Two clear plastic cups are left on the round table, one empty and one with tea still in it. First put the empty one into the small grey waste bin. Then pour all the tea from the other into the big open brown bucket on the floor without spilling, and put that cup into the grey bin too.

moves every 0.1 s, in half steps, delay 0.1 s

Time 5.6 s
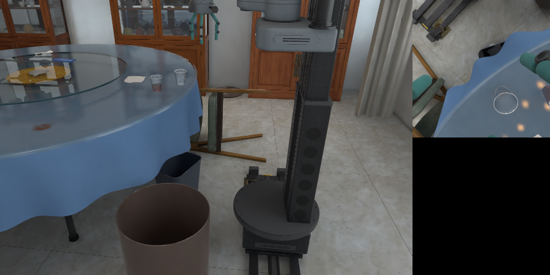C527 R495574675500600501489501401128e518454646

hold
B500505500
B500517500
B500532500
B500546500
B501554500
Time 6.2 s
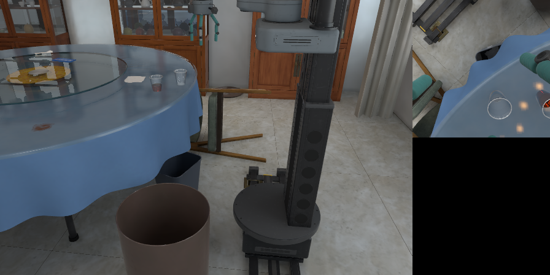C527 R494574667500600500489500401128e517454640

B501555500
B500549500
B500538500
B500524500
hold
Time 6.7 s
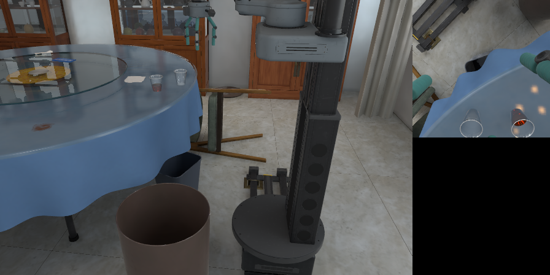C527 R490573640500600501489501401128e513454613

hold
hold
hold
hold
hold
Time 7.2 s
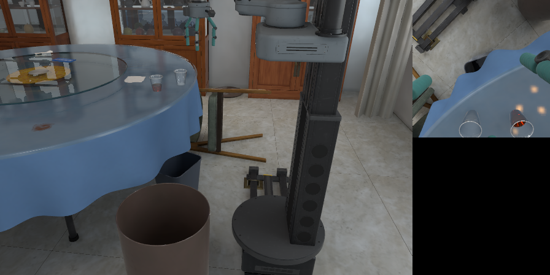C527 R491574640500600501489501401128e513454611

hold
hold
hold
hold
R500502500
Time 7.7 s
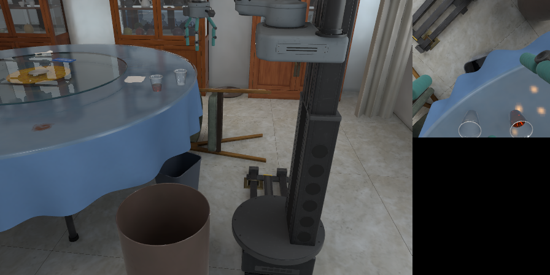C527 R490574640500600501489501401128e513454611

R500510500e500510500
R500524500e500524500
R500538500e500538500
R500550500e496546502
R500552500e496548504
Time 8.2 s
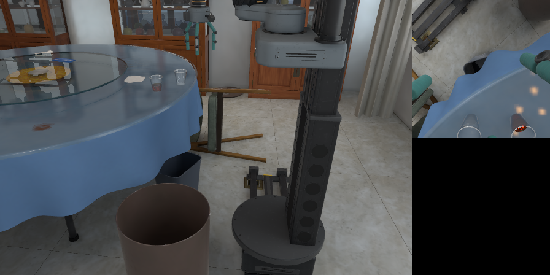C527 R490580640500600501489501401128e513458612

R500546500e498544502
R500540500e502540500
R500540500e502540500
R500540500e500542500
R500542500e500542500
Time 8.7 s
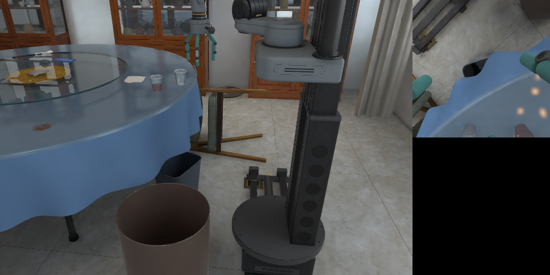C527 R490593640500600501489501401128e513470612

R500542500e500542498
R500536500e502540496
R500524500e505532493
R500510500
hold
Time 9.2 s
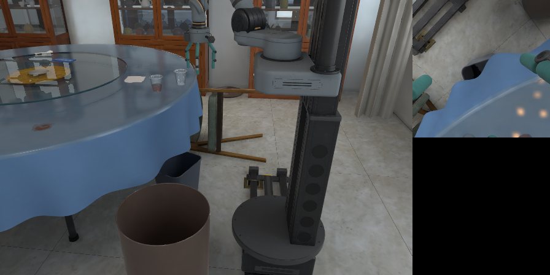C527 R490601640500600501489501401128e513481611

hold
hold
R500502500
R498502502500500500496
R493502511500506500500
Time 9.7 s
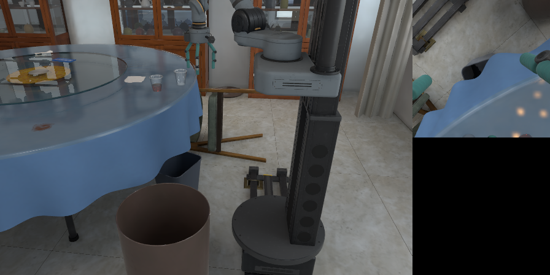C527 R490601640500600501489501401128e513481611

R486500523500512502492
R474500545502520502500
R463502562502528504495
R455504574503534506500
R453502581505536506494
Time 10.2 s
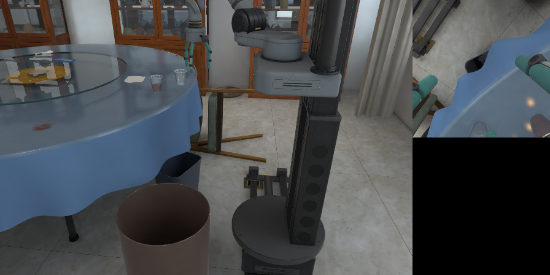C527 R484602650498600502471501404115e511485616

R451502581505536506500
R451502579505538508494
R453502579507536509500
R455502578507536509495
R460502570507532507500
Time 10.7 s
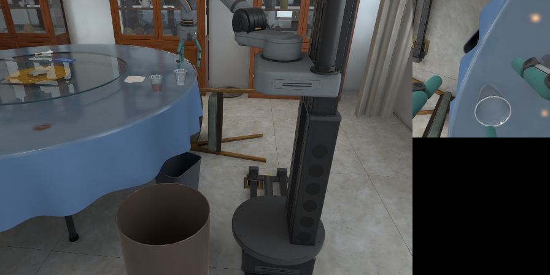C527 R471602672494600506440501420105e506498625

R467502557507526507495
R475500538507518505500
R484498526504510504500
R491498513502504504500
hold
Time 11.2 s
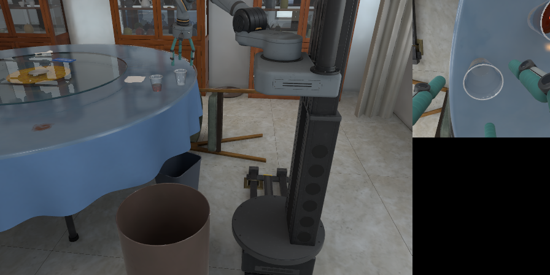C527 R464602683491599511426501433098e504508631

hold
hold
R498512502
R496528504
R493550507
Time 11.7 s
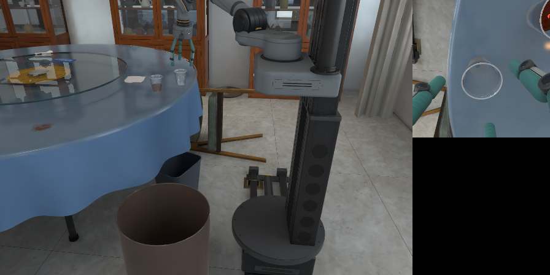C527 R464604683490599511426501433098e504509631

R491564509
R493566509
R495556507502500500486
R496540504
R496524502
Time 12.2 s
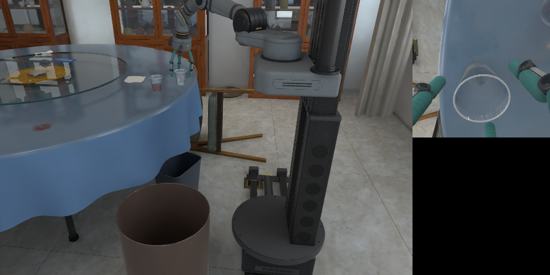C527 R462619685491599511426501433095e501521634

R498510502
R500504500
R500500500
R500500500500500500475
hold
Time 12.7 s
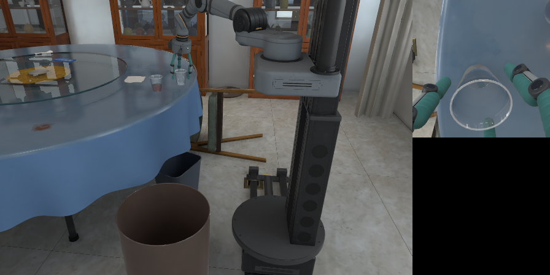C527 R462621686491599512426501433084e501523634

hold
hold
hold
hold
hold
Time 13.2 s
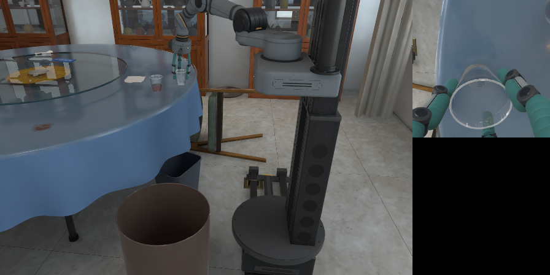C527 R462621686491599512426501433064e501523634

R500500500500500500493
R500500500500500500504
hold
hold
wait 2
R500484500
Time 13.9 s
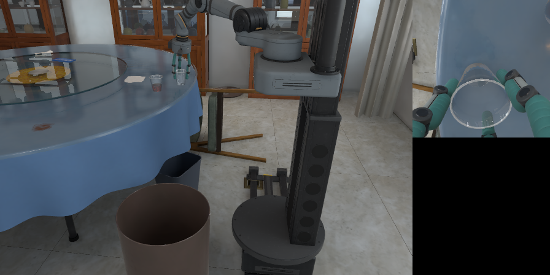C527 R462621686491599512426501433063e501523634

R500464500498502500500
R508442503492502505500
R521428508487504509500
R537422511477508516500
R547422512472510521500
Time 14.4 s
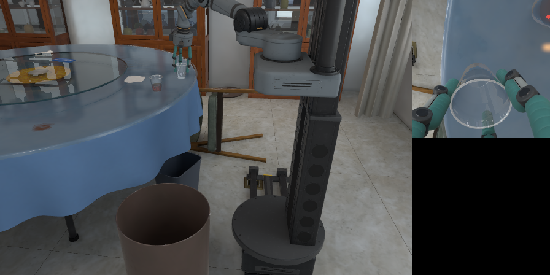C527 R464610686488599508425496434063e505517636

R555424513470510523500
R561426508468510525500
R565428506470510527500
R567426504470512527500
R570426500472512527500
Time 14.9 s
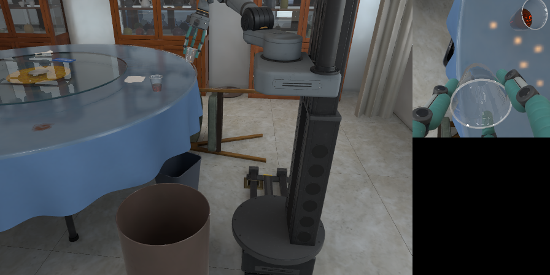C527 R479590689468593485423465447063e526514647

R574426497472512527500
R578424495472514527500
R578426493472514525500
R572434491474512522500
R559444491480510520500
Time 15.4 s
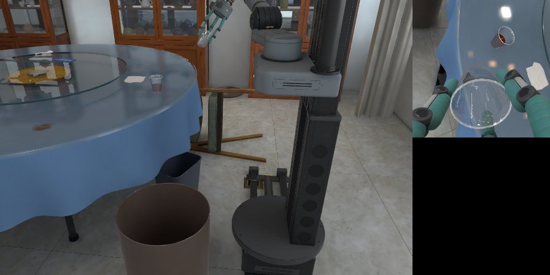C527 R498570689444577469429437468063e550513654

R541460492485506515500
R528474493489504509500
R512488497494502505500
hold
hold
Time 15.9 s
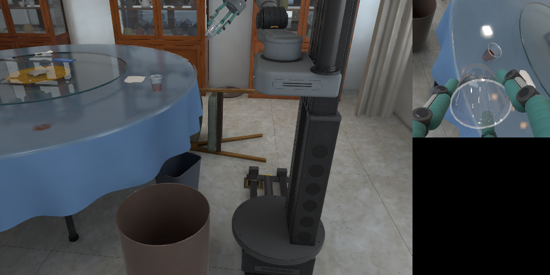C527 R508560688434566464436426481063e562513655

hold
R500502500
R500504500
R500508500e500514502
R500516500e500522502
R500524500e500526502
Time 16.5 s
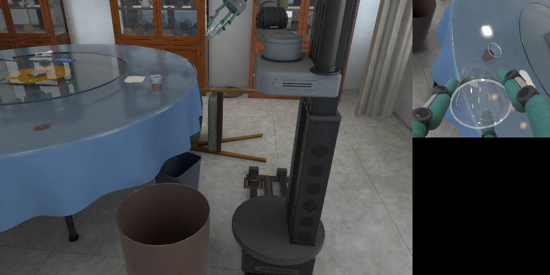C527 R508561688434566464436426481063e562513655

R500528500e502528500
R500534500e500536500
R500540500e500542500
R500546500e500546500
R500552500e500546500
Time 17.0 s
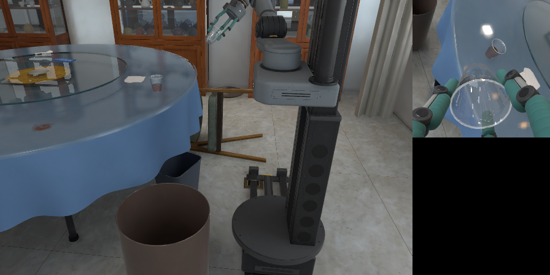C527 R508569688434566464436426481063e562522655

R500556500e500546500
R500552498e500546500
R500548500e500546500
R500546500e500546500
R500544500e500546500
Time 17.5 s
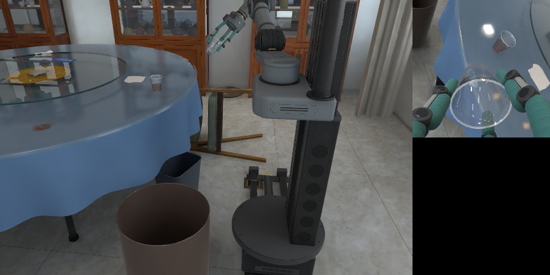C527 R508584687434566464436425481063e562535655

R500546500e500546500
R500548500e500546500
R500546500e500546500
R500544500e500546500
R500546500e500546500
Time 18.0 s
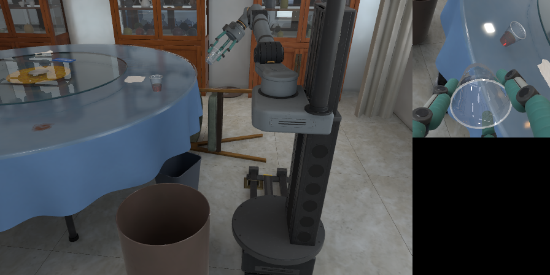C527 R508596688434566464436425481063e562547655

R500544500e500546500
R500544500e500546500
R500546500e500546500
R500548498e500546500
R500548500e500546500
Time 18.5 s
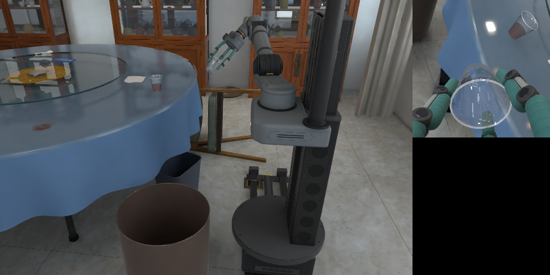C527 R508609688434566464436426481063e562560655

R500544500e500546500
R500542500e500546500
R500544500e500546500
R500546500e500548502
R500546500e500548502
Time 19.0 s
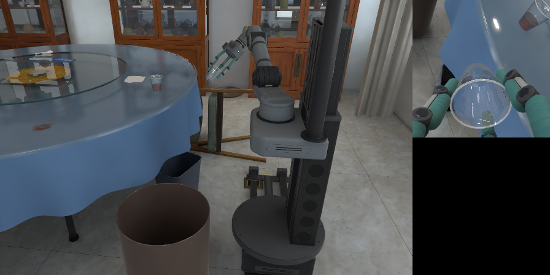C527 R508621688434566464436426481063e561572655

R500546500e500546500
R500548500e500546500
R500546500e500546500
R500546500e500546500
R500546500e500546500
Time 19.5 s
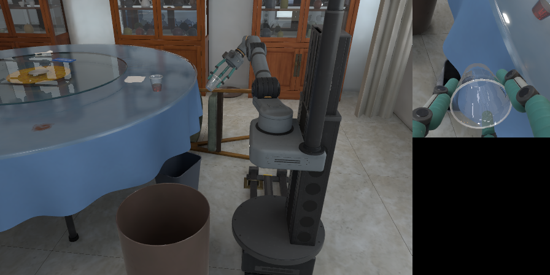C527 R508634688434566464436426481063e562585655

R500546498e500546500
R500546498e500546500
R500544500e500546500
R500546500e500548502
R500546500e500546502
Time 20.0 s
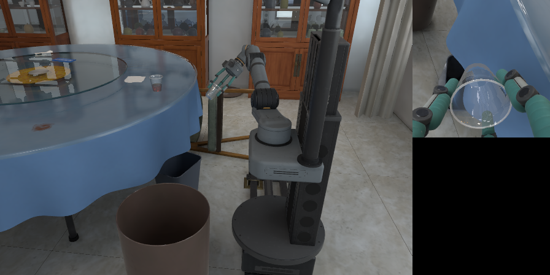C527 R508646687434566464436426481063e561597655

R500544500e500546502
R500538500e500546500
R500532500e502544502
R500526500e502534502
R500520500e500520502
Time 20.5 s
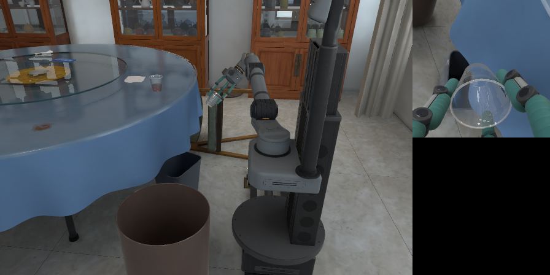C527 R508657687434566464436426481063e562610655

R500514500e498512504
hold
hold
hold
hold
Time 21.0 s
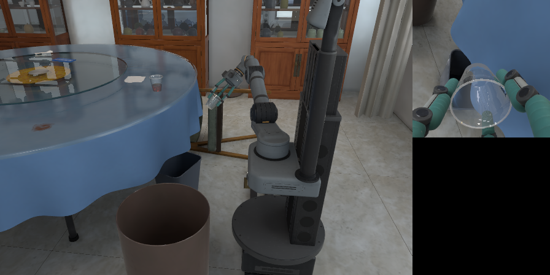C527 R508660687434566464436426481063e562613655

R500502500
R500508500e502508500
R500514500e502516504
R500522500e500526502
R500530500e500532500
R500540500e500540500
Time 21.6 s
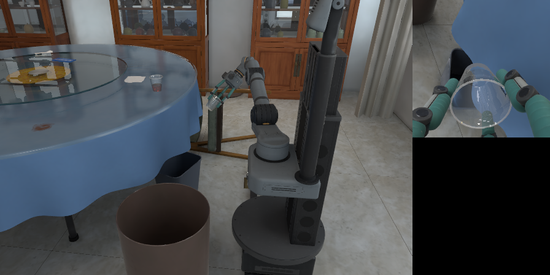C527 R508662688434566464436426481063e562616655

R502544500e500544502
R500552500e500546500
R500558500e498548500
R500554500e498546500
R500548500e500544500
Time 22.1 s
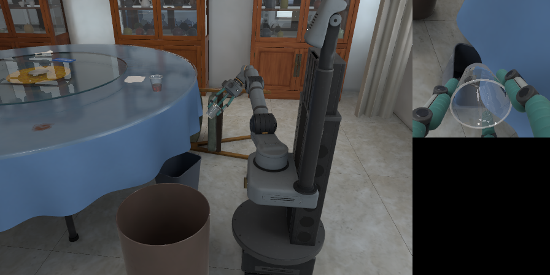C527 R508676688434566464436426481063e562628655

R498544498e500544500
R500544500e500546500
R500544500e500546500
R500546500e500546502
R500546500e500546500
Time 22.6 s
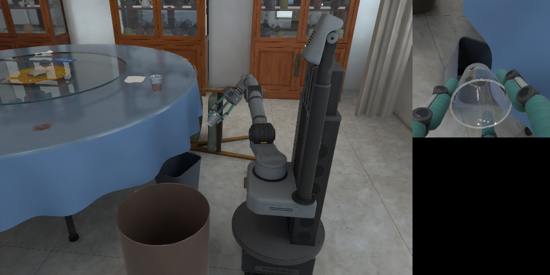C527 R508688688434566464436426481063e562640655

R500546500e500546500
R500546500e500546500
R500546500e500546500
R500546500e500546500
R500546500e500546500
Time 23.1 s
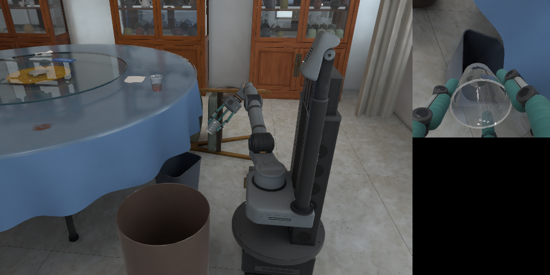C527 R508701688434566464436426481063e561652655

R500544500e500546500
R500546500e500546500
R500546500e500546500
R500546498e500546500
R500546500e500546500
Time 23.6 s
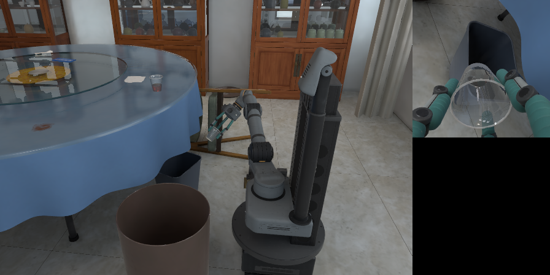C527 R508714688434566464436426481063e561665655

R500548500e500548502
R500546500e500548502
R500546500e500546500
R500546500e500546500
R500542500e500546500
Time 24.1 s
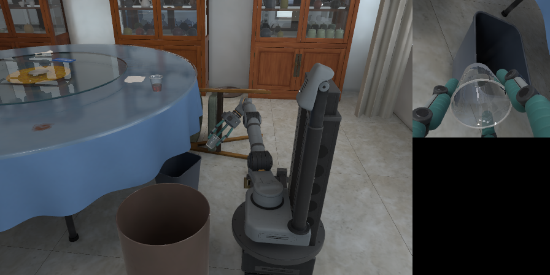C527 R508726688434566464436426481063e561677655

R500534500e502546500
R500526500e502538502
R500518500e500522500
R500510500e500508502
hold
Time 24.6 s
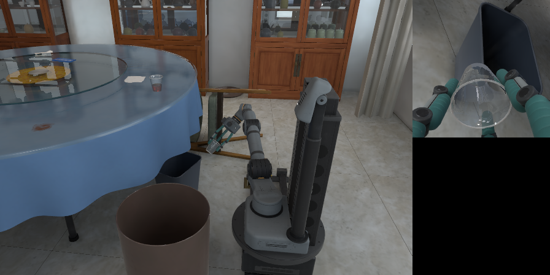C527 R508734687434566464436426481063e562688655

hold
hold
R488504497496500504500
R473506492493500509500
R453510486491498513500
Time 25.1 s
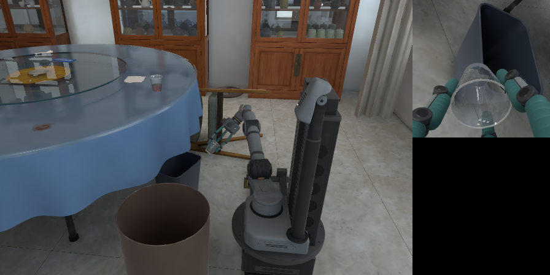C527 R507735687433564463438424482063e562688656

R436512482487498515500
R424514481486498519500
R420514481488500521500
R418514483490500523500
R416514484492500523500
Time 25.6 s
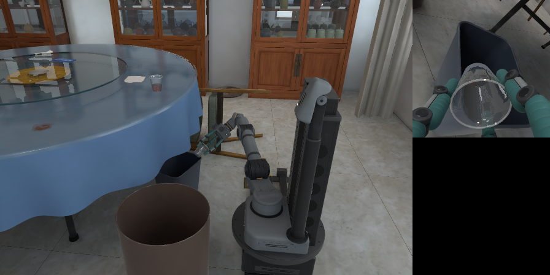C527 R488738682424547455451413490063e554696657

R414512484494500523500
R414512482498500520500
R416514484500502518500
R416518486501502516500
R420526483503502510500
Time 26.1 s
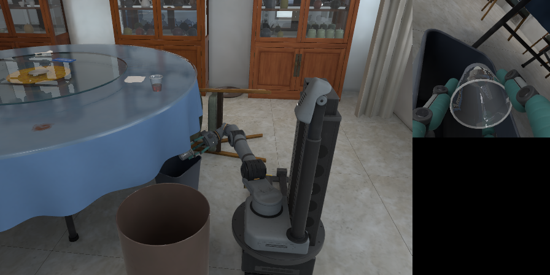C527 R465742676417530453469405494063e542705656

R426532481
R433536474501500492500
R443542467500498482500
R453546464500496478500
R463554465500498476500
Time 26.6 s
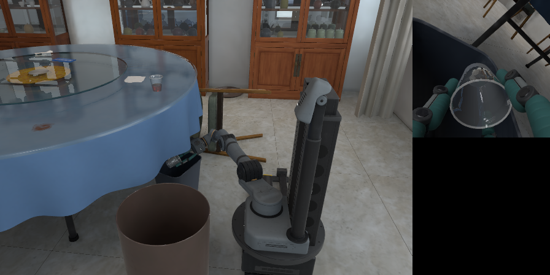C527 R447751668420535452464407493063e529710652

R469560473502498476500
R474564478504500476500
R483570490506502475500
R488572495508504477500
R494570503510506477500
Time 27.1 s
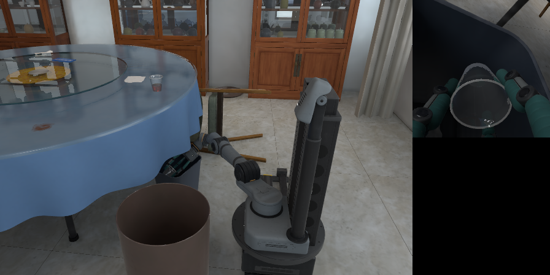C527 R440769663430553453445417490063e519712648

R496568504512504477500
R498568504514504479500
R500568502514502479500
R502564502514502479500
R504562502514500481500
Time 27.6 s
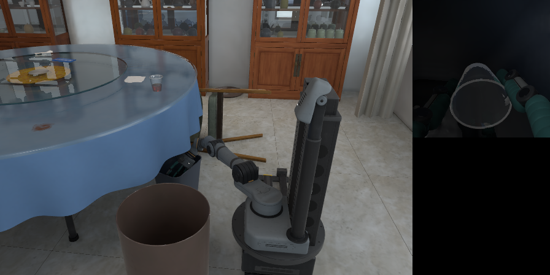C527 R440787663441571462429432483063e512714644

R504552500513498485500
R506542501509498487500
R504530502507500489500
R502520502505500493500
R502508500
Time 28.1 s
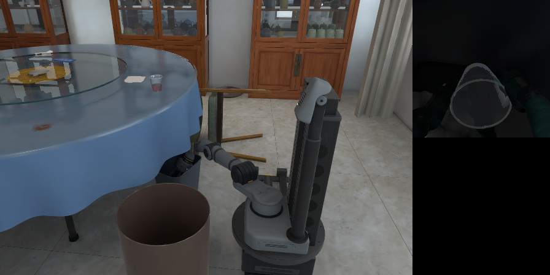C527 R441798664450581468422442477063e508717641

hold
hold
hold
R500500500500500500522
hold
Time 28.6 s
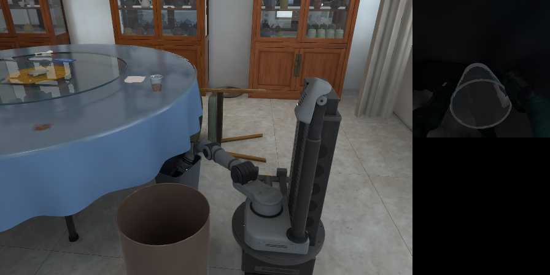C527 R441799664451581469421443477063e507717641

hold
hold
hold
hold
R500498500
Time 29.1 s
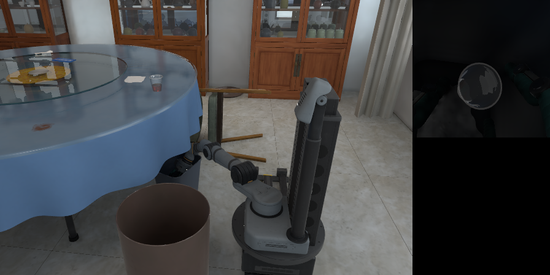C527 R441799664451581469421443477086e507717641

R498492500498500502500
R496482500496500504500
R496470500493502509500
R494456499489502515500
R494446501488502517500
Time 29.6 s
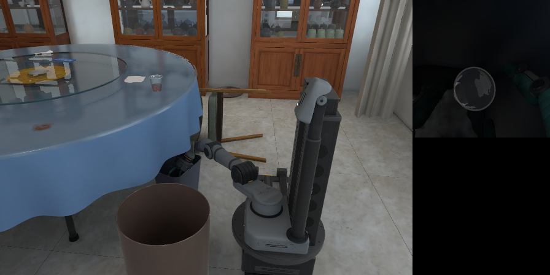C527 R440794663446577466424438479086e508716642

R496438500488500519500
R498434498486498519500
R502434498486498521500
R502434496488496521500
R502430496488496523500
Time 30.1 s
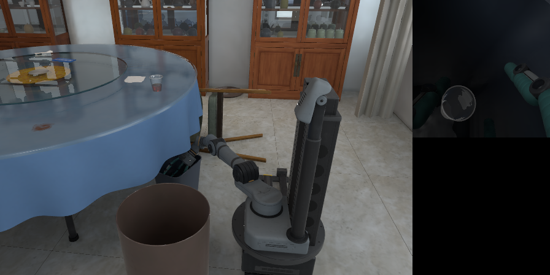C527 R440777663434562458436424487086e514713645

R506430499490496523500
R512430505492496523500
R519432510494498523500
R524436518496500524500
R531440527498500524500
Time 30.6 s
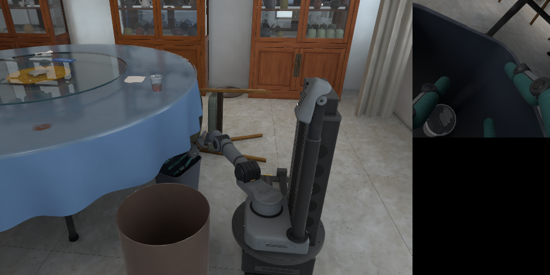C527 R443758665424544452454412491086e521709649

R537448535498502524500
R547454536500504522500
R557460535500504518500
R567464530
R572470521498498500500
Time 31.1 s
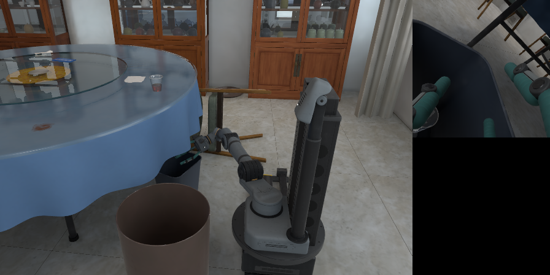C527 R455746674416529454471404493086e533708654

R578474517497498492500
R582482517499498486500
R584486516500500482500
R586490516502500478500
R586490516504500478500
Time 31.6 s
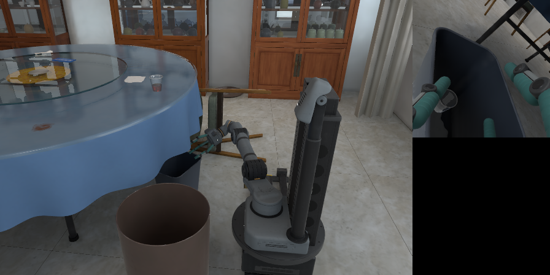C527 R477740679419537454461408493086e546702657

R584490516508500477500
R582488517510500477500
R580486517512500477512
R574488517512500479500
R564488516512500483500
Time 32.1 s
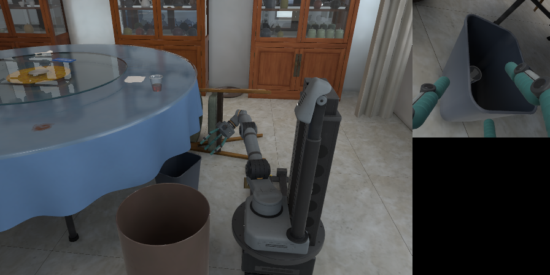C527 R499737685429557460443419486090e557692656

R547492512511500487500
R531494507507500491500
R514500503
hold
hold
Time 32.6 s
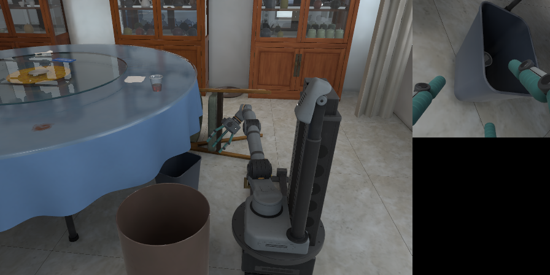C527 R509735688434566464436425481098e562687655

hold
R500498500
R500496500
R500490500e498492500
R500484500e498484500
R500478500e500476500
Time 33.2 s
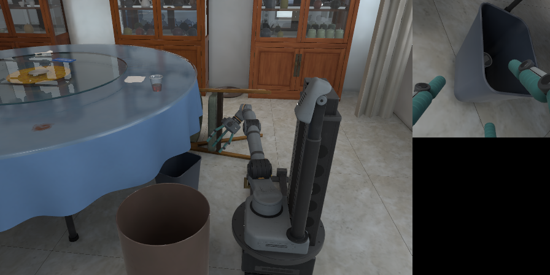C527 R508734687434566464436425481098e562687655

R500474500e500472500
R498466500e500466500
R500460500e500462500
R500452500e500462502
R500450500e502462502
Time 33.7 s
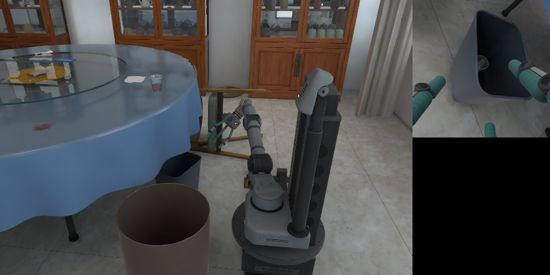C527 R508726687434566464436425481098e562679655

R500458500e502462502
R500464500e500462500
R500464500e498464500
R500460500e500464500
R500462500e500464500
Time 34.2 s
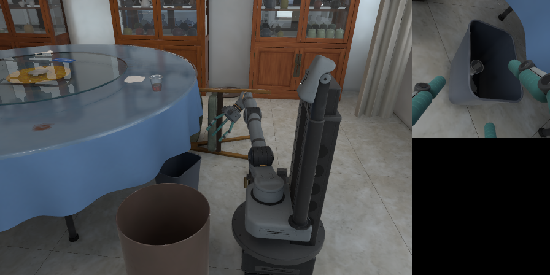C527 R508714687434566464436425481098e562669655

R500464500e500464500
R500466500e500464500
R500464500e500464500
R500464500e500464500
R500462500e500464500
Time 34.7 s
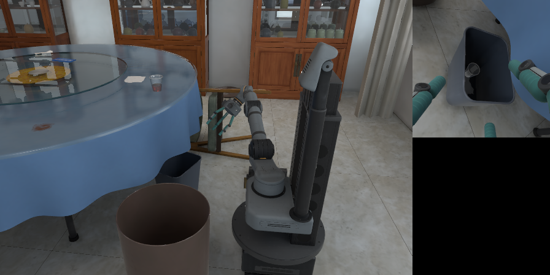C527 R508704687434566464436425481098e562659655

R500466500e500464500
R500466500e500464500
R500466500e500464500
R500464500e500464502
R500462500e500464502
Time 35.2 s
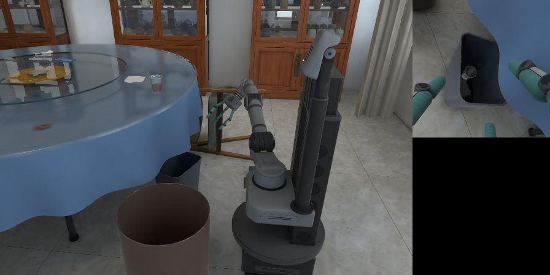C527 R508694687434566464436425481098e562649655

R500464500e500462500
R500464500e500462500
R500462500e500464500
R500464500e500466502
R500468500e500464500
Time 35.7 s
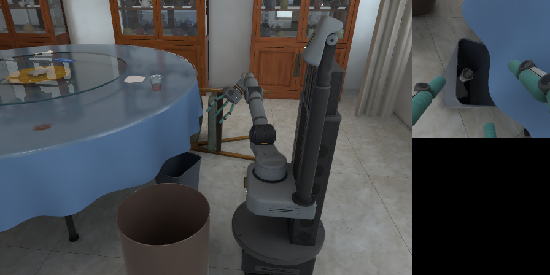C527 R508684687434566464436425481098e562639655

R500464500e500464500
R500464500e500464500
R500464500e500464502
R500464500e500464502
R500462500e500464500
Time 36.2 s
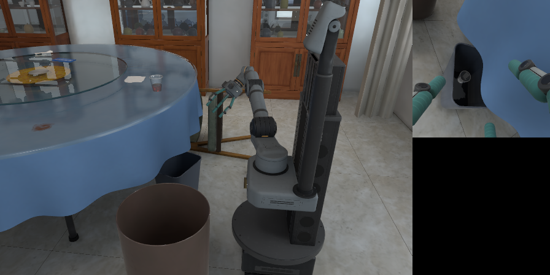C527 R508675687434566464436425481098e562629655

R500466500e500464500
R500464500e500464500
R500464500e500464502
R500464500e500464500
R500464500e500464500
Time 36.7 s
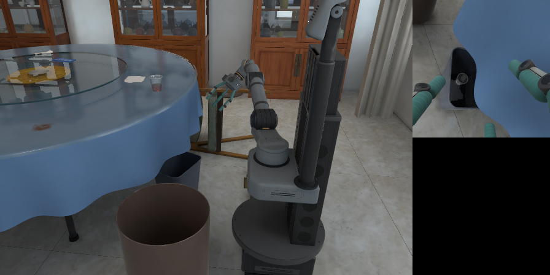C527 R508665687434566464436425481098e562620655

R500466500e498464500
R500464500e500464500
R498464500e500466502
R500464502e500464502
R500460500e500460500
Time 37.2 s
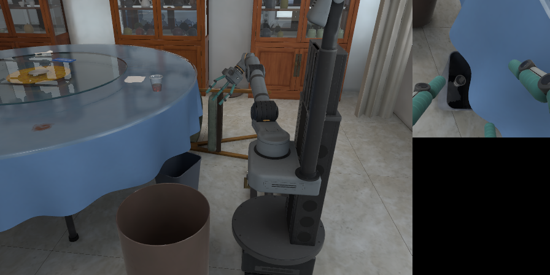C527 R508655687434566464436425481098e562610655

R500460500e500460500
R500460500e500460500
R500462500e500458500
R500460500e500460500
R500460500e500460500
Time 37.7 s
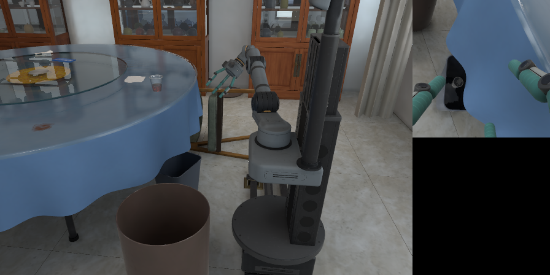C527 R508644687434566464436425481098e562599655

R500466500e500460500
R500472500e498460500
R500478500e498470500
R500486500e500482500
R500494500e500492500
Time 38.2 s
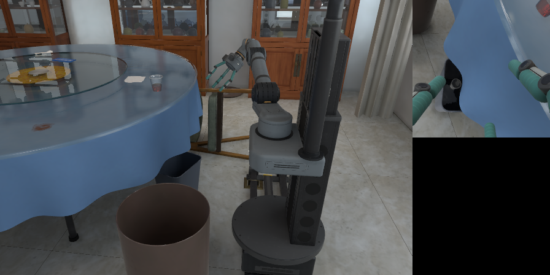C527 R508636687434566464436425481098e562589655

R500496500
hold
hold
R500496500
R500488500e500488500
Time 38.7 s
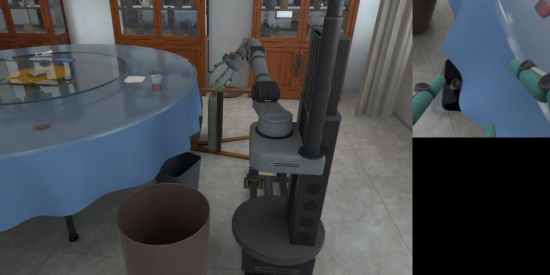C527 R508635687434566464436425481098e562588655

R500474500e500474500
R500462500e500464500
R500454500e502462502
R500450500e502462502
R502454500e500462500
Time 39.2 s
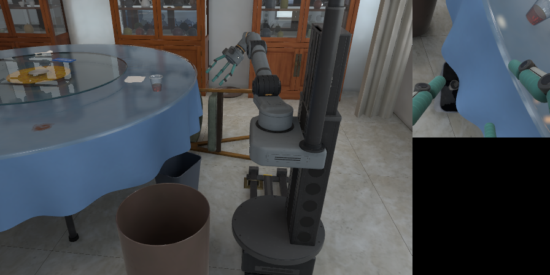C527 R508626687434566464436425481098e562581655

R500462500e500462500
R498464500e500462500
R500460500e500462500
R500460500e500462500
R500464500e500462500
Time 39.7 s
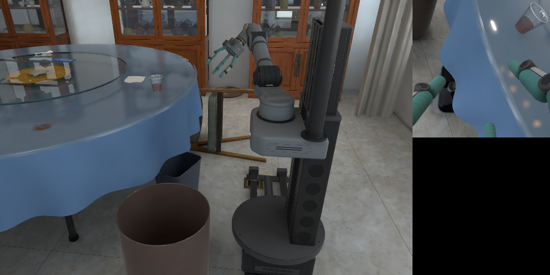C527 R508615687434566464436425481098e562571655

R500462500e500462500
R500464500e500462500
R500464500e500462500
R500462500e500462500
R500460500e500462500
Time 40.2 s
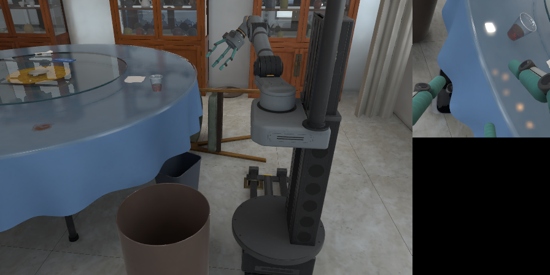C527 R508605687434566464436425481098e562560655

R500462500e500462500
R500464500e500462500
R500470500e498462500
R500480500e498466500
R500492500
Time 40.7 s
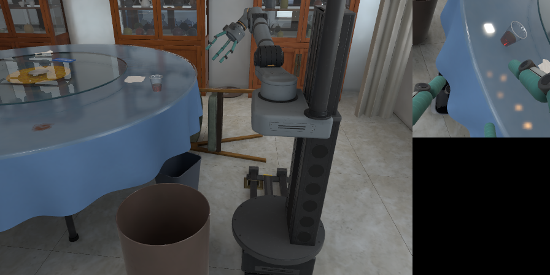C527 R508595687434566464436425481098e562550655

hold
hold
hold
hold
R486498497502500496500
R467500493503498492500
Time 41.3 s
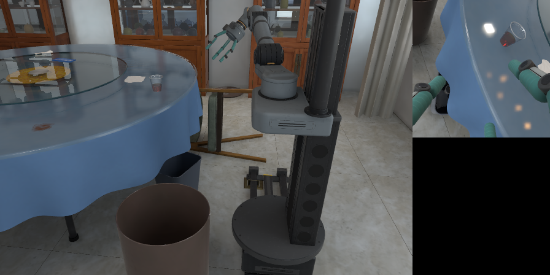C527 R508595687434566464436425481098e562548655

R440502483507498485500
R424504479510498479500
R407502474514498475500
R403504471516500474500
R401506467516500476500
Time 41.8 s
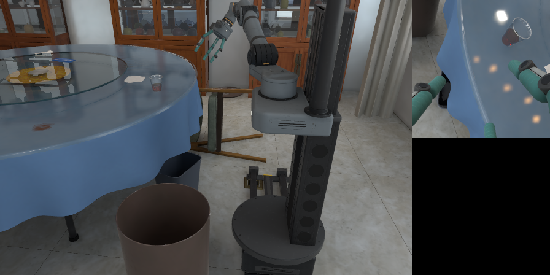C527 R492596683445577468426437475098e545540649

R403506467518502476500
R404508465520502476500
R404508461522502478500
R406508456524502480500
R408508456524502480500
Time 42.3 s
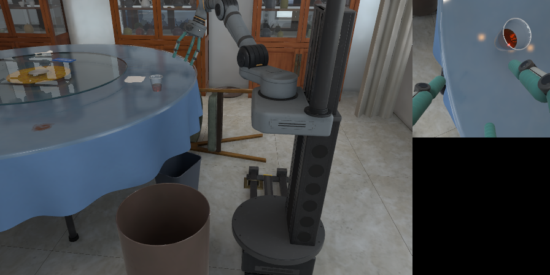C527 R466598673463591483415459467098e520531633

R409510454526500482500
R411512454527500483500
R424512457525500486500
R438510463523500490500
R457506474517500492500
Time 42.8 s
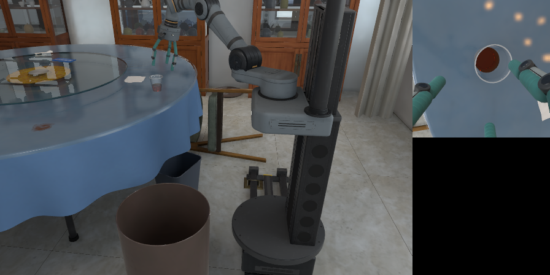C527 R444600662477597504410480461098e500529615

R472502482512500495500
R485502493
hold
hold
hold
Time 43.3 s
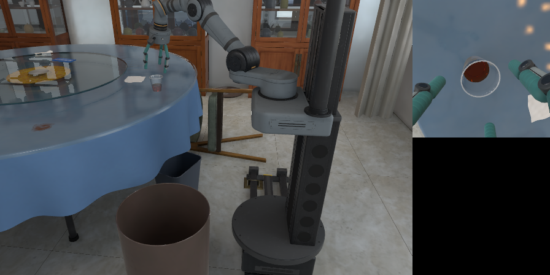C527 R435602657482597515409490460098e494529608

hold
R498512502
R496528504
R493550507
R489564507
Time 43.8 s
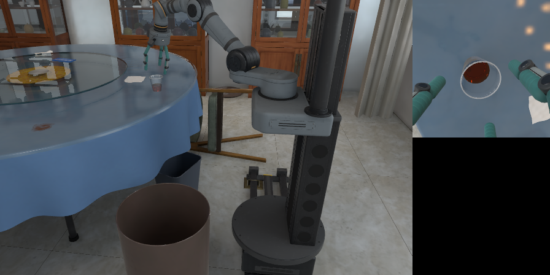C527 R435604657482597515409489460098e493530608

R487566507
R489556509500500500486
R493540507
R496524504
R498510500
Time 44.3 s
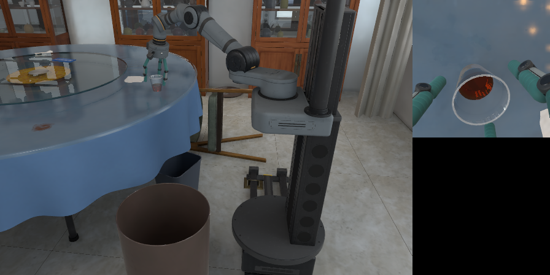C527 R432620659483597515409490460094e489537611

hold
hold
R500500502500500500475
hold
hold
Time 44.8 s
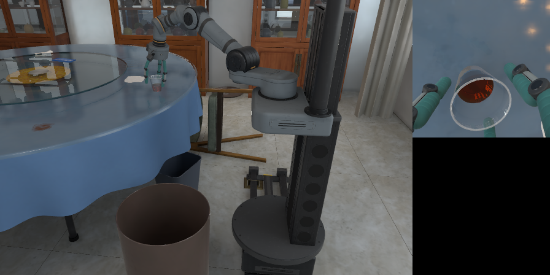C527 R432621659482597515409490460084e489538611

hold
hold
hold
hold
R500500500500500500493
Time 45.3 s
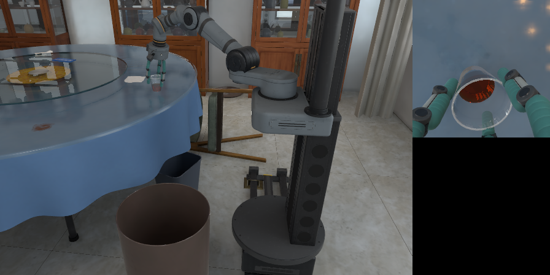C527 R432621660482597515409490460064e489538612

hold
hold
hold
hold
R498490500
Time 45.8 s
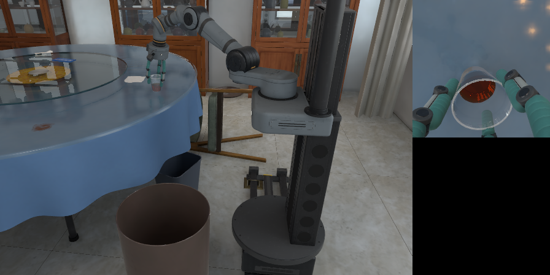C527 R432621659482597515409490460062e489538612

R500476498
R502458496500498502500
R503446486500494500500
R508448457498486498500
R515458424498478498500
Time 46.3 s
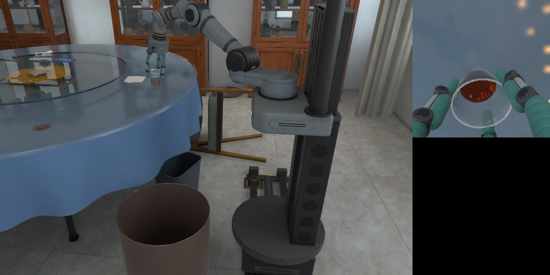C527 R432612657481597514411489457061e491534610

R519472404498474498500
R523484397498472496500
R523496396498470496500
R520502394496470496500
R518504394496472496500
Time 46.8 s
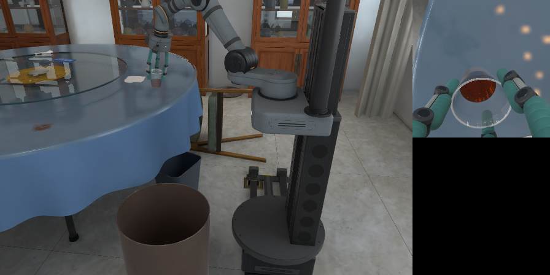C527 R438607631480598508424490435061e498517595

R518506394498472496500
R519508396498470496500
R516510394498472498500
R514512394498472498500
R514512394496472498500
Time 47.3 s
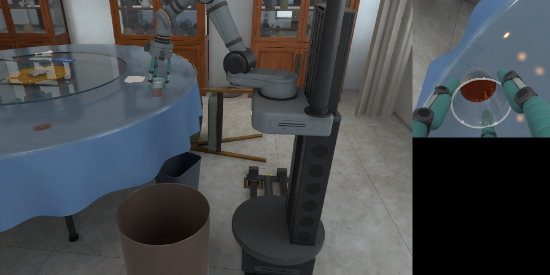C527 R443609603480598502444490418061e503509580

R515514396496472498500
R515516396496472498500
R515516396494474499500
R515516396494474499500
R515518396494474499500
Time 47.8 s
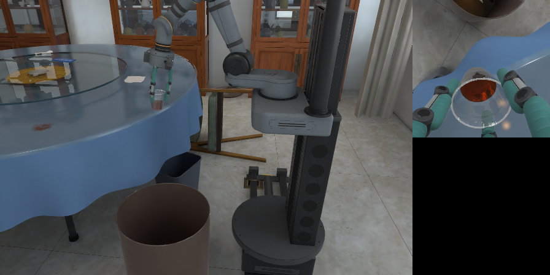C527 R447613574482598493467487406061e506506568

R513518396492474499500
R513516400490476497500
R511516407490478497500
R509514421490482499500
R508512437492486499500
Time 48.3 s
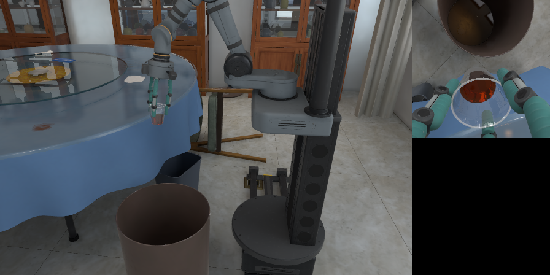C527 R450618548486598483488481403061e504506558

R508508457494490499500
R505504471494494501500
R501500486
R500500496
hold
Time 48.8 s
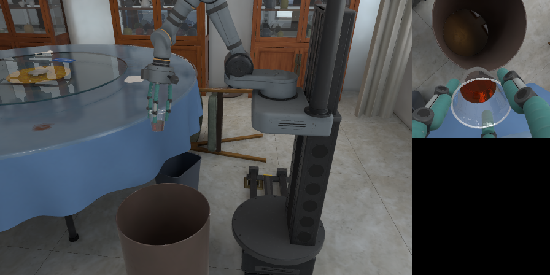C527 R451619539487597477495477403061e502506555

hold
hold
R500504502
R500514500e499516506
R500526500e501530506
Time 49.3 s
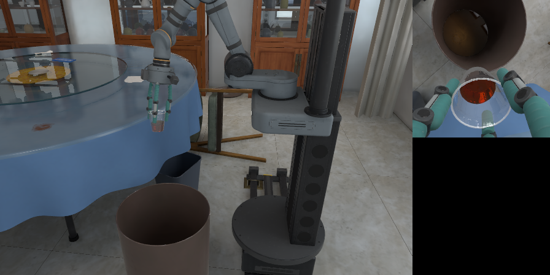C527 R451620539487597477495477403061e502507555

R500538502e500540502
R500546500e496544500
R500550500e494546501
R500548500e496544500
R500544500e498542500
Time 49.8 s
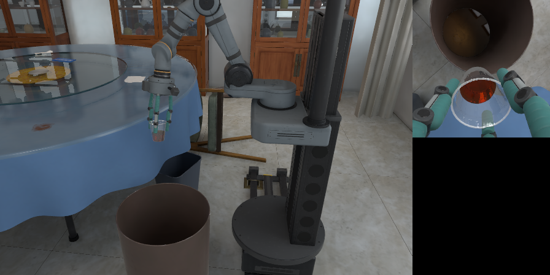C527 R451632539488597477495477403061e501517556

R500540500e500540500
R500538500e502540500
R500538500e502540500
R500538500e502540500
R500540500e500542500
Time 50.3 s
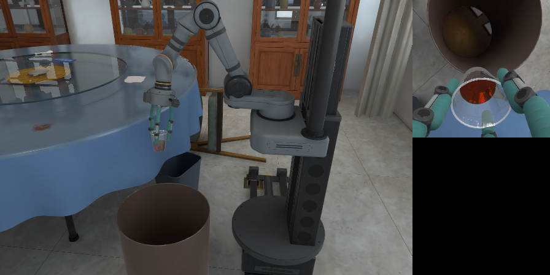C527 R451642539488597477495477403061e501528556

R500542500e500542500
R500542500e500542500
R502540500e500542500
R502540500e500542500
R500538500e500540500
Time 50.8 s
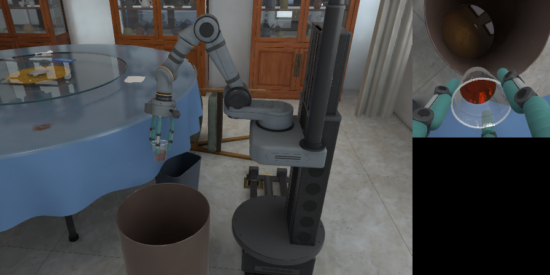C527 R452654539488597477495477403061e501539556

R500538500e500540500
R500538500e500540500
R500540500e500540500
R500538500e500540500
R500532500e504538500
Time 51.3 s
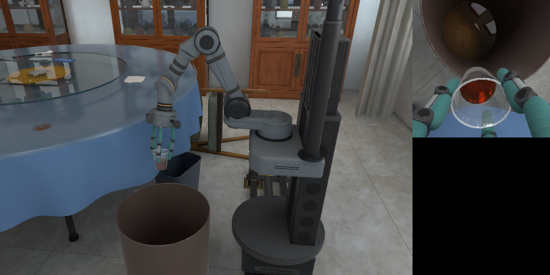C527 R452665539488597477495477403061e501550556

R500522500e508532499
R500510500e506518499
hold
hold
R500502500
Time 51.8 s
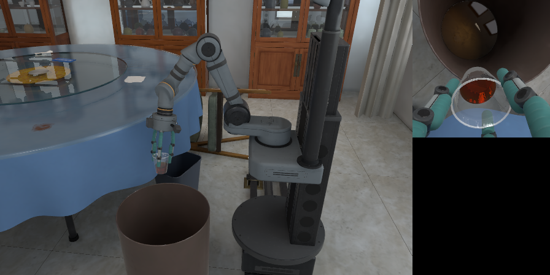C527 R452669539488597477495477403061e502556556

hold
R500500500500500500504
R501502492496498498500
R504504482492498497500
R505508463484496495500
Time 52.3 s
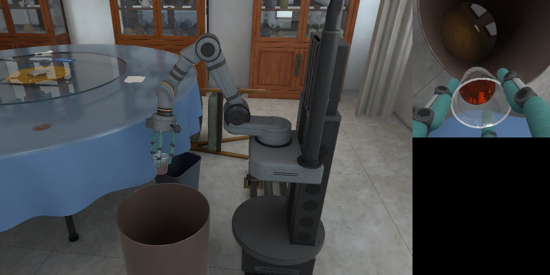C527 R452669538489596476495475403061e502556556

R505510445473496494500
R508510435467494493500
R510510431463492493500
R510508431461494494500
R508506433461494496500
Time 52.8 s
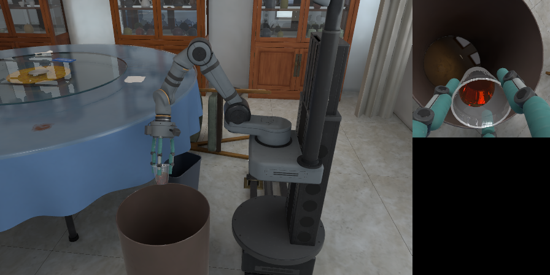C527 R454672522497587451498451413060e494561559

R508502439462494498500
R509502443462496499500
R507500449464498501500
R508500457468498501500
R509498463470498501500
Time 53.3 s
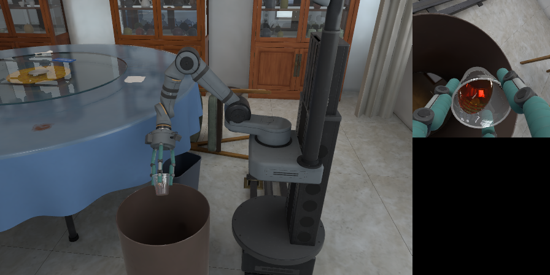C527 R457673506501566425500425434060e482570562

R507496469470498501500
R508496473472500501500
R506496475472500501500
R508496477474500500500
R506494479474500500500
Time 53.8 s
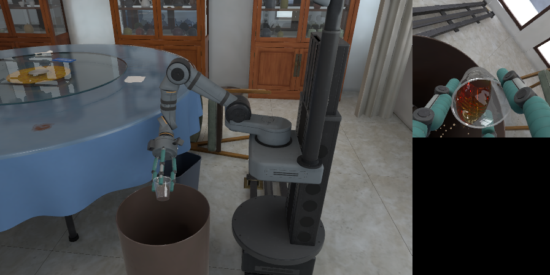C527 R459672498502544410501410456060e473581565

R506492481472502501500
R507492483472502501500
R507492487474502500500
R505490489474500500500
R503490492472500499500
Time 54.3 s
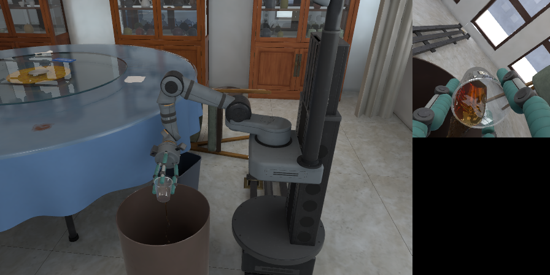C527 R461670494501520402501402480060e466595567

R503490492472500499500
R503488494472502501500
R504486496472502501500
R502484496470502501500
R502482496470500501500
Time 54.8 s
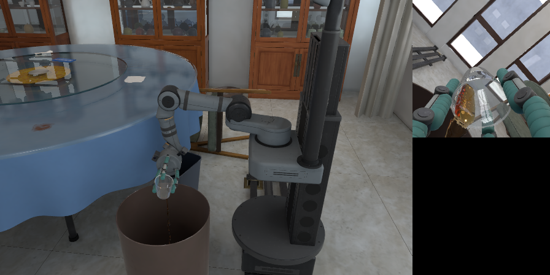C527 R461666492500494400500400506060e462611567

R502482498470500501500
R500484500472500501500
R500488500478500500500
R500492500484502499500
R500496500490502499500
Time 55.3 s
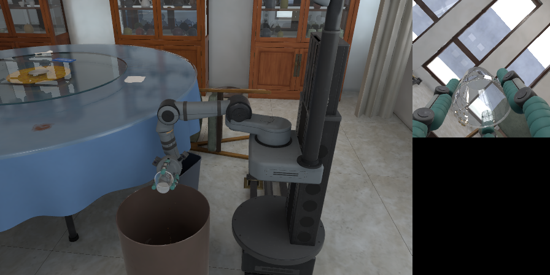C527 R462662492500471404500404529060e461625564

hold
hold
hold
hold
hold
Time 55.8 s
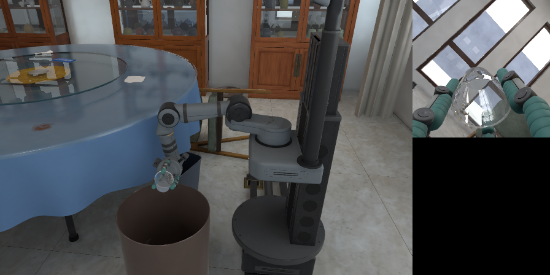C527 R462662492500468405500405532060e461627563

R496498502506500497500
R492496505514500497500
R489496509524500494500
R485498511529502491500
R481496514535504489500
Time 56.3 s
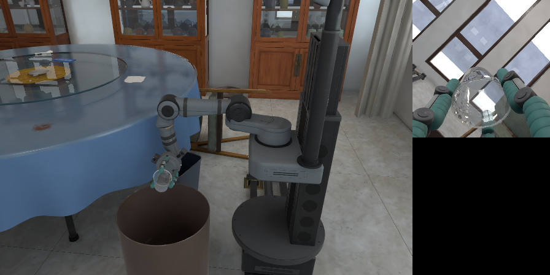C527 R460661493498480402497402520060e461620566

R481494516537504489500
R482494518537504489500
R482494520537504489500
R482492522537506489500
R482490528537506491500
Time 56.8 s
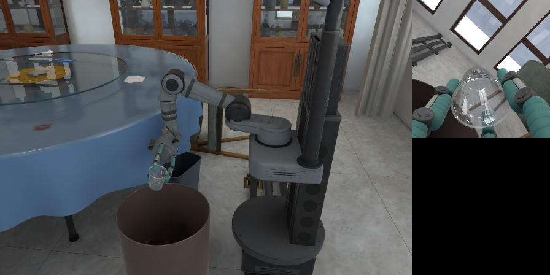C527 R454660498493514401487402487060e467594571

R483488536537506491500
R484486546535506491500
R485482560535506491500
R487478576533506491500
R496474591529506491500
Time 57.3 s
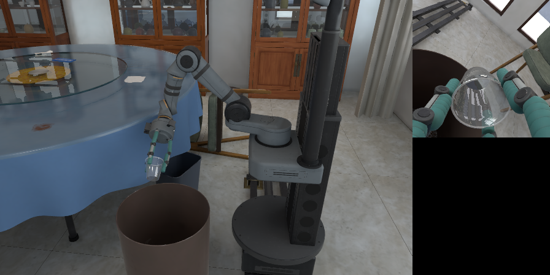C527 R450656510490547412478413456060e483571571

R505470600523504492500
R515466603517504492500
R523464602513504491500
R529462600507504491500
R535462597505504493500
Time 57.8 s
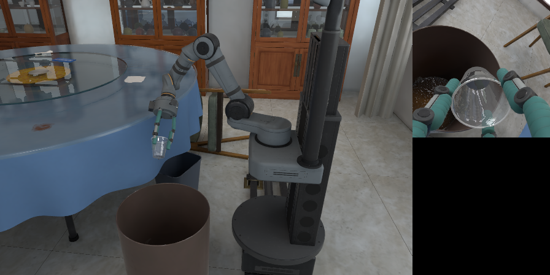C527 R453647538489564424469425441060e500560580

R539464597501506494500
R541464597499508494500
R543466596499508494500
R545466596497510494500
R543468596497512494500
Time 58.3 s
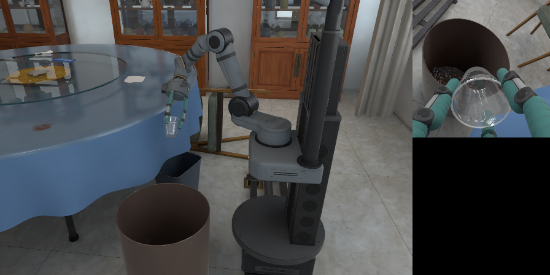C527 R463637565486567427461429442060e514557591

R539472599498512496500
R537478601498512498500
R538482603496514498500
R536484605496516498500
R532490606496516498500
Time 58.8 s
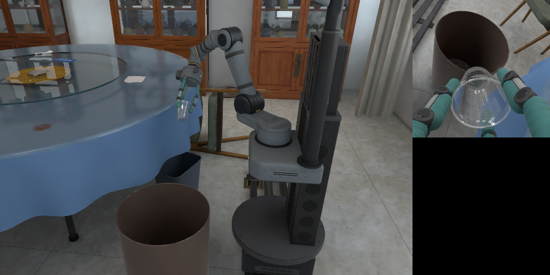C527 R474631592478566428452429449060e525558604

R532494606498516500500
R532498606498518502500
R532502606496520502500
R532506608496522502500
R532510608498522502500
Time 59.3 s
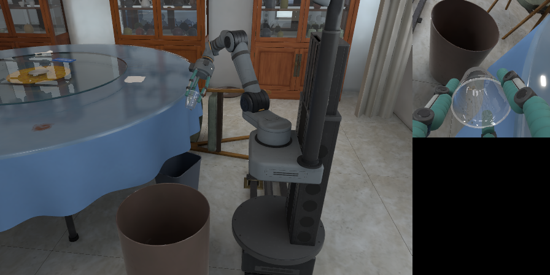C527 R482630621466564431444427460060e533564622

R534510605498522504500
R536514605497524506500
R536518603497524506500
R540522603499524508500
R541524601499526508500
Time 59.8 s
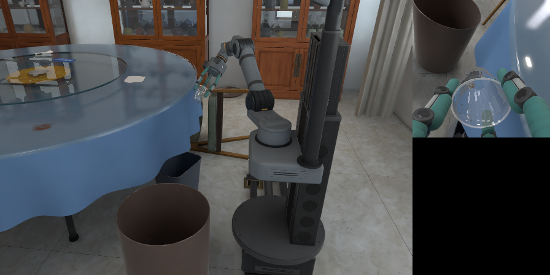C527 R492634650450560437440424474060e544576639

R545526600499528510500
R547526596499526510500
R546524586499524510500
R541522573499522508500
R531518553501518506500
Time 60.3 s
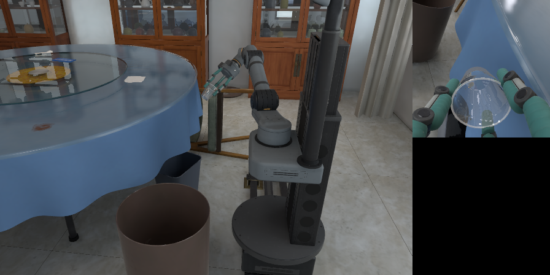C527 R504640675433554449443419489060e558593653

R519512534500512504500
R508504517500506502500
hold
hold
hold
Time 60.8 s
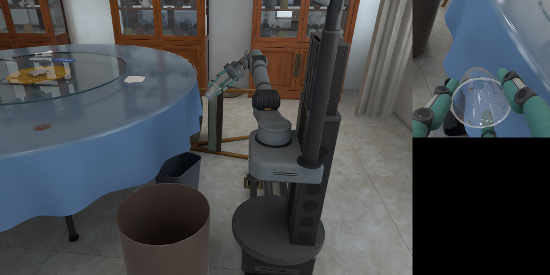C527 R508642681428552455444417494060e564600656

hold
hold
R500504500
R500510500e502510500
R500516500e502518500
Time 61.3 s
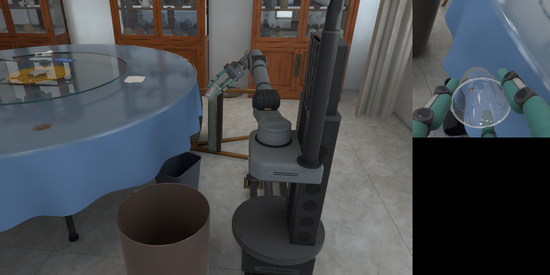C527 R508643681428552455444417493060e564599656

R500522500e500524500
R500530500e500530500
R500538500e500536500
R500542500e500538500
R500546500e500538500
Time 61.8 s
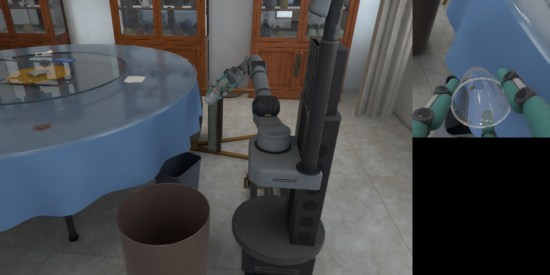C527 R508651681428552455444417493060e564607656

R500544500e500538500
R500540500e500538500
R500536500e500538498
R500540500e500540500
R500540500e500540500
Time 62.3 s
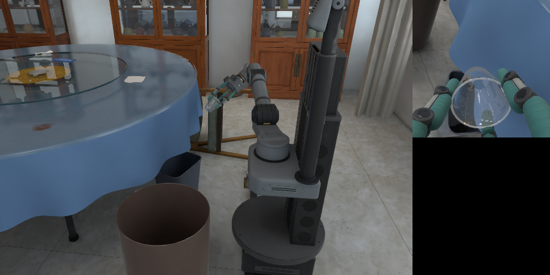C527 R508662681428552455444417493060e564617656

R500540500e500540500
R500538500e500538500
R500536500e500536500
R500536500e500536500
R500538500e500538500
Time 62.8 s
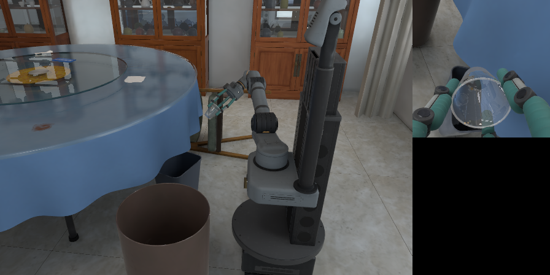C527 R508673681428552455444417493060e564628656

R500538500e500538500
R500538500e500538500
R500538500e500538500
R500538500e500538500
R500536500e500536498
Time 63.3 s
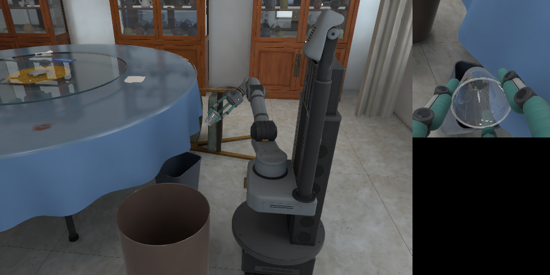C527 R508684681428552455444417493060e564638656

R500536500e500536500
R500538500e500538500
R500538500e500538500
R500536500e500538500
R500536500e500538498
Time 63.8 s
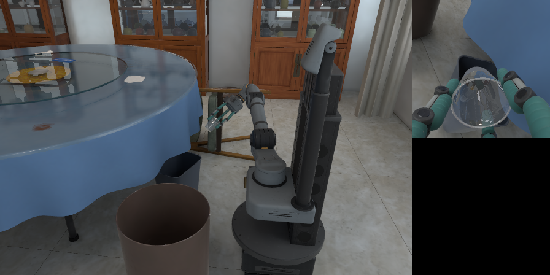C527 R508694681428552455444417493060e564648656

R500540500e500540500
R500540500e500540500
R500538500e500538500
R500538500e500538500
R500540500e500538500
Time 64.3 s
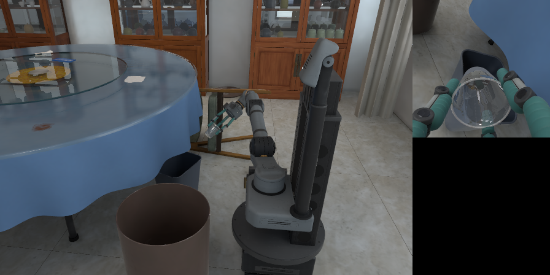C527 R508704681428552455444417493060e564659656

R500538500e500538500
R500538500e500538500
R500536500e500538500
R500538500e500538500
R500538500e500538500
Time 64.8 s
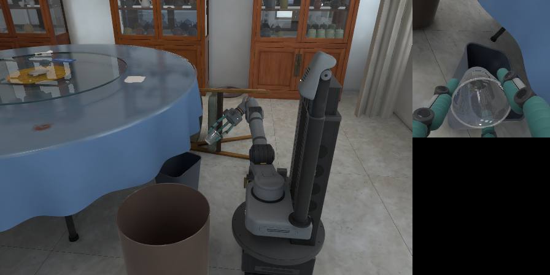C527 R508714681428552455444417493060e564669656

R500540500e500538500
R500538500e500538500
R500536500e500538500
R500538500e500538500
R500538500e500538500
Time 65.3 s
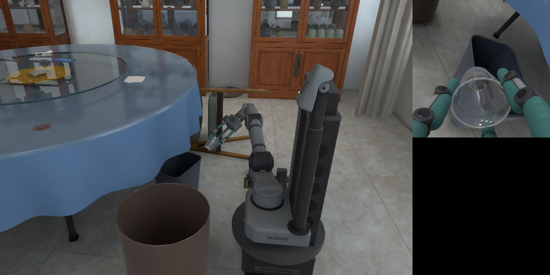C527 R508725681428552455444417493060e564679656

R500534500e500536500
R500528500e500534498
R500520500e500528498
R500512500e500520500
R500506500
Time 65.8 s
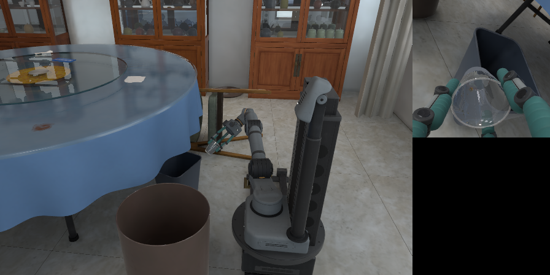C527 R508732681428552455444417493060e564689656

hold
R500502500
hold
hold
hold
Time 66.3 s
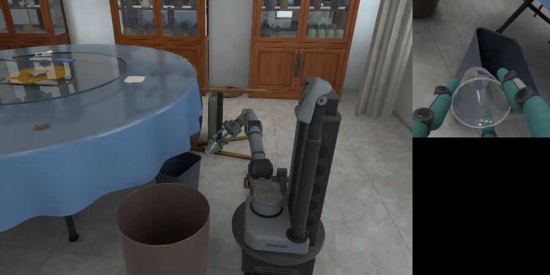C527 R508733681428552455444417493060e564690656

hold
R486504501500500504500
R468508501501500508500
R446516501499498512500
R430520502501498516500
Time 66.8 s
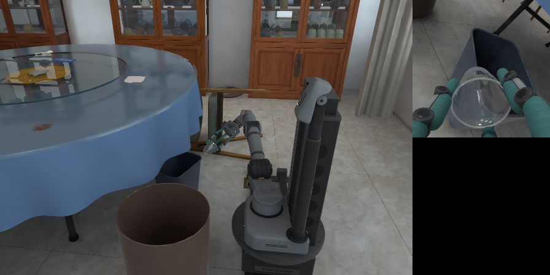C527 R503734681426549454448415493060e563691656

R418522502502500520500
R414518502502502522500
R414518500504502520500
R413518498504502520500
R411516496504502518500
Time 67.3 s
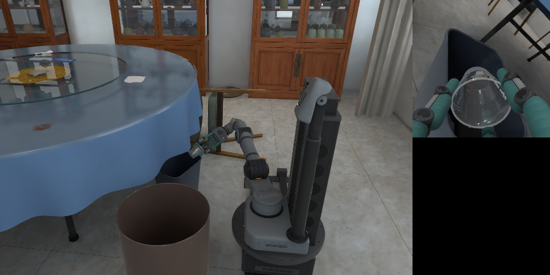C527 R481739680419536454464407491060e552701658

R413516494505504516500
R415516490505504514500
R419518487505502510500
R422526481504500504500
R425532473504500498500
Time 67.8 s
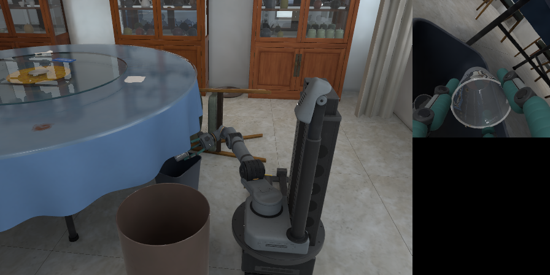C527 R459744677415528455475404488060e539709656

R435540468503500490500
R445544465501498484500
R452548462498496478500
R460554463500496476500
R471560469502498476500
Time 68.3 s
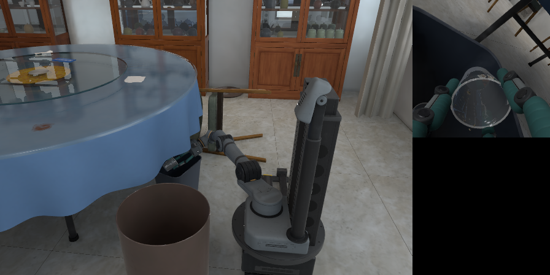C527 R443755667421539453463408487060e525710651

R482564476502500474500
R493568487504502474500
R499566492506502475500
R504566498506502475500
R504564500508502477500
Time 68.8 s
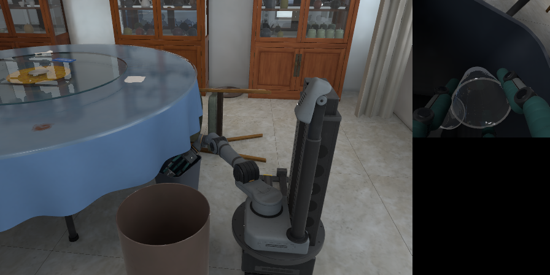C527 R440773662432557455443419484060e517711647

R504556502508502481500
R504544500509502485500
R504532500507500489500
R502520500503500492500
R502510502
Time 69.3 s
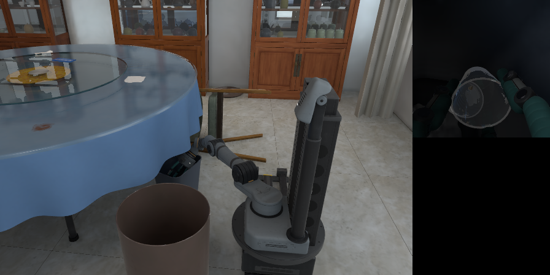C527 R441785662440569460432430480060e513713644

hold
hold
hold
hold
R500500500500500500525
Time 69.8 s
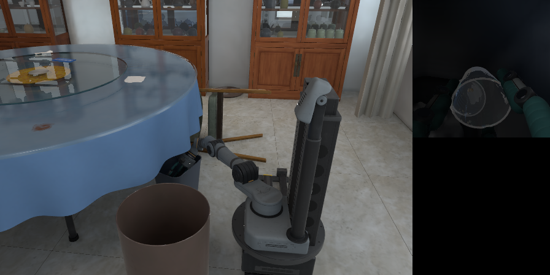C527 R441786663441570460431430480060e512714644

hold
hold
hold
hold
hold
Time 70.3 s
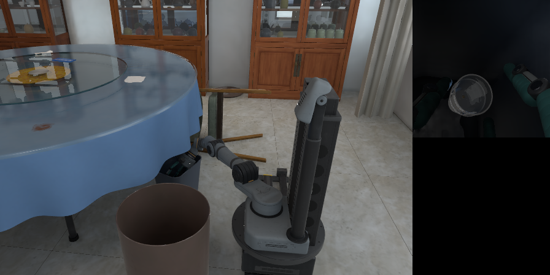C527 R441786663441570460431430480085e512714644

R498496500500500502500
R498486500498500504500
R498474500497500508500
R498460500493498513500
R496448500492498519500
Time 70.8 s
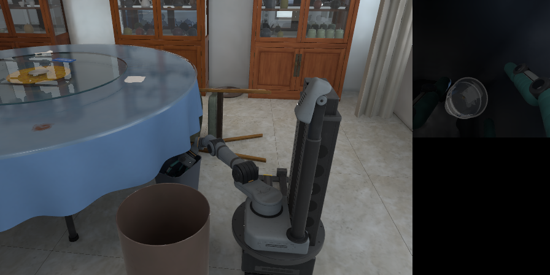C527 R441782662438567459434427481086e513713645

R496438500492498523500
R496432500492498525500
R501432506492498525500
R505432514494500525500
R512434519498500526500
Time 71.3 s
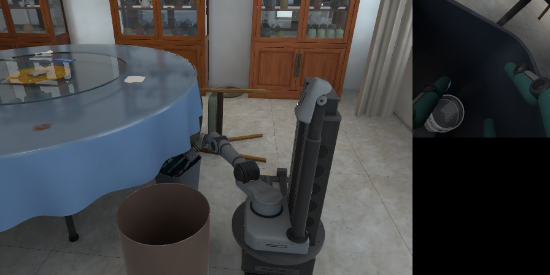C527 R440765664427549453451414486086e518710647

R525438528500500526500
R538444537500502524500
R546448540500504522500
R554454539500504520500
R562460537499504514500
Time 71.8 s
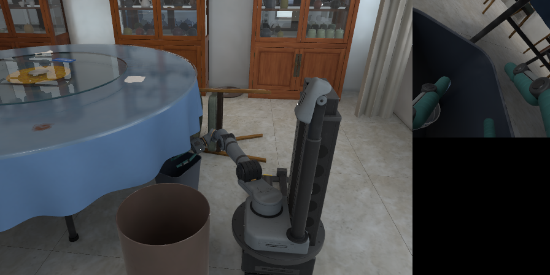C527 R449749672417532455471405486086e528709652

R569466530497502506500
R576472523496500498500
R582478517495500492500
R583482510495498488500
R587486508495498484500
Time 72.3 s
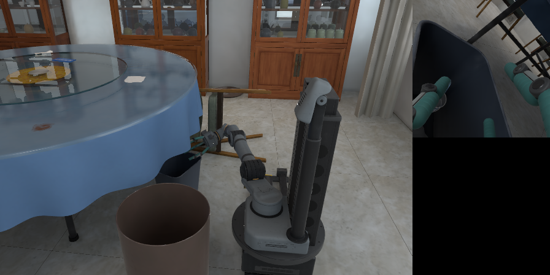C527 R469741679415530456471405489086e542705656

R587488506494498482500
R587484504496498480500
R587482502496498480500
R586480498498498480500
R588480496498498478512
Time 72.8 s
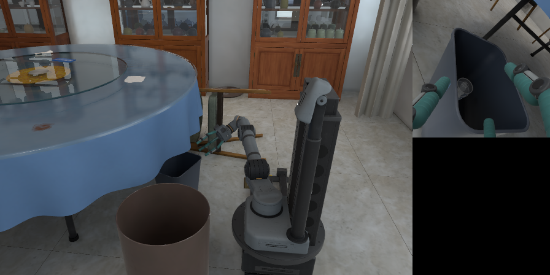C527 R490737682421541455458410492086e555697657

R588478496498500478500
R582480496498500482500
R574480495
R560484498
R542490498
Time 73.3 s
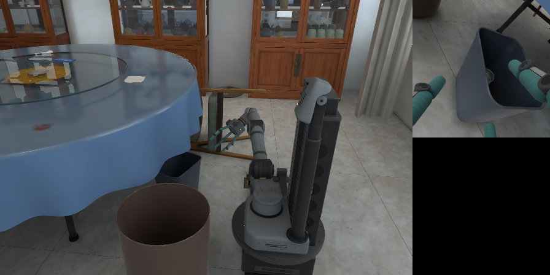C527 R513731682428552455444417494098e568689656

R524496498
hold
R504500500
hold
hold
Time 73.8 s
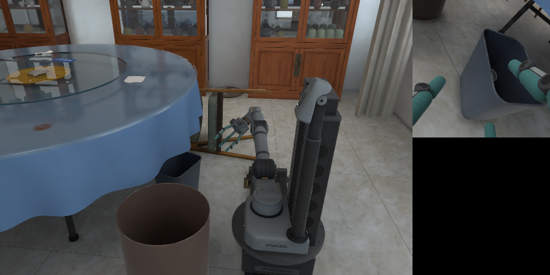C527 R519730682428552455444417493098e572690656

hold
hold
hold
hold
hold
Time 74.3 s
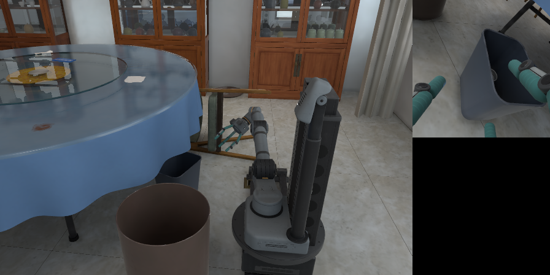C527 R519730682428552455444417493098e572690656

hold
hold
hold
hold
hold
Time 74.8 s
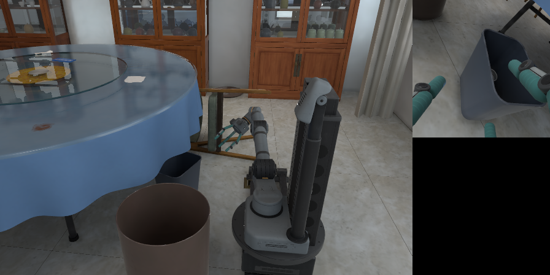C527 R519730682428552455444417493098e572690656

hold
hold
hold
hold
hold
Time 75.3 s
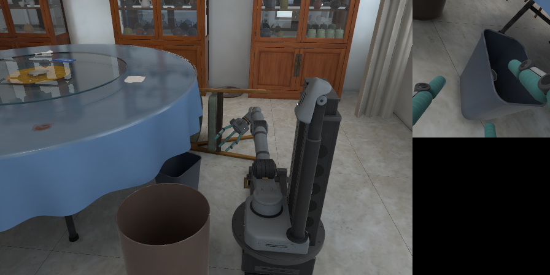C527 R519730682428552455444417493098e572690656

done
